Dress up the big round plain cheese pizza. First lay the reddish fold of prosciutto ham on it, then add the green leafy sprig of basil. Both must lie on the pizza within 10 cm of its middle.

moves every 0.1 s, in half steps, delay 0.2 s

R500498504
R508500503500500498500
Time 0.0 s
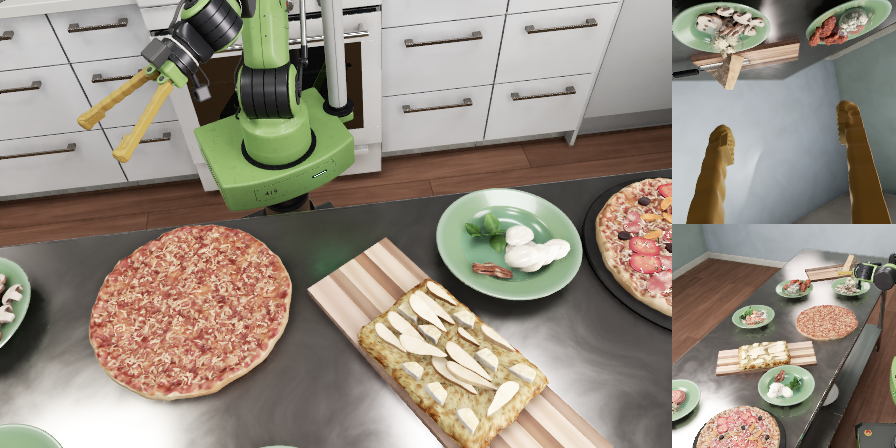C550 R398645416433537436570503428096e446604602

R524504504501502494500
R550512504501504490500
R578518503501506484500
R598522503504506480500
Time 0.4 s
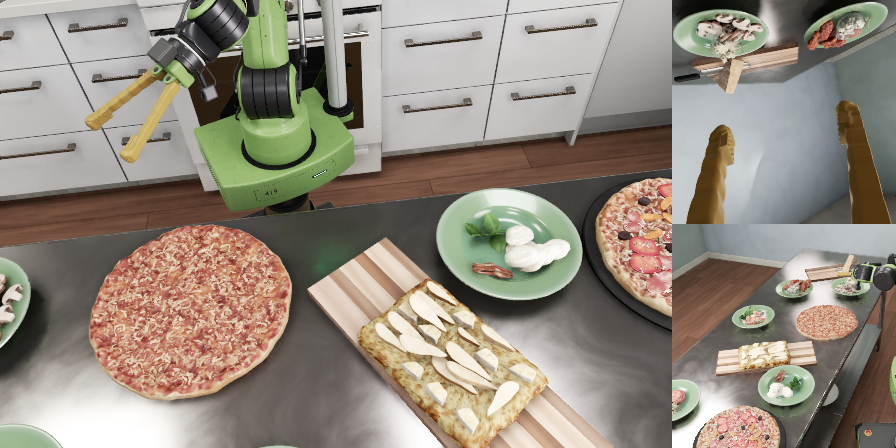C550 R406647417433541438568500427096e441604602

R606524503504506478500
R608526504504506476500
R610528502504508474500
R611528498506506472500
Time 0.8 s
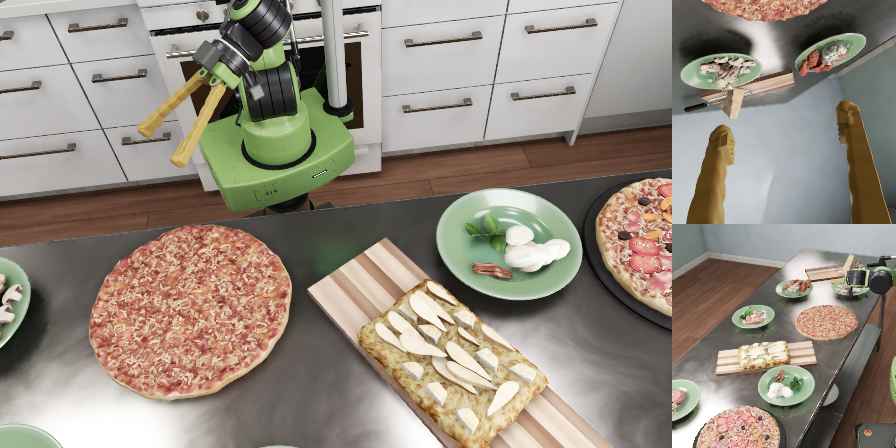C550 R425651417436550441564492424096e428601594

R611530496507506468500
R611532496507506466500
R613532492507506466500
R611532492507506464500
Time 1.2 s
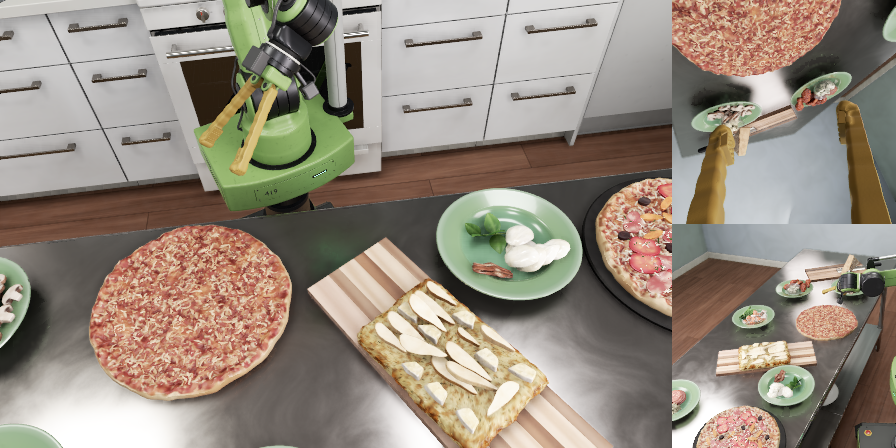C550 R449658416445564447558483420096e423596581

R611534492509506463500
R611534490509506463500
R611534490507506463494
R611532490507506463500
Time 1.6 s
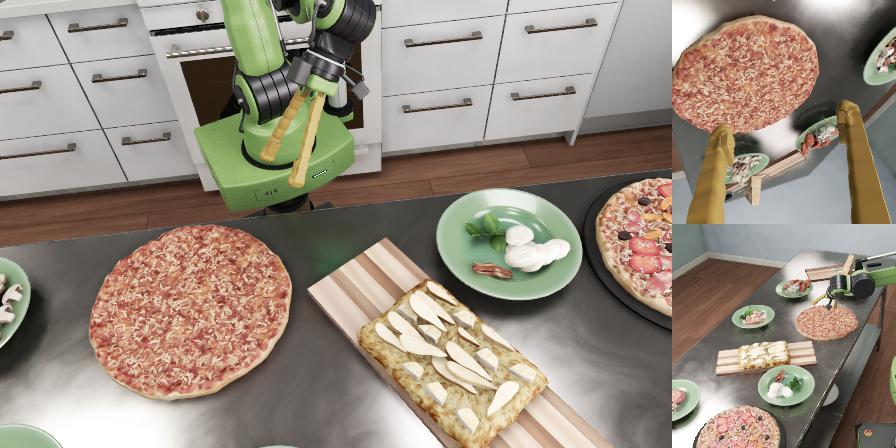C550 R475666413462580453547473416096e426592569

R611532490507506463486
R612532488507508463500
R609532490508508461489
R611534490508506461500
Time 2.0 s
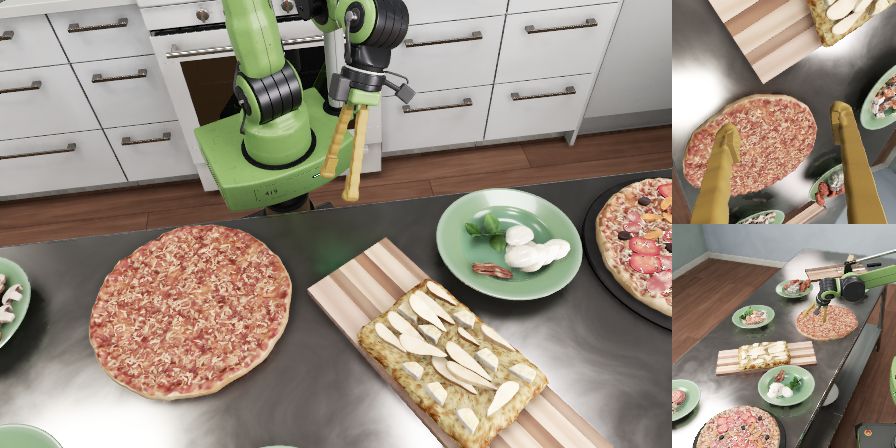C550 R499673411480589459534467412081e431589558

R609534490508506461489
R612534488508506461500
R610532488508506461489
R608534487508508461500
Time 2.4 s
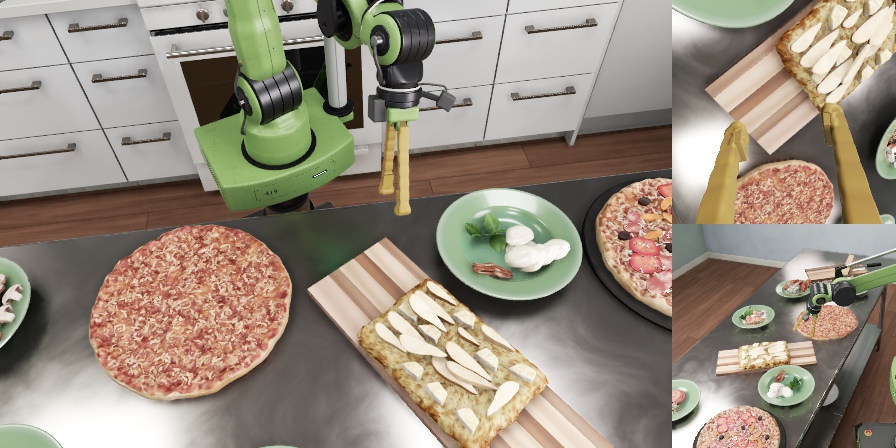C550 R519680409500593464522464409067e437587548

R608538487508508459491
R600544485508508457500
R590552484508508455500
R568550486508508459500
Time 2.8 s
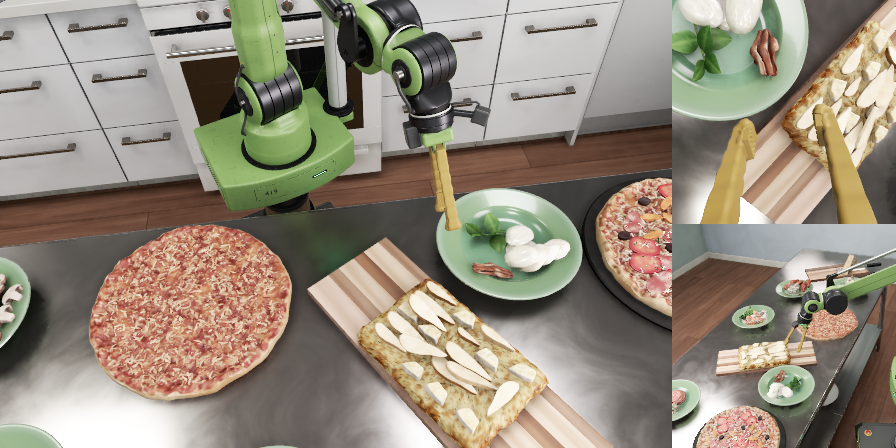C550 R544690405527591468505466406054e444587539

R541540490507506468500
R519522494504504480500
R506508497
hold
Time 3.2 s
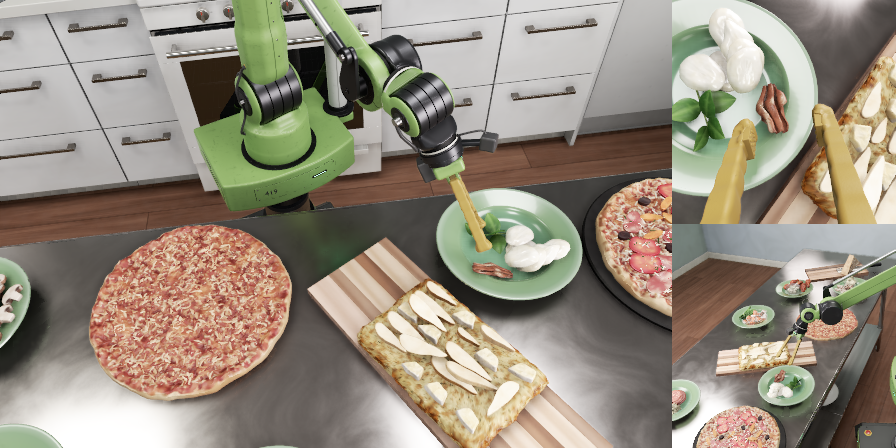C550 R552698403542586471495470405054e449587532

hold
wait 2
R500496504
hold
R498496504
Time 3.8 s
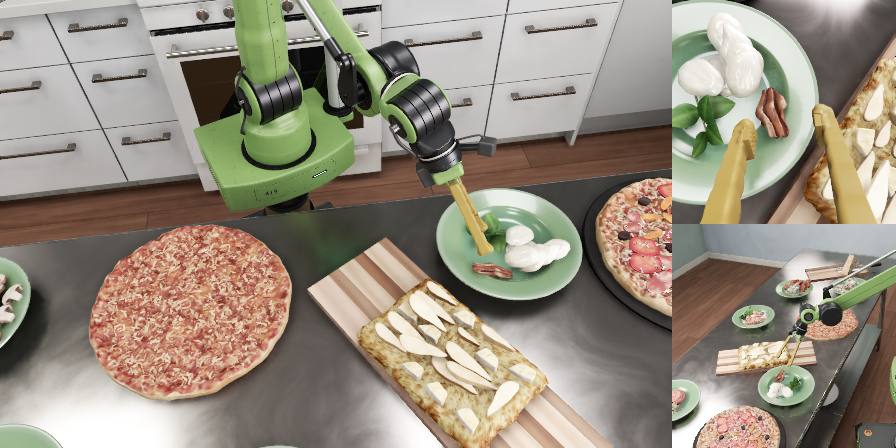C550 R552698403543585471495470405054e449587532

hold
hold
R502498502500500500497
R510510499
R522526496
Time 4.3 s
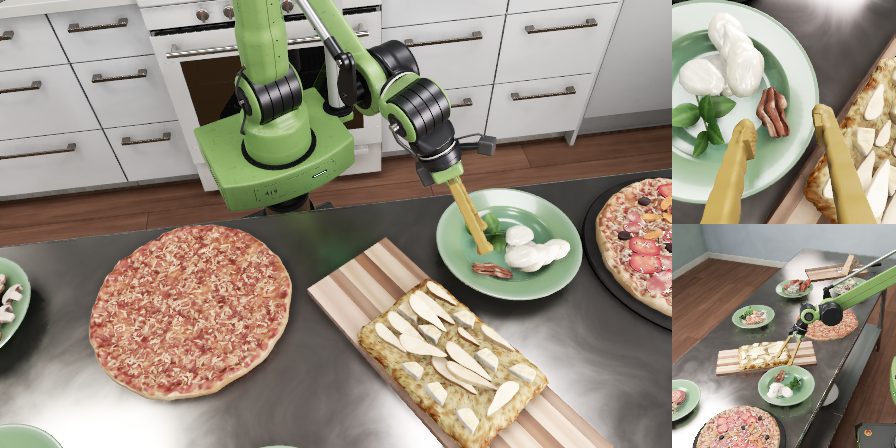C550 R552698403543585471495470405054e449587532

R531548495502498498500
R531560495
R520560496
R510550501
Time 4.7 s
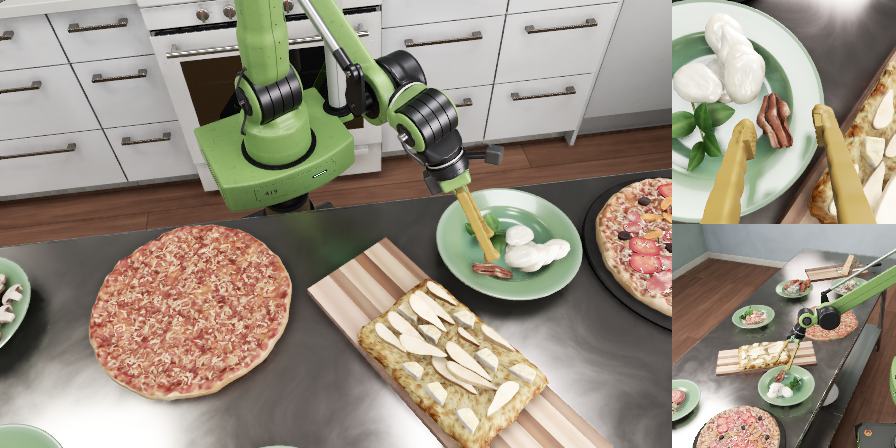C550 R557706402544585471495470405054e454588524

R502536502
R500524502500500500491
R498510498496500502500
R499498494494502503486
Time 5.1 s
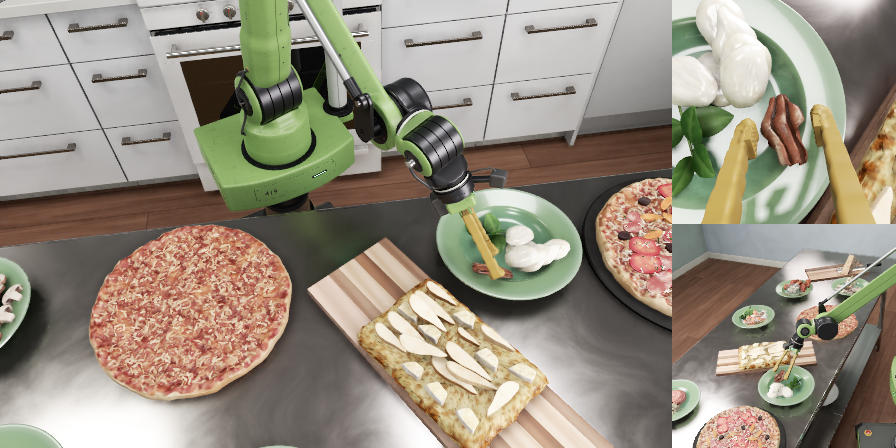C550 R559716401544585472495471405049e458590519

R499494492496502504500
R499494490498500502490
R497494488500500500490
R497492488504500496490
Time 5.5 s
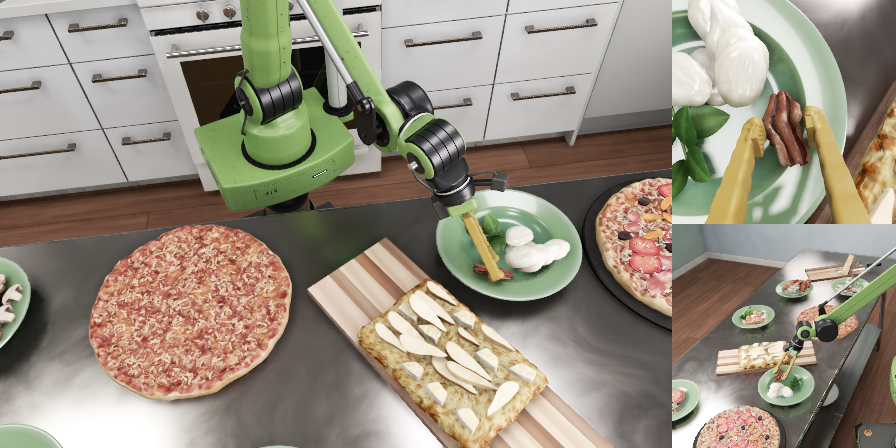C550 R559717400542585469495468405031e459590519

R497492488513498493490
R499492490517498491479
R499492494513498493500
hold
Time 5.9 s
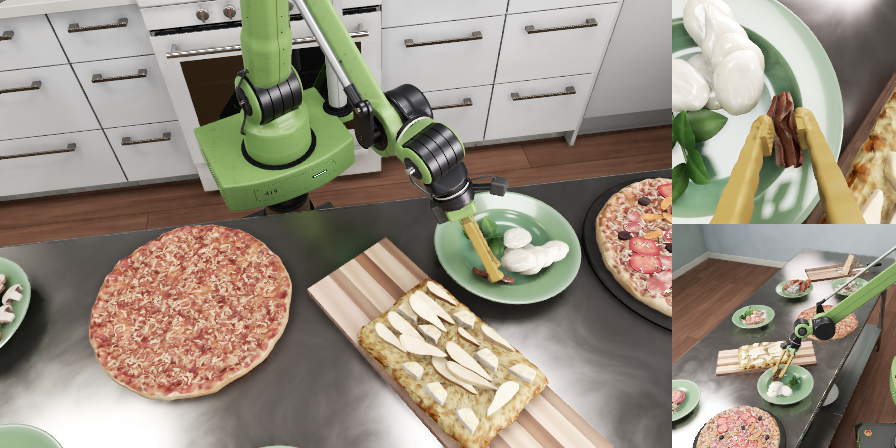C550 R559715397546585476495476403014e459590516

hold
R500496502
R500492502
R500484502
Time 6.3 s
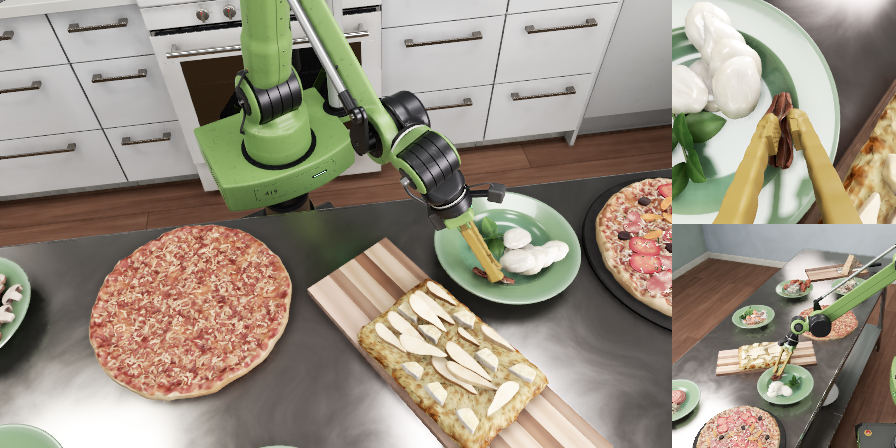C550 R559715397548585478495478403006e459590515

R500472502
R500464502
R500462502
R498468502
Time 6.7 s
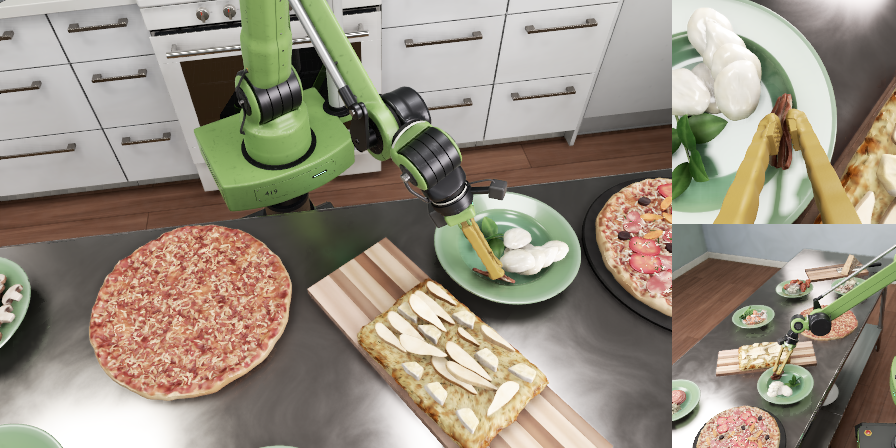C550 R559711397547585478495478403005e458590518

R500480502
hold
R500496502
hold
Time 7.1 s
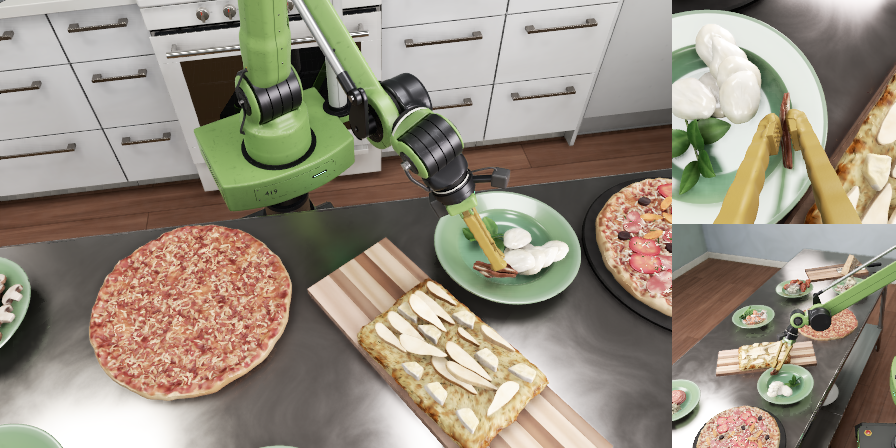C550 R559706397547585478495478403005e457589519

R498494502
R494482501502504500500
R486464499504510498500
R464448495504518496500
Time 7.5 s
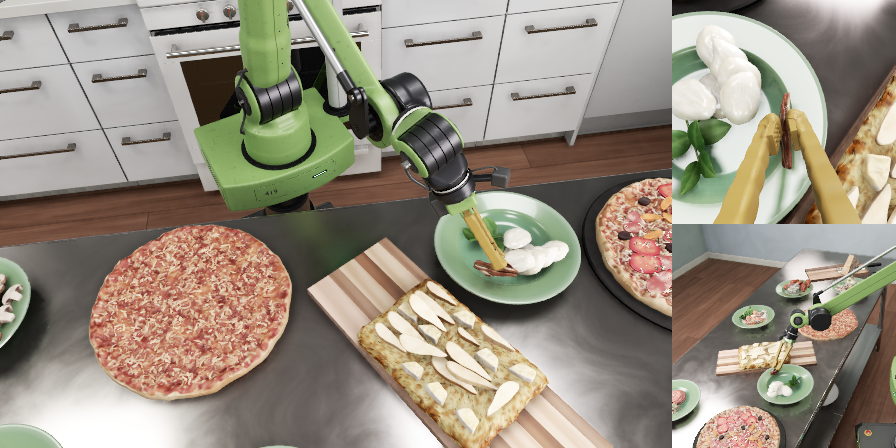C550 R558705396547585478494478403005e456589520

R439442491507526495500
R415450486509530495500
R401464483509532495500
R393478482509532495500
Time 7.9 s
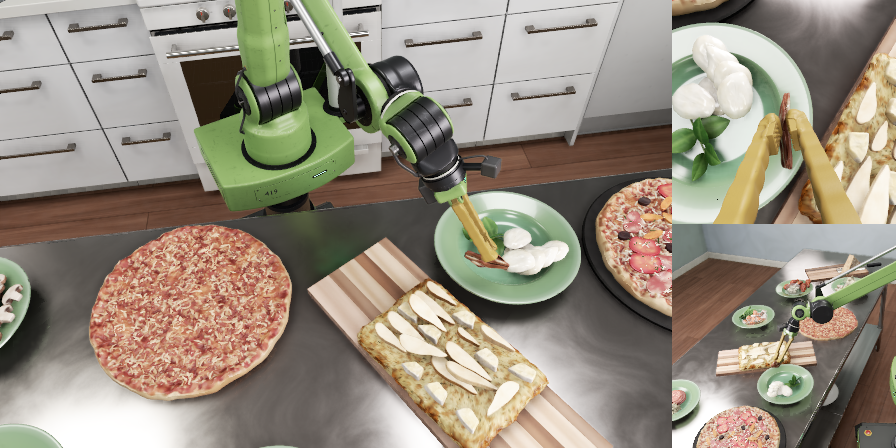C550 R549695395546585475480483404005e450588528

R389484484508530497500
R391490482508530497500
R389494482508532497500
R389496482506532497500
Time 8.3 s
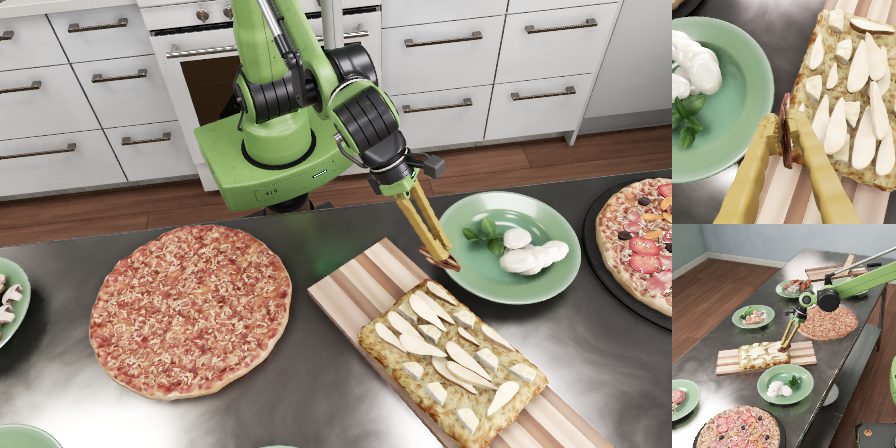C550 R524691390543585471456492411005e445587536

R389496482506530497500
R389496484508530497500
R389496484508530497500
R387498486506532497500
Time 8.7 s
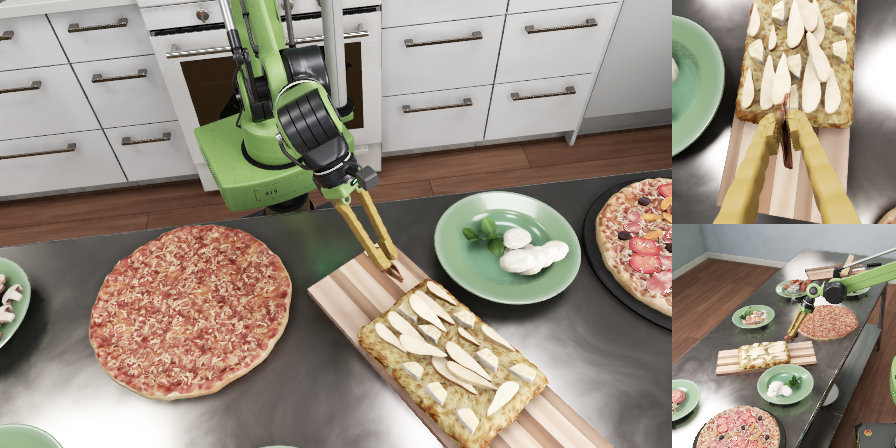C550 R501690387540585466437499422005e443587541

R387498486506532497500
R388498490506532497500
R388500490506532497500
R386500494504532496500
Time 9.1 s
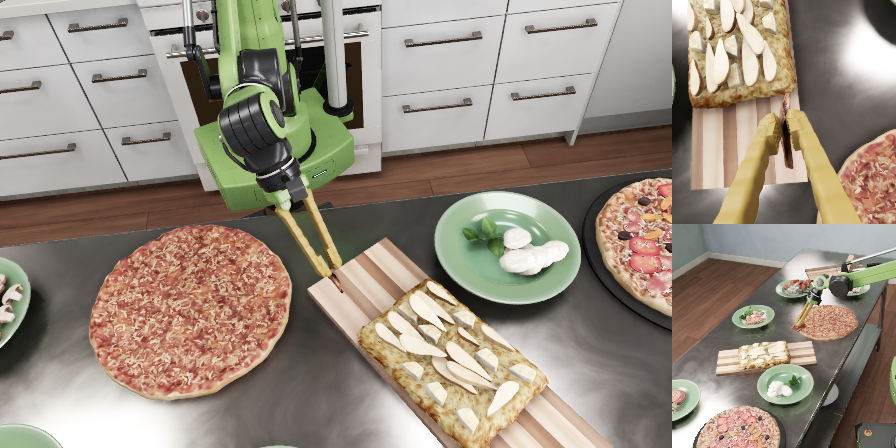C550 R481690384536586463423505436005e443587544

R386500496504532498500
R386500498504532498500
R385500502504534498500
R385504506502534498500
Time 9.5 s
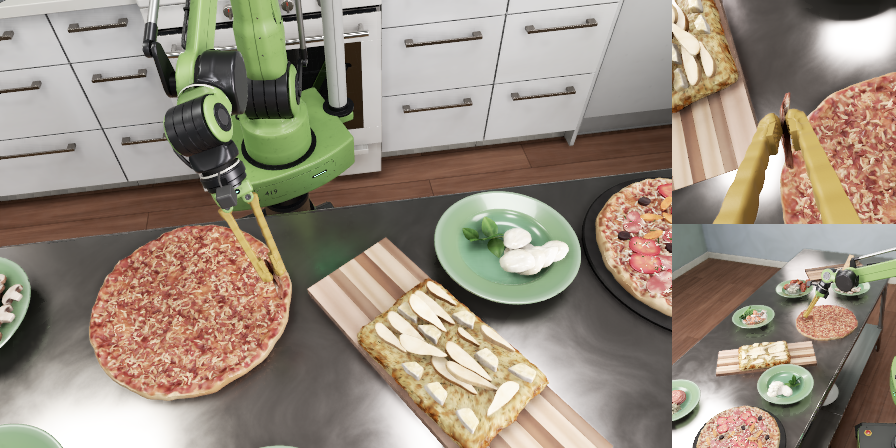C550 R457690383530586458411510456005e444587546

R387512510502536500500
R390526514502536500500
R398542517502534500500
R412560516500532500500
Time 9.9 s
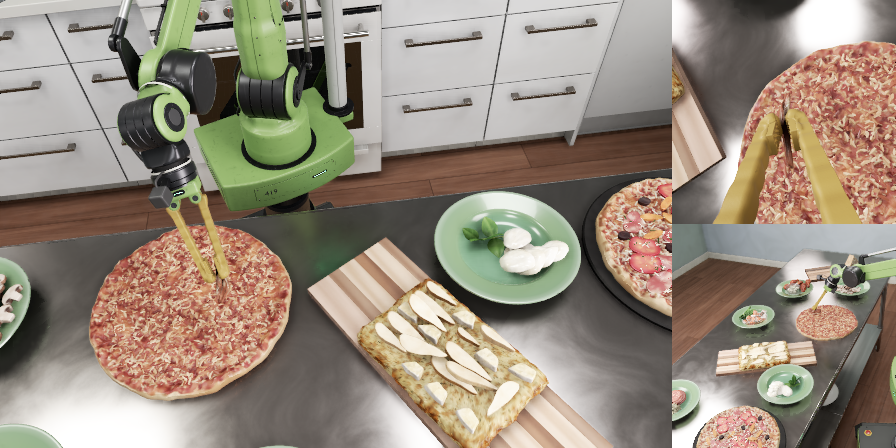C550 R431693384520586453402513483005e445587546

R429572514500528502500
R449564510500520502500
R467550507502512502500
R480534504502508500500
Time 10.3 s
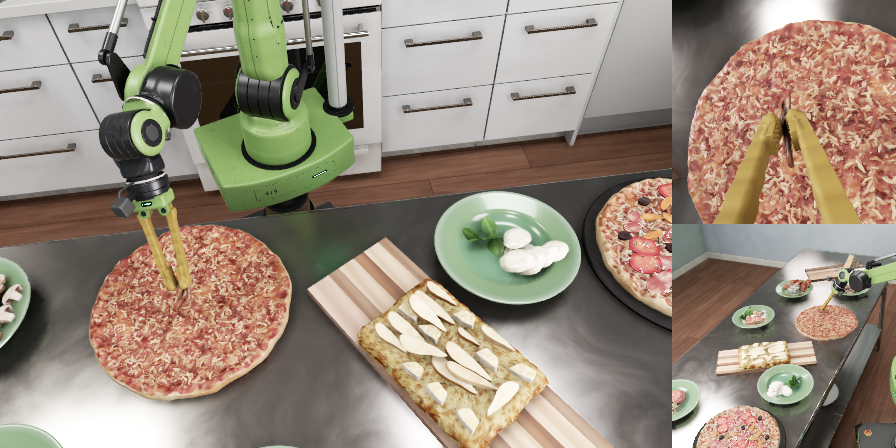C550 R417705387511586450401513500005e444587541

R484524505502504502514
R486514505502502504500
R488508503501500508529
R486506501501500512500
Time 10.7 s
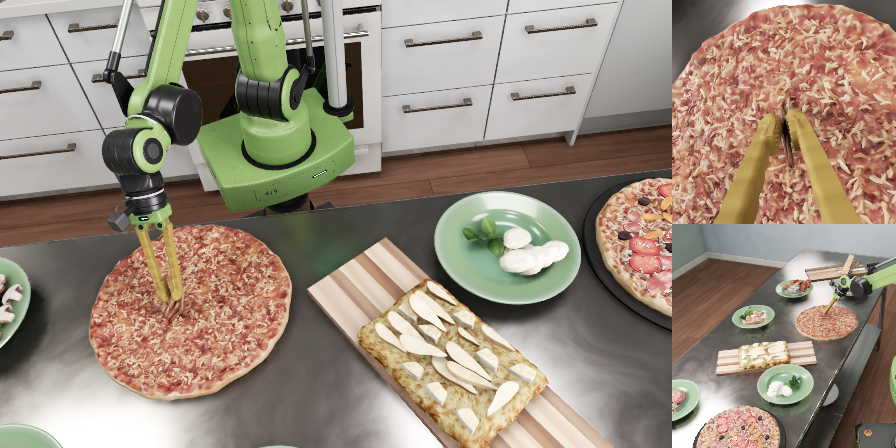C550 R413713387508586450401512505009e443587537

R482508502501500512530
R478508504501500512500
R480508504501500512500
R488504503
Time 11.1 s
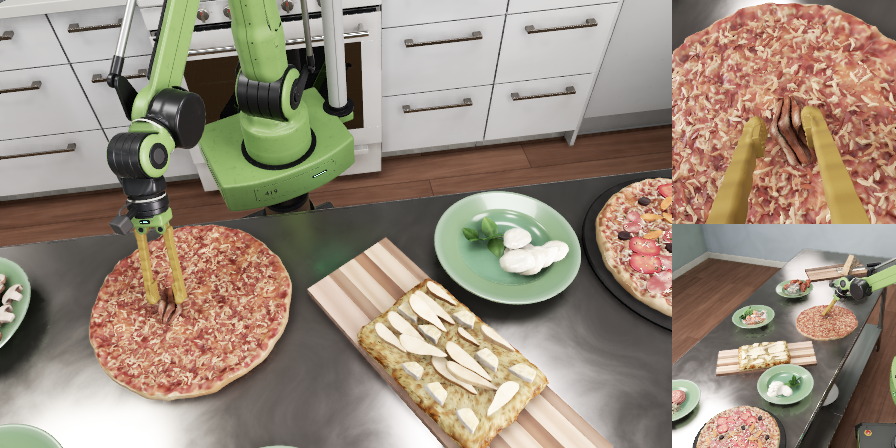C550 R410715387501587451400505506043e443587536

hold
hold
hold
R502482502500496500500
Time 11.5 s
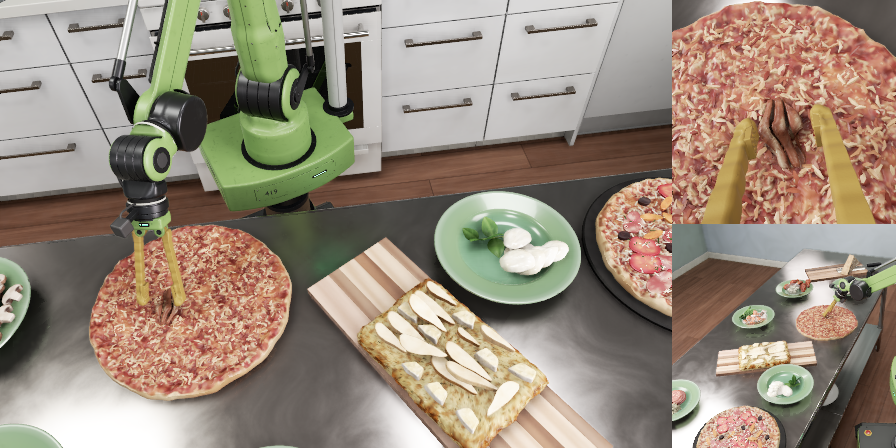C550 R408716388497587451400500506051e442587536

R506462503500492498500
R522438504502484496500
R538426503503474494500
R562428505503468492500
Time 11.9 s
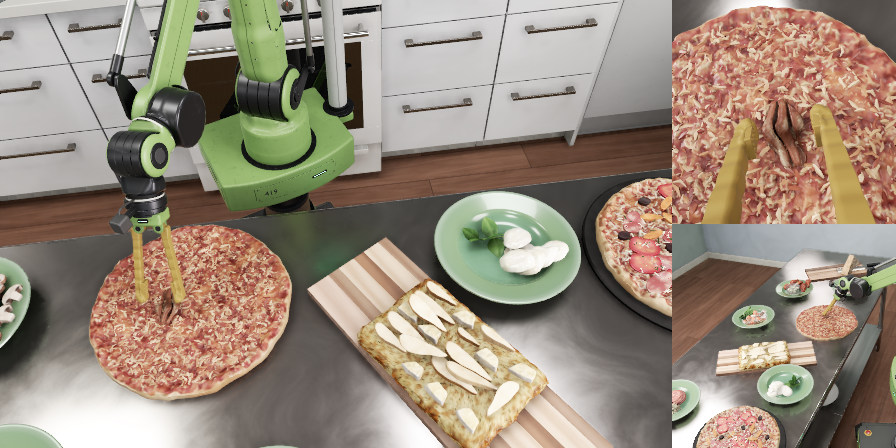C550 R410709388501588452400501499051e444587540

R578442507503464492500
R594460506503462492500
R602472509503462492500
R607482512503462490500
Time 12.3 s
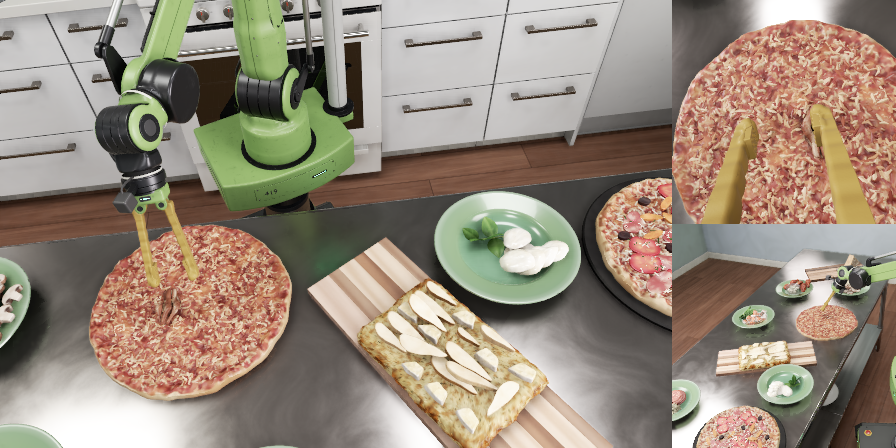C550 R423697388515588456403506478051e445587547

R609488514505462492500
R609492516505464492500
R611494518505464492495
R609494520503464492500
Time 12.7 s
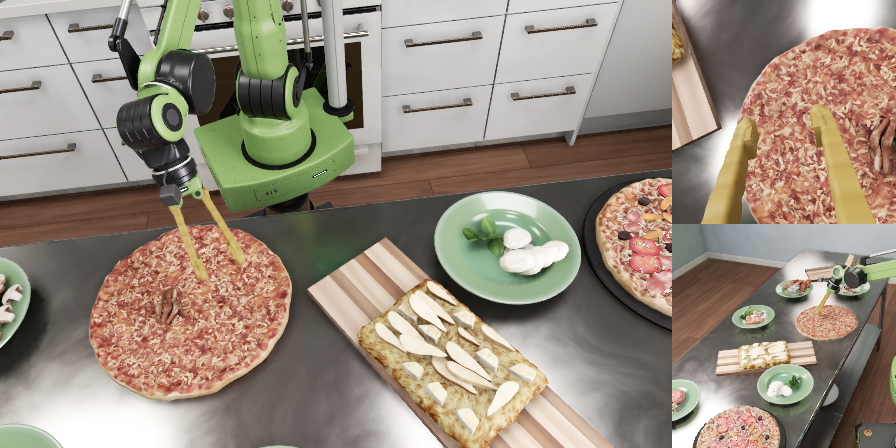C550 R446694390530589465412511453051e445587547

R611496520503464492492
R610496522505464494500
R610496524505464494494
R608498524504464496500
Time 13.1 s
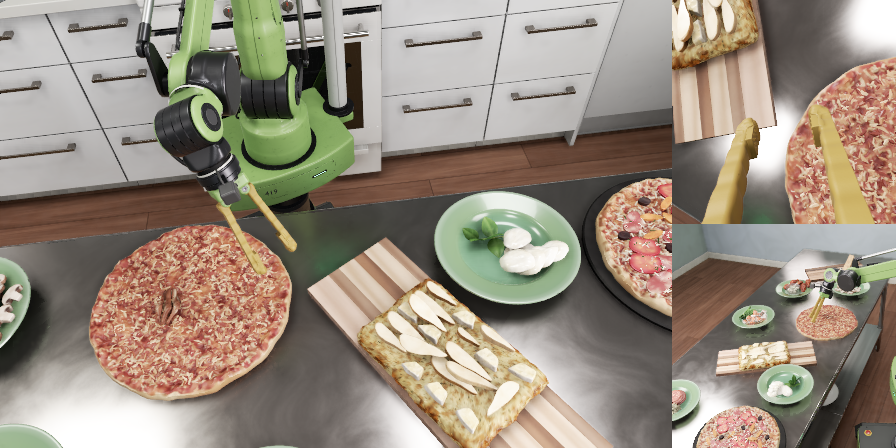C550 R472693395542588478429516431043e444587545

R608498524504464496496
R610498524504466496500
R610498524506466497496
R610498526506464497500
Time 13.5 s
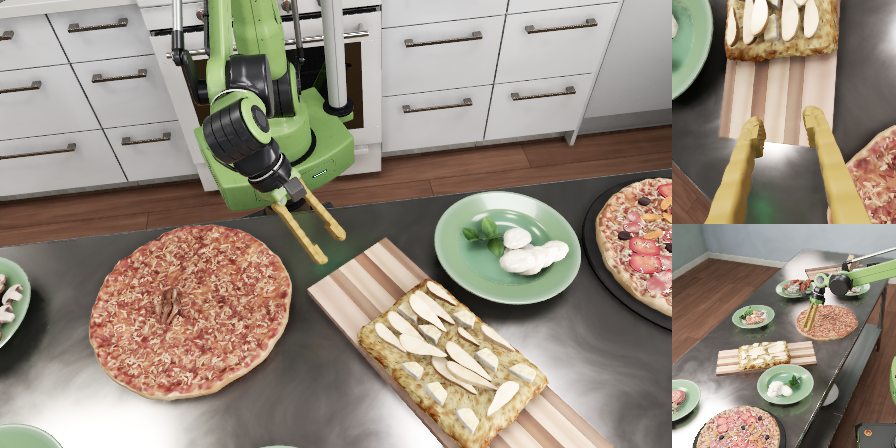C550 R495693399546588492449519416035e444587539

R608500524504464496497
R608500526504466496500
R608500526504466496500
R608502524504464498500
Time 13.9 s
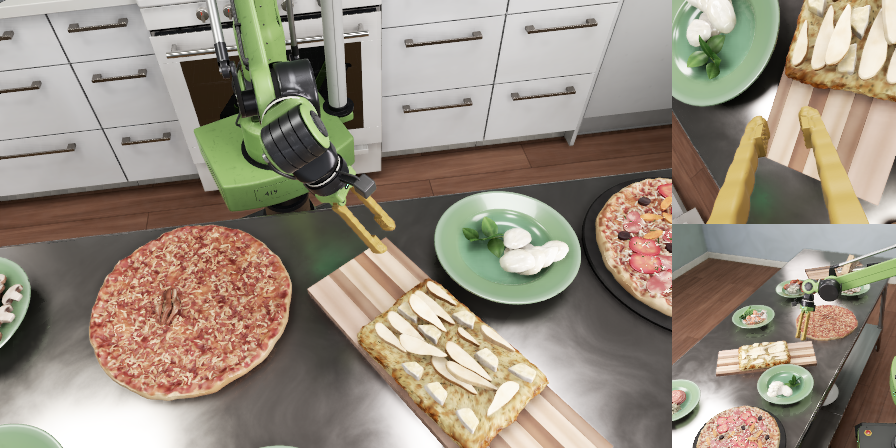C550 R515693403548588505469522407028e446587529

R608504526504464498500
R608508528506464499500
R604512529506464501500
R594522528504466500500
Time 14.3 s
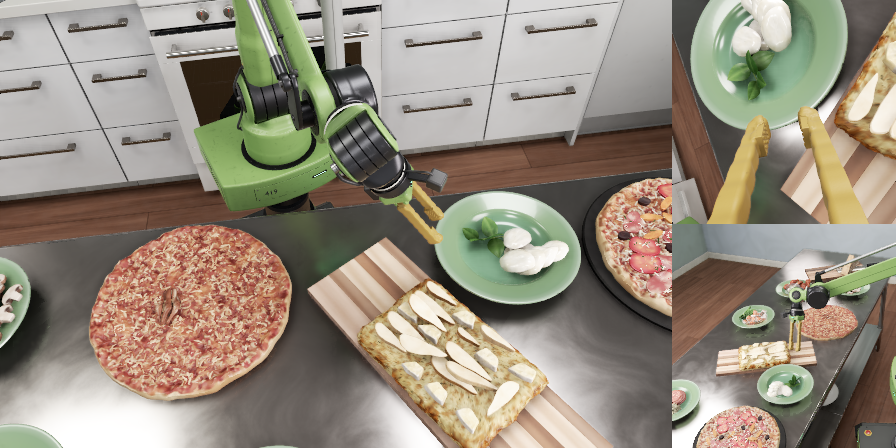C550 R540694409544587522497526403028e453589518

R580530527504468498500
R552530523504476498500
R531528517502482500500
R509514509
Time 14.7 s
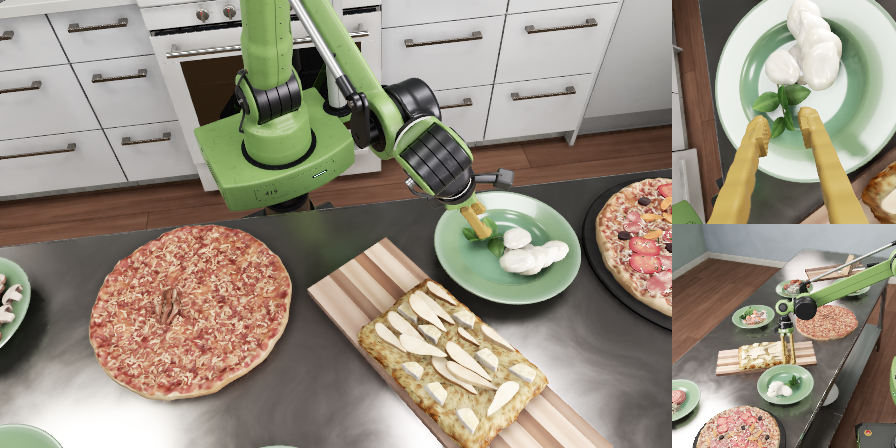C550 R556699414537587533517528406028e463593508

R504504504
R500498502
hold
R498500502
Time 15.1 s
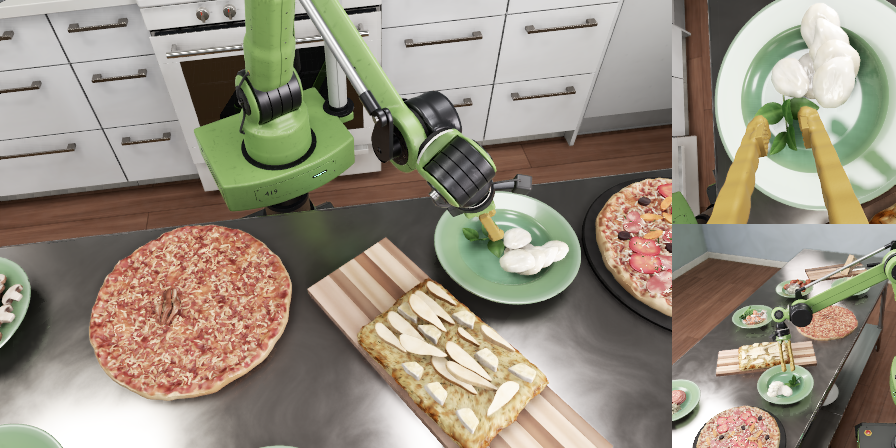C550 R559702415535587535522529407028e464593506

R500510504
R501522506
R505538510502502500500
R509546515
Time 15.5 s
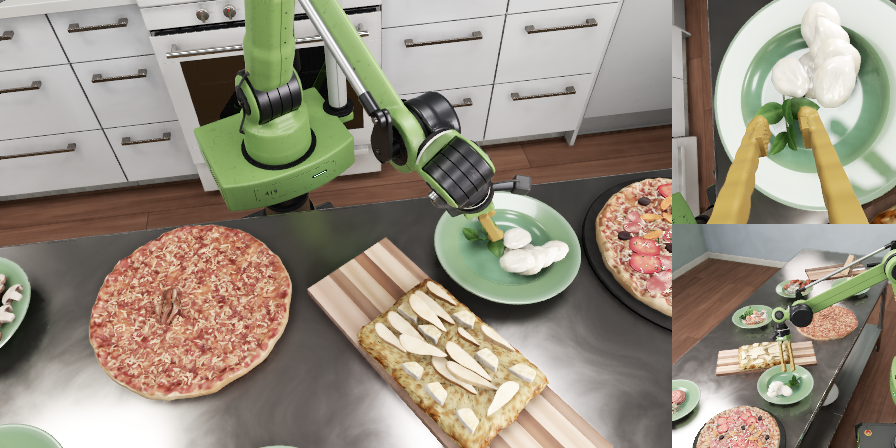C550 R559705416535587535522529407028e465594505

R511540513
R509528513
R505520510
R505514509
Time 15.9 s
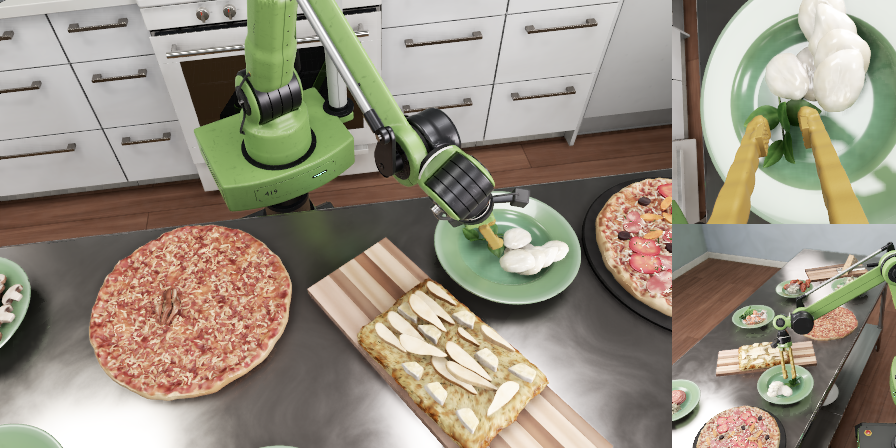C550 R561713418536586536521530407028e467595503

R504506504
hold
hold
R498498502500500500487
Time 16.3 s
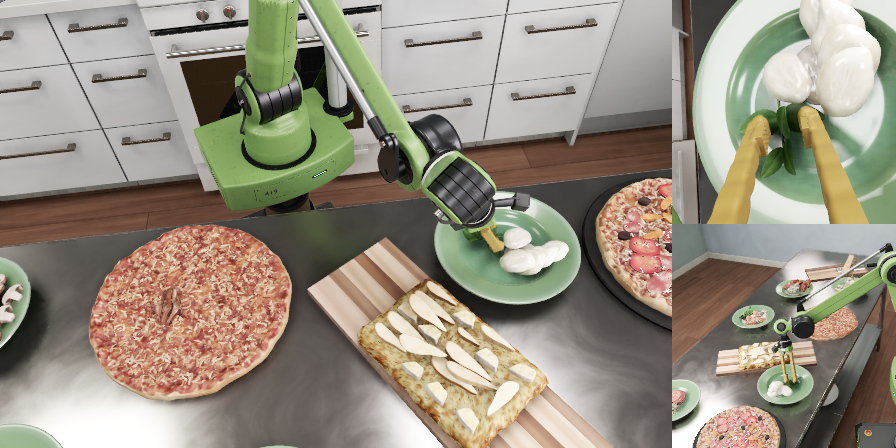C550 R562716419536586536521530407028e468595502

hold
hold
hold
hold
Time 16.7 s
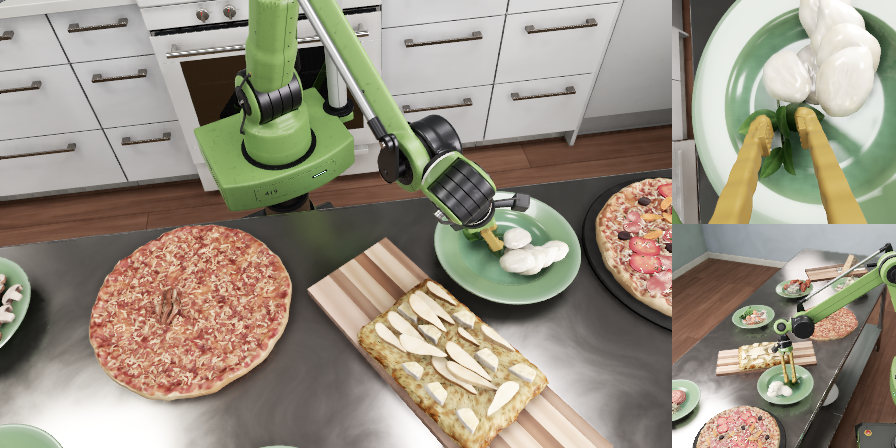C550 R562716419536586536521530407015e468595502

hold
R500496502500500500491
hold
hold
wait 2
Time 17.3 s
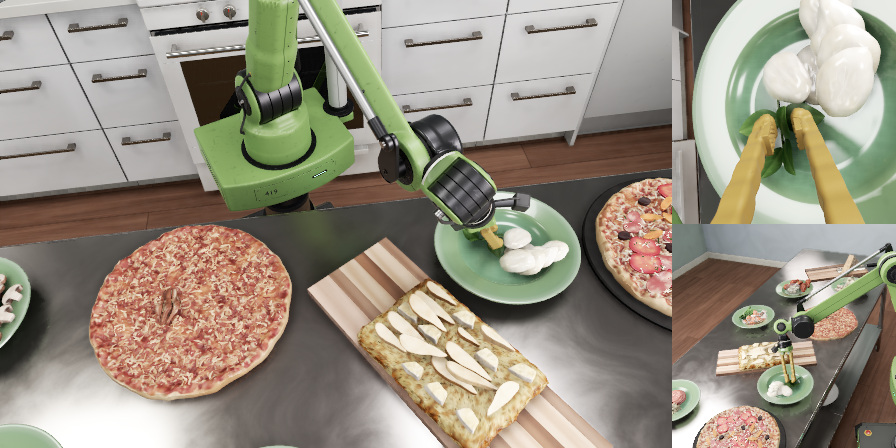C550 R562715419536586536521530407010e468595502

hold
R500498502498500500497
hold
hold
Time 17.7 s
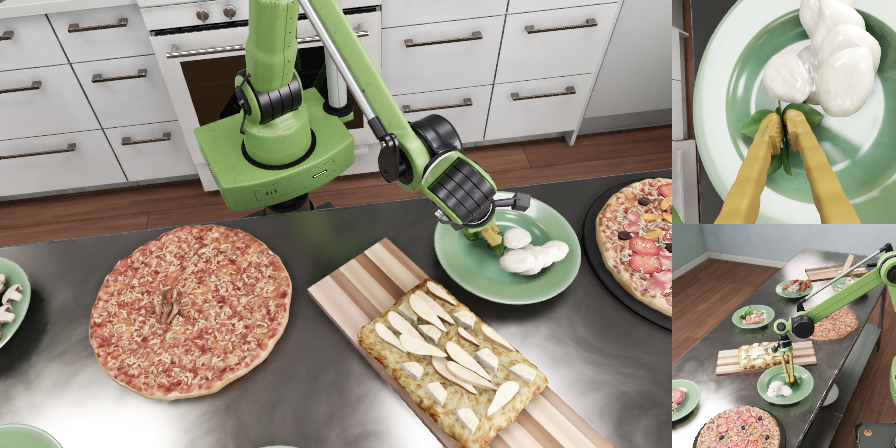C550 R562715419536586536521530407001e468595502

hold
hold
hold
R496498500
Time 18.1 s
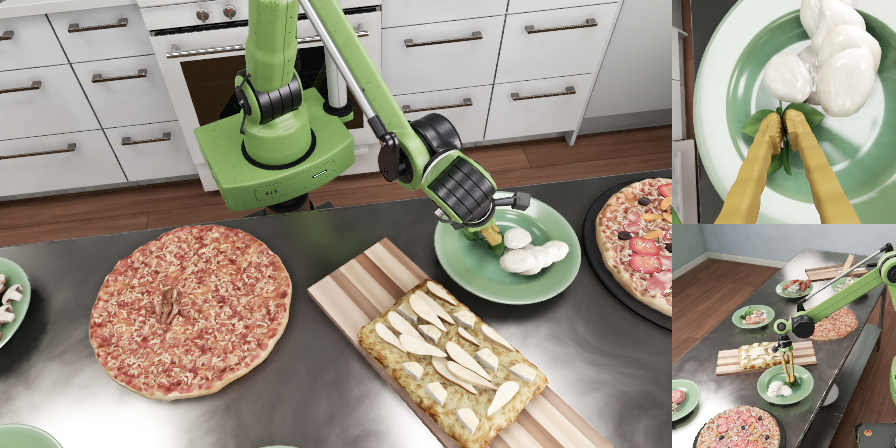C550 R562715419536587535521530407001e468595502

R490494497
R482486494
R479476492
R481464492
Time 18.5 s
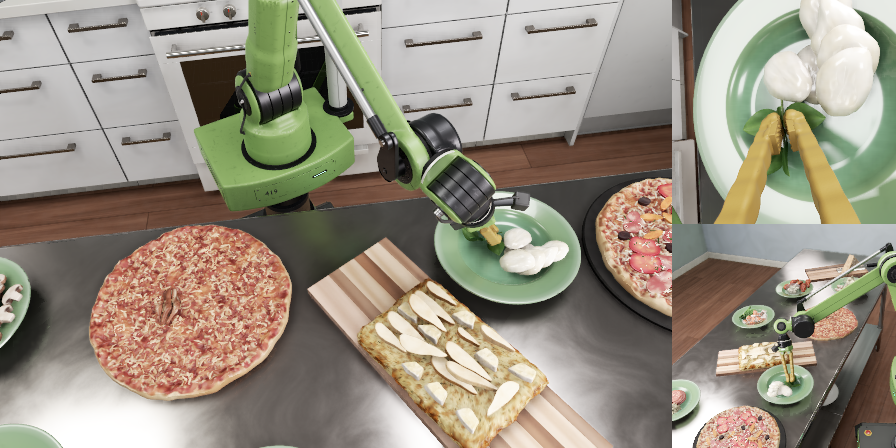C550 R560714418536586535521530407000e467595503

R484456495
R490462497
R496478500
hold
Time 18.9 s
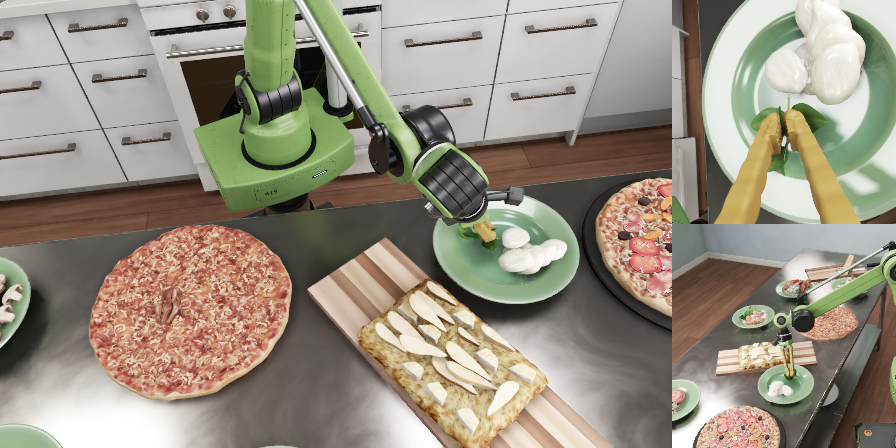C550 R557707417536587535521529407000e464594505

hold
hold
R496486502502506500500
R490470499502514500500
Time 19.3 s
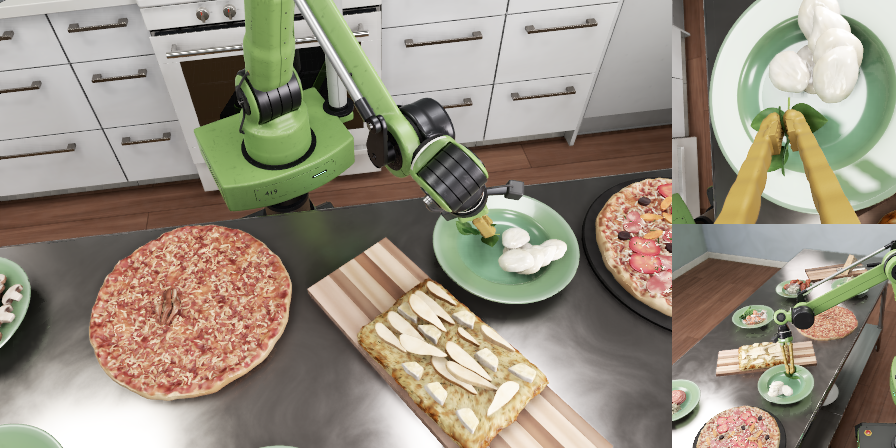C550 R557706416536587535520529407000e464593506

R478456496500524500500
R467450491500532502500
R451452486502536502500
R441460483502538502500
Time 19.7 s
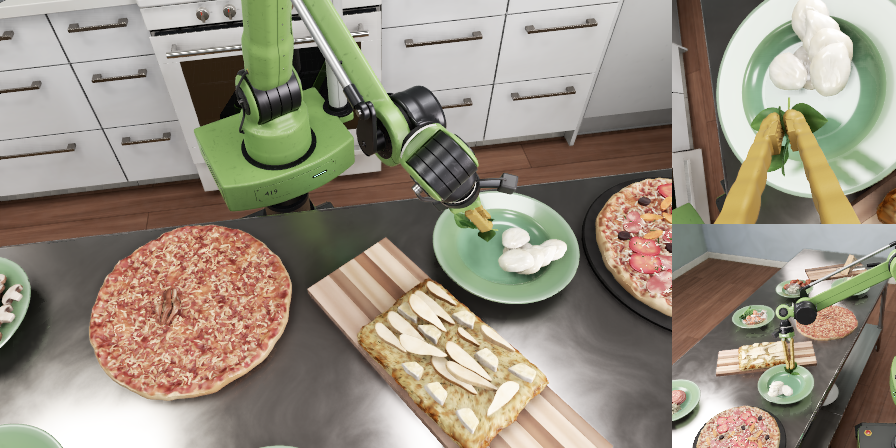C550 R553698415540587530505530405000e459591512

R432472480502540500500
R426478479502540502500
R420484479502540502500
R418488479502538502500
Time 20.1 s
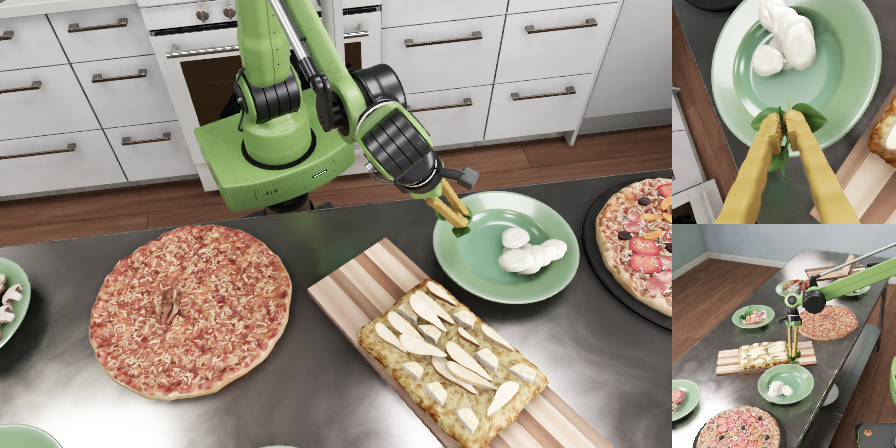C550 R539692411546587519478532408000e451588522

R416490476502538502500
R416492476502540502500
R414494476502540502500
R414494478502538504500
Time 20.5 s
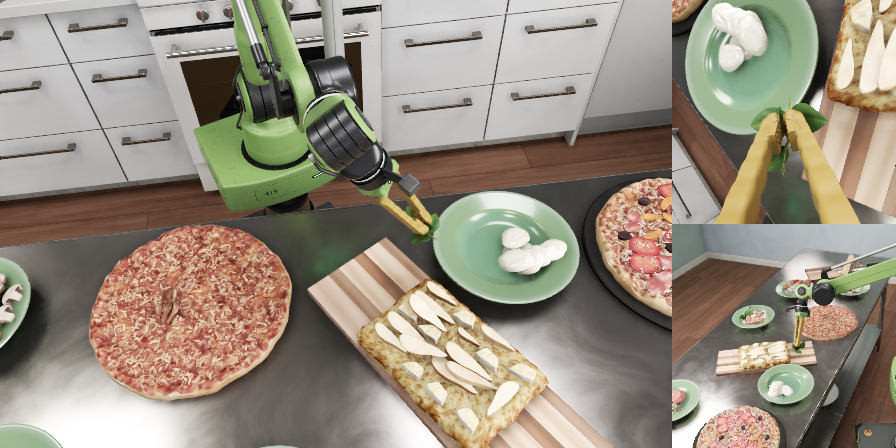C550 R522690405549587507452533419000e446587531

R414496476502538504500
R414496478502540502500
R414496476502540502500
R414498476502538504500
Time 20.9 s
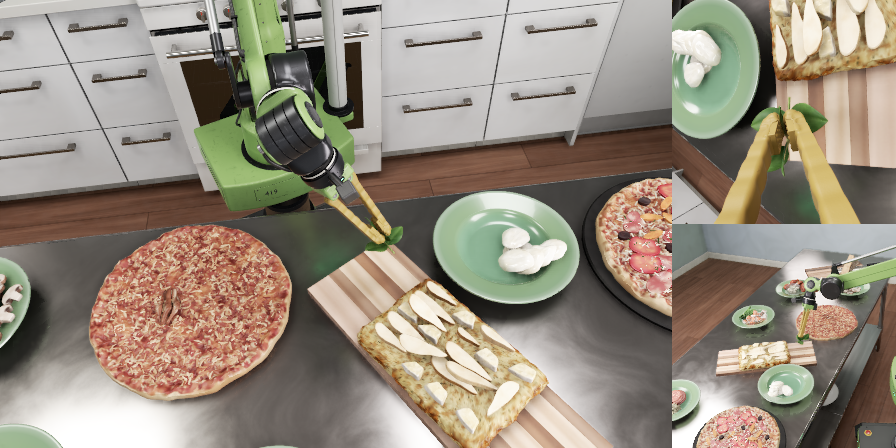C550 R504690400548587494431534436000e444587538

R412498478502538504500
R412498478502540502500
R412498476502540502500
R412500478502540504500
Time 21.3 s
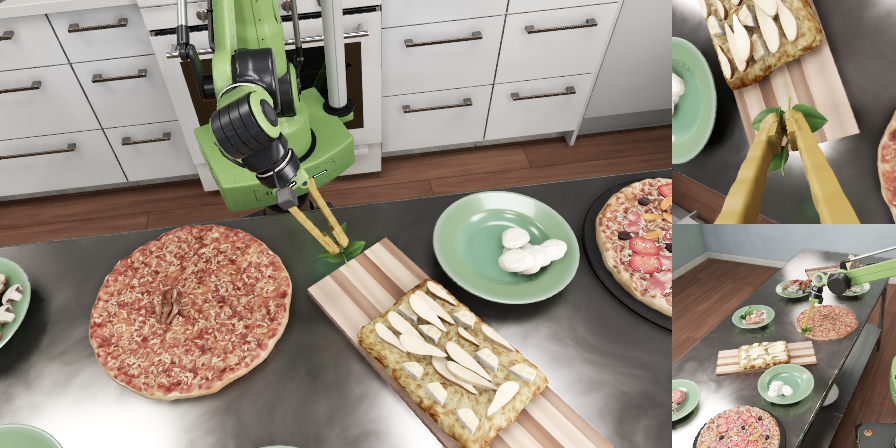C550 R483690394543588481414534462000e443587543

R411500480502540504500
R413502482500540504500
R413504480500540504500
R415506484502538504500
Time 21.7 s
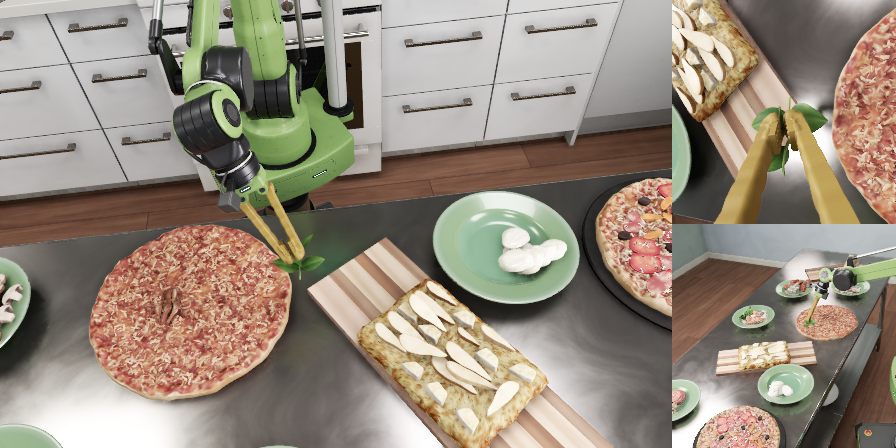C550 R465691390535589471406533489000e444587545

R415510486502538504500
R417514491499540506500
R418518495499540506500
R422524497500540504500
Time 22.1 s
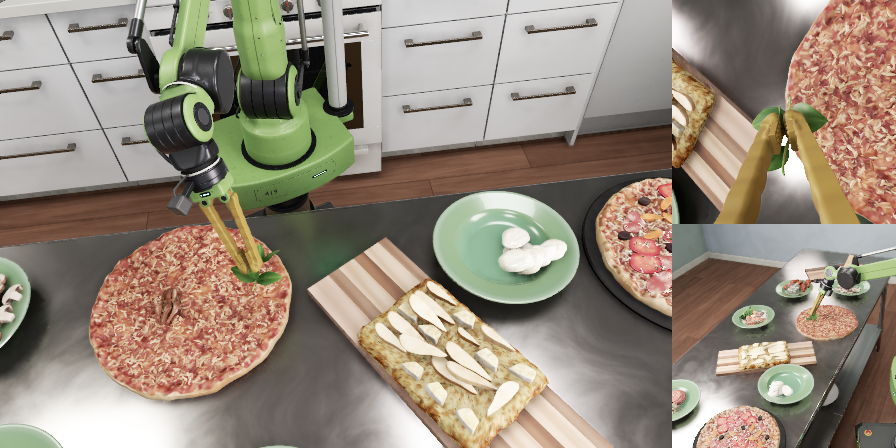C550 R449693387525590464406531513000e444587546

R426532497497540506500
R432540502497538506500
R441550505497538506500
R449560506499536506500
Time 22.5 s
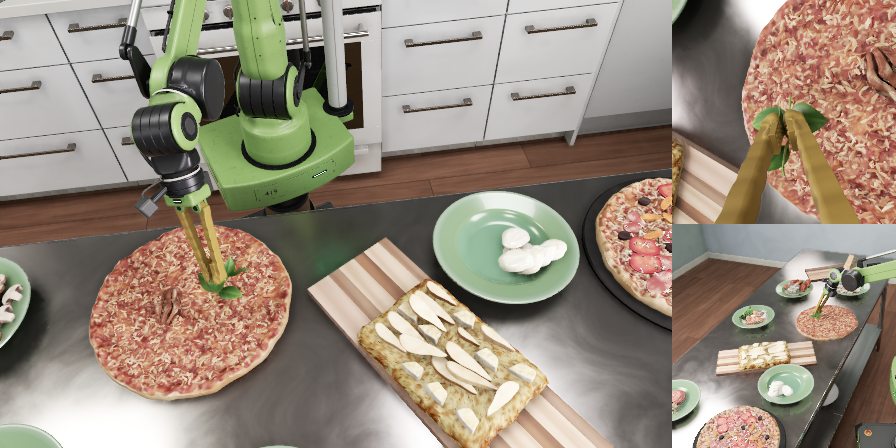C550 R434700387511590458413529539000e444587545

R465556505499530506500
R478548504500524504500
R488536505500516504500
R492526503500510502522
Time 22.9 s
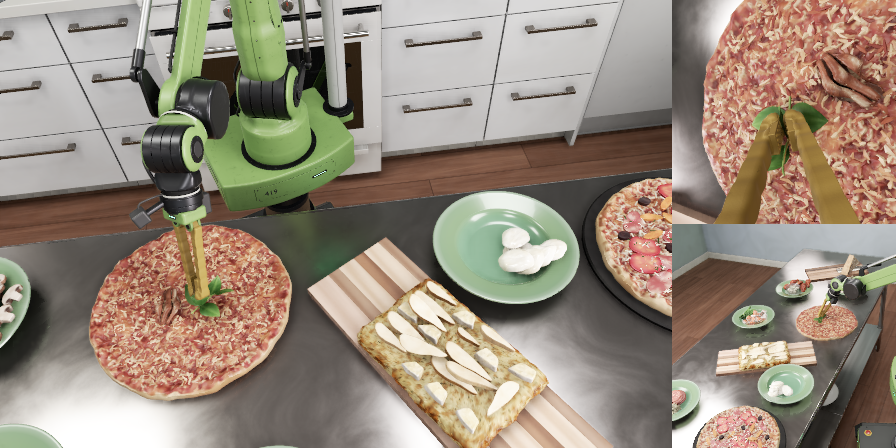C550 R426712387498590456423527558000e444587540

R496512504
R498502502
hold
hold
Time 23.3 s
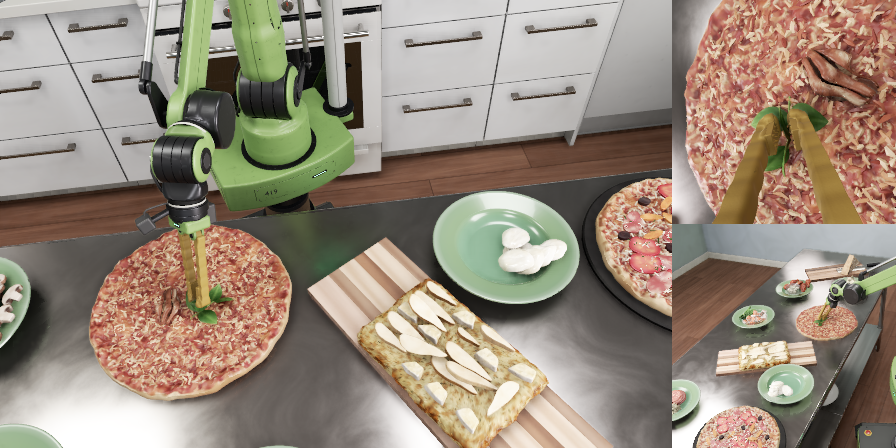C550 R425716387496590456425526561017e443587538

hold
hold
hold
R500486502
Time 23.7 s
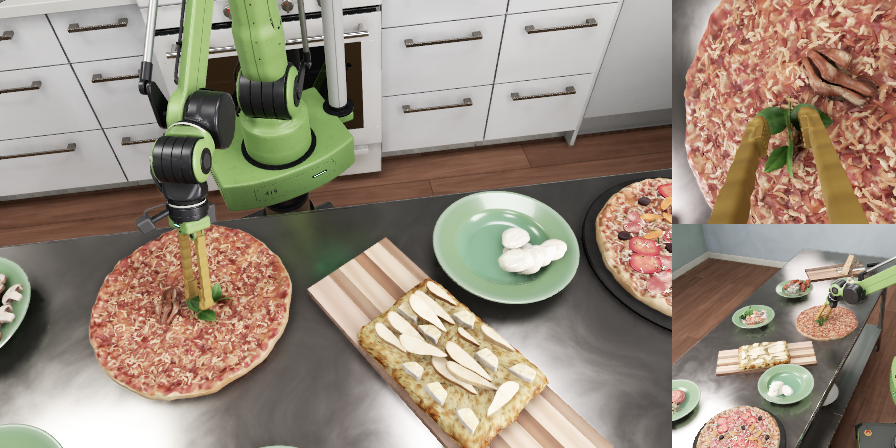C550 R425716387496590456425526561028e443587537

R500470502500500500518
R498446498
R499426494500500500540
R501412490500500500540
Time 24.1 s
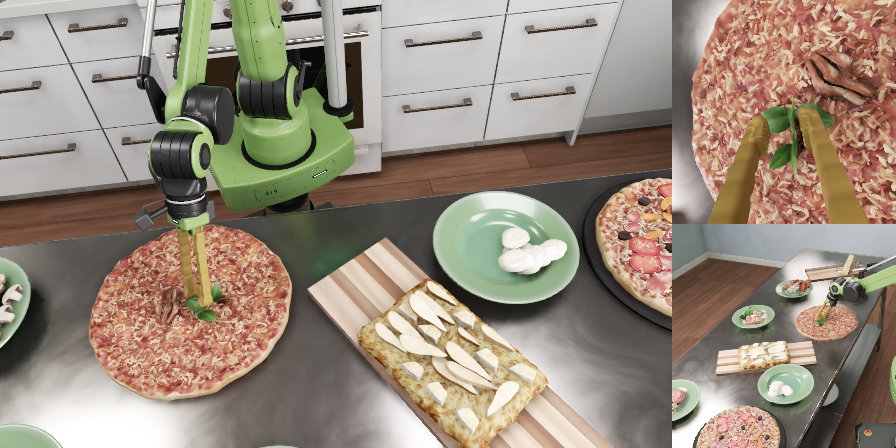C550 R425710387496590456425526561028e444587541

R503410486498500500540
R501426486498500500539
R501448490
R500472496
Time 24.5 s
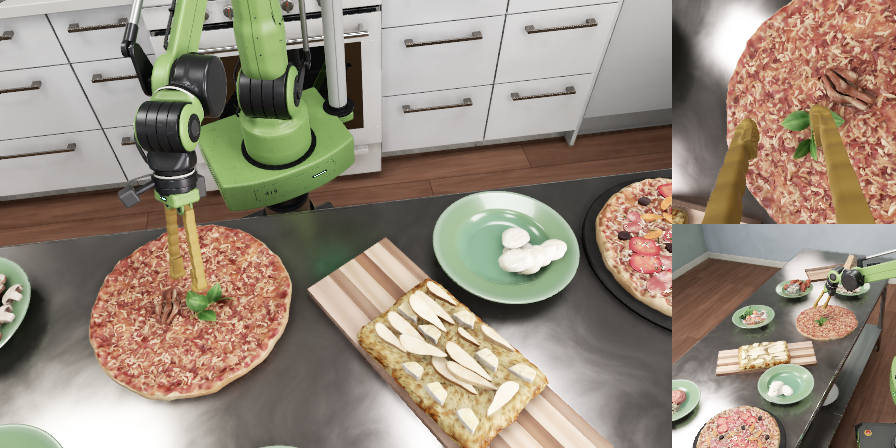C550 R426693384496590457425526561059e445587547

hold
hold
hold
R498498502
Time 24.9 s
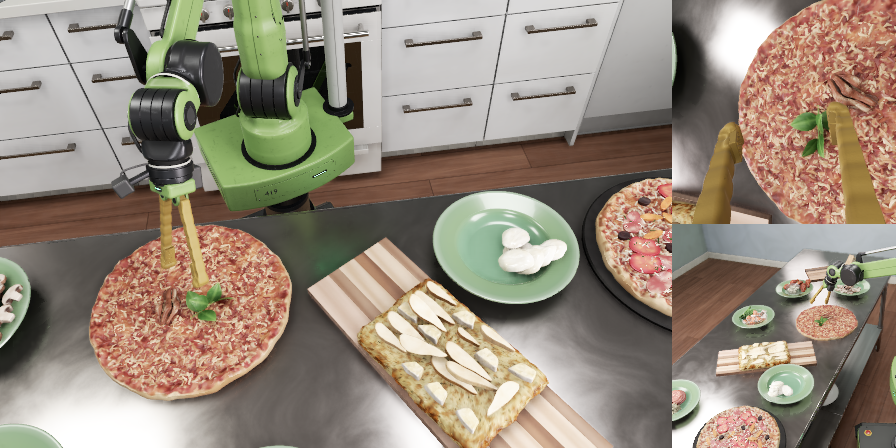C550 R426690383495590456425526561080e445587548

hold
hold
hold
hold
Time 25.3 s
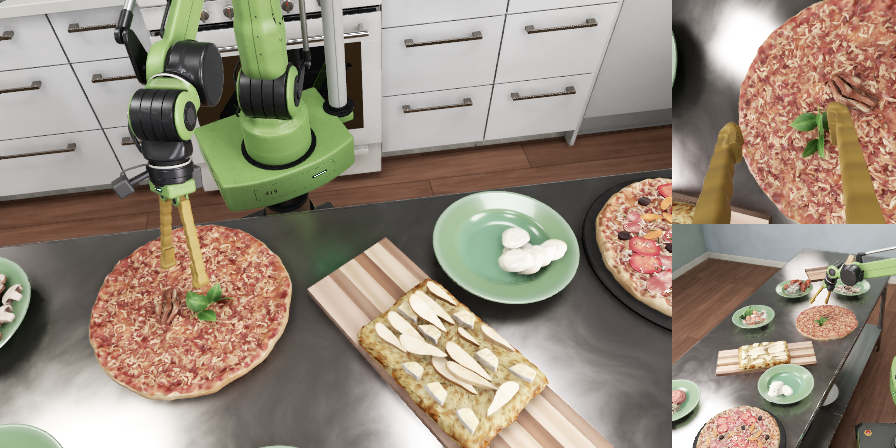C550 R426690383495590456425526561080e445587548

hold
hold
hold
hold
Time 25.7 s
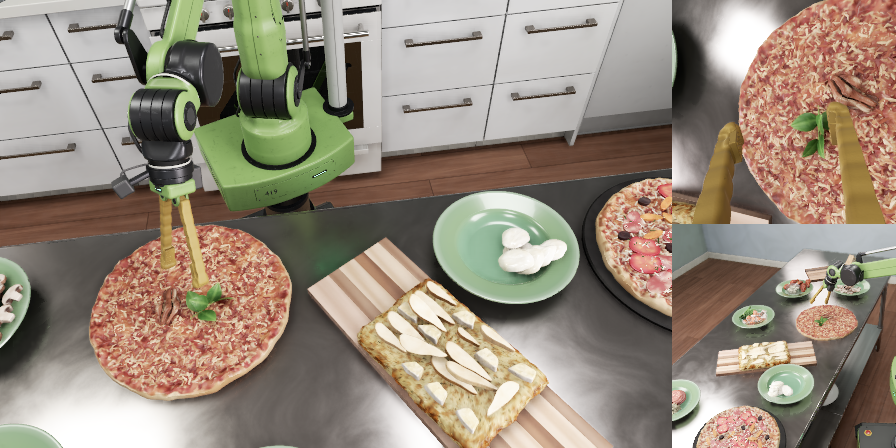C550 R426690383495590456425526561080e445587548

done
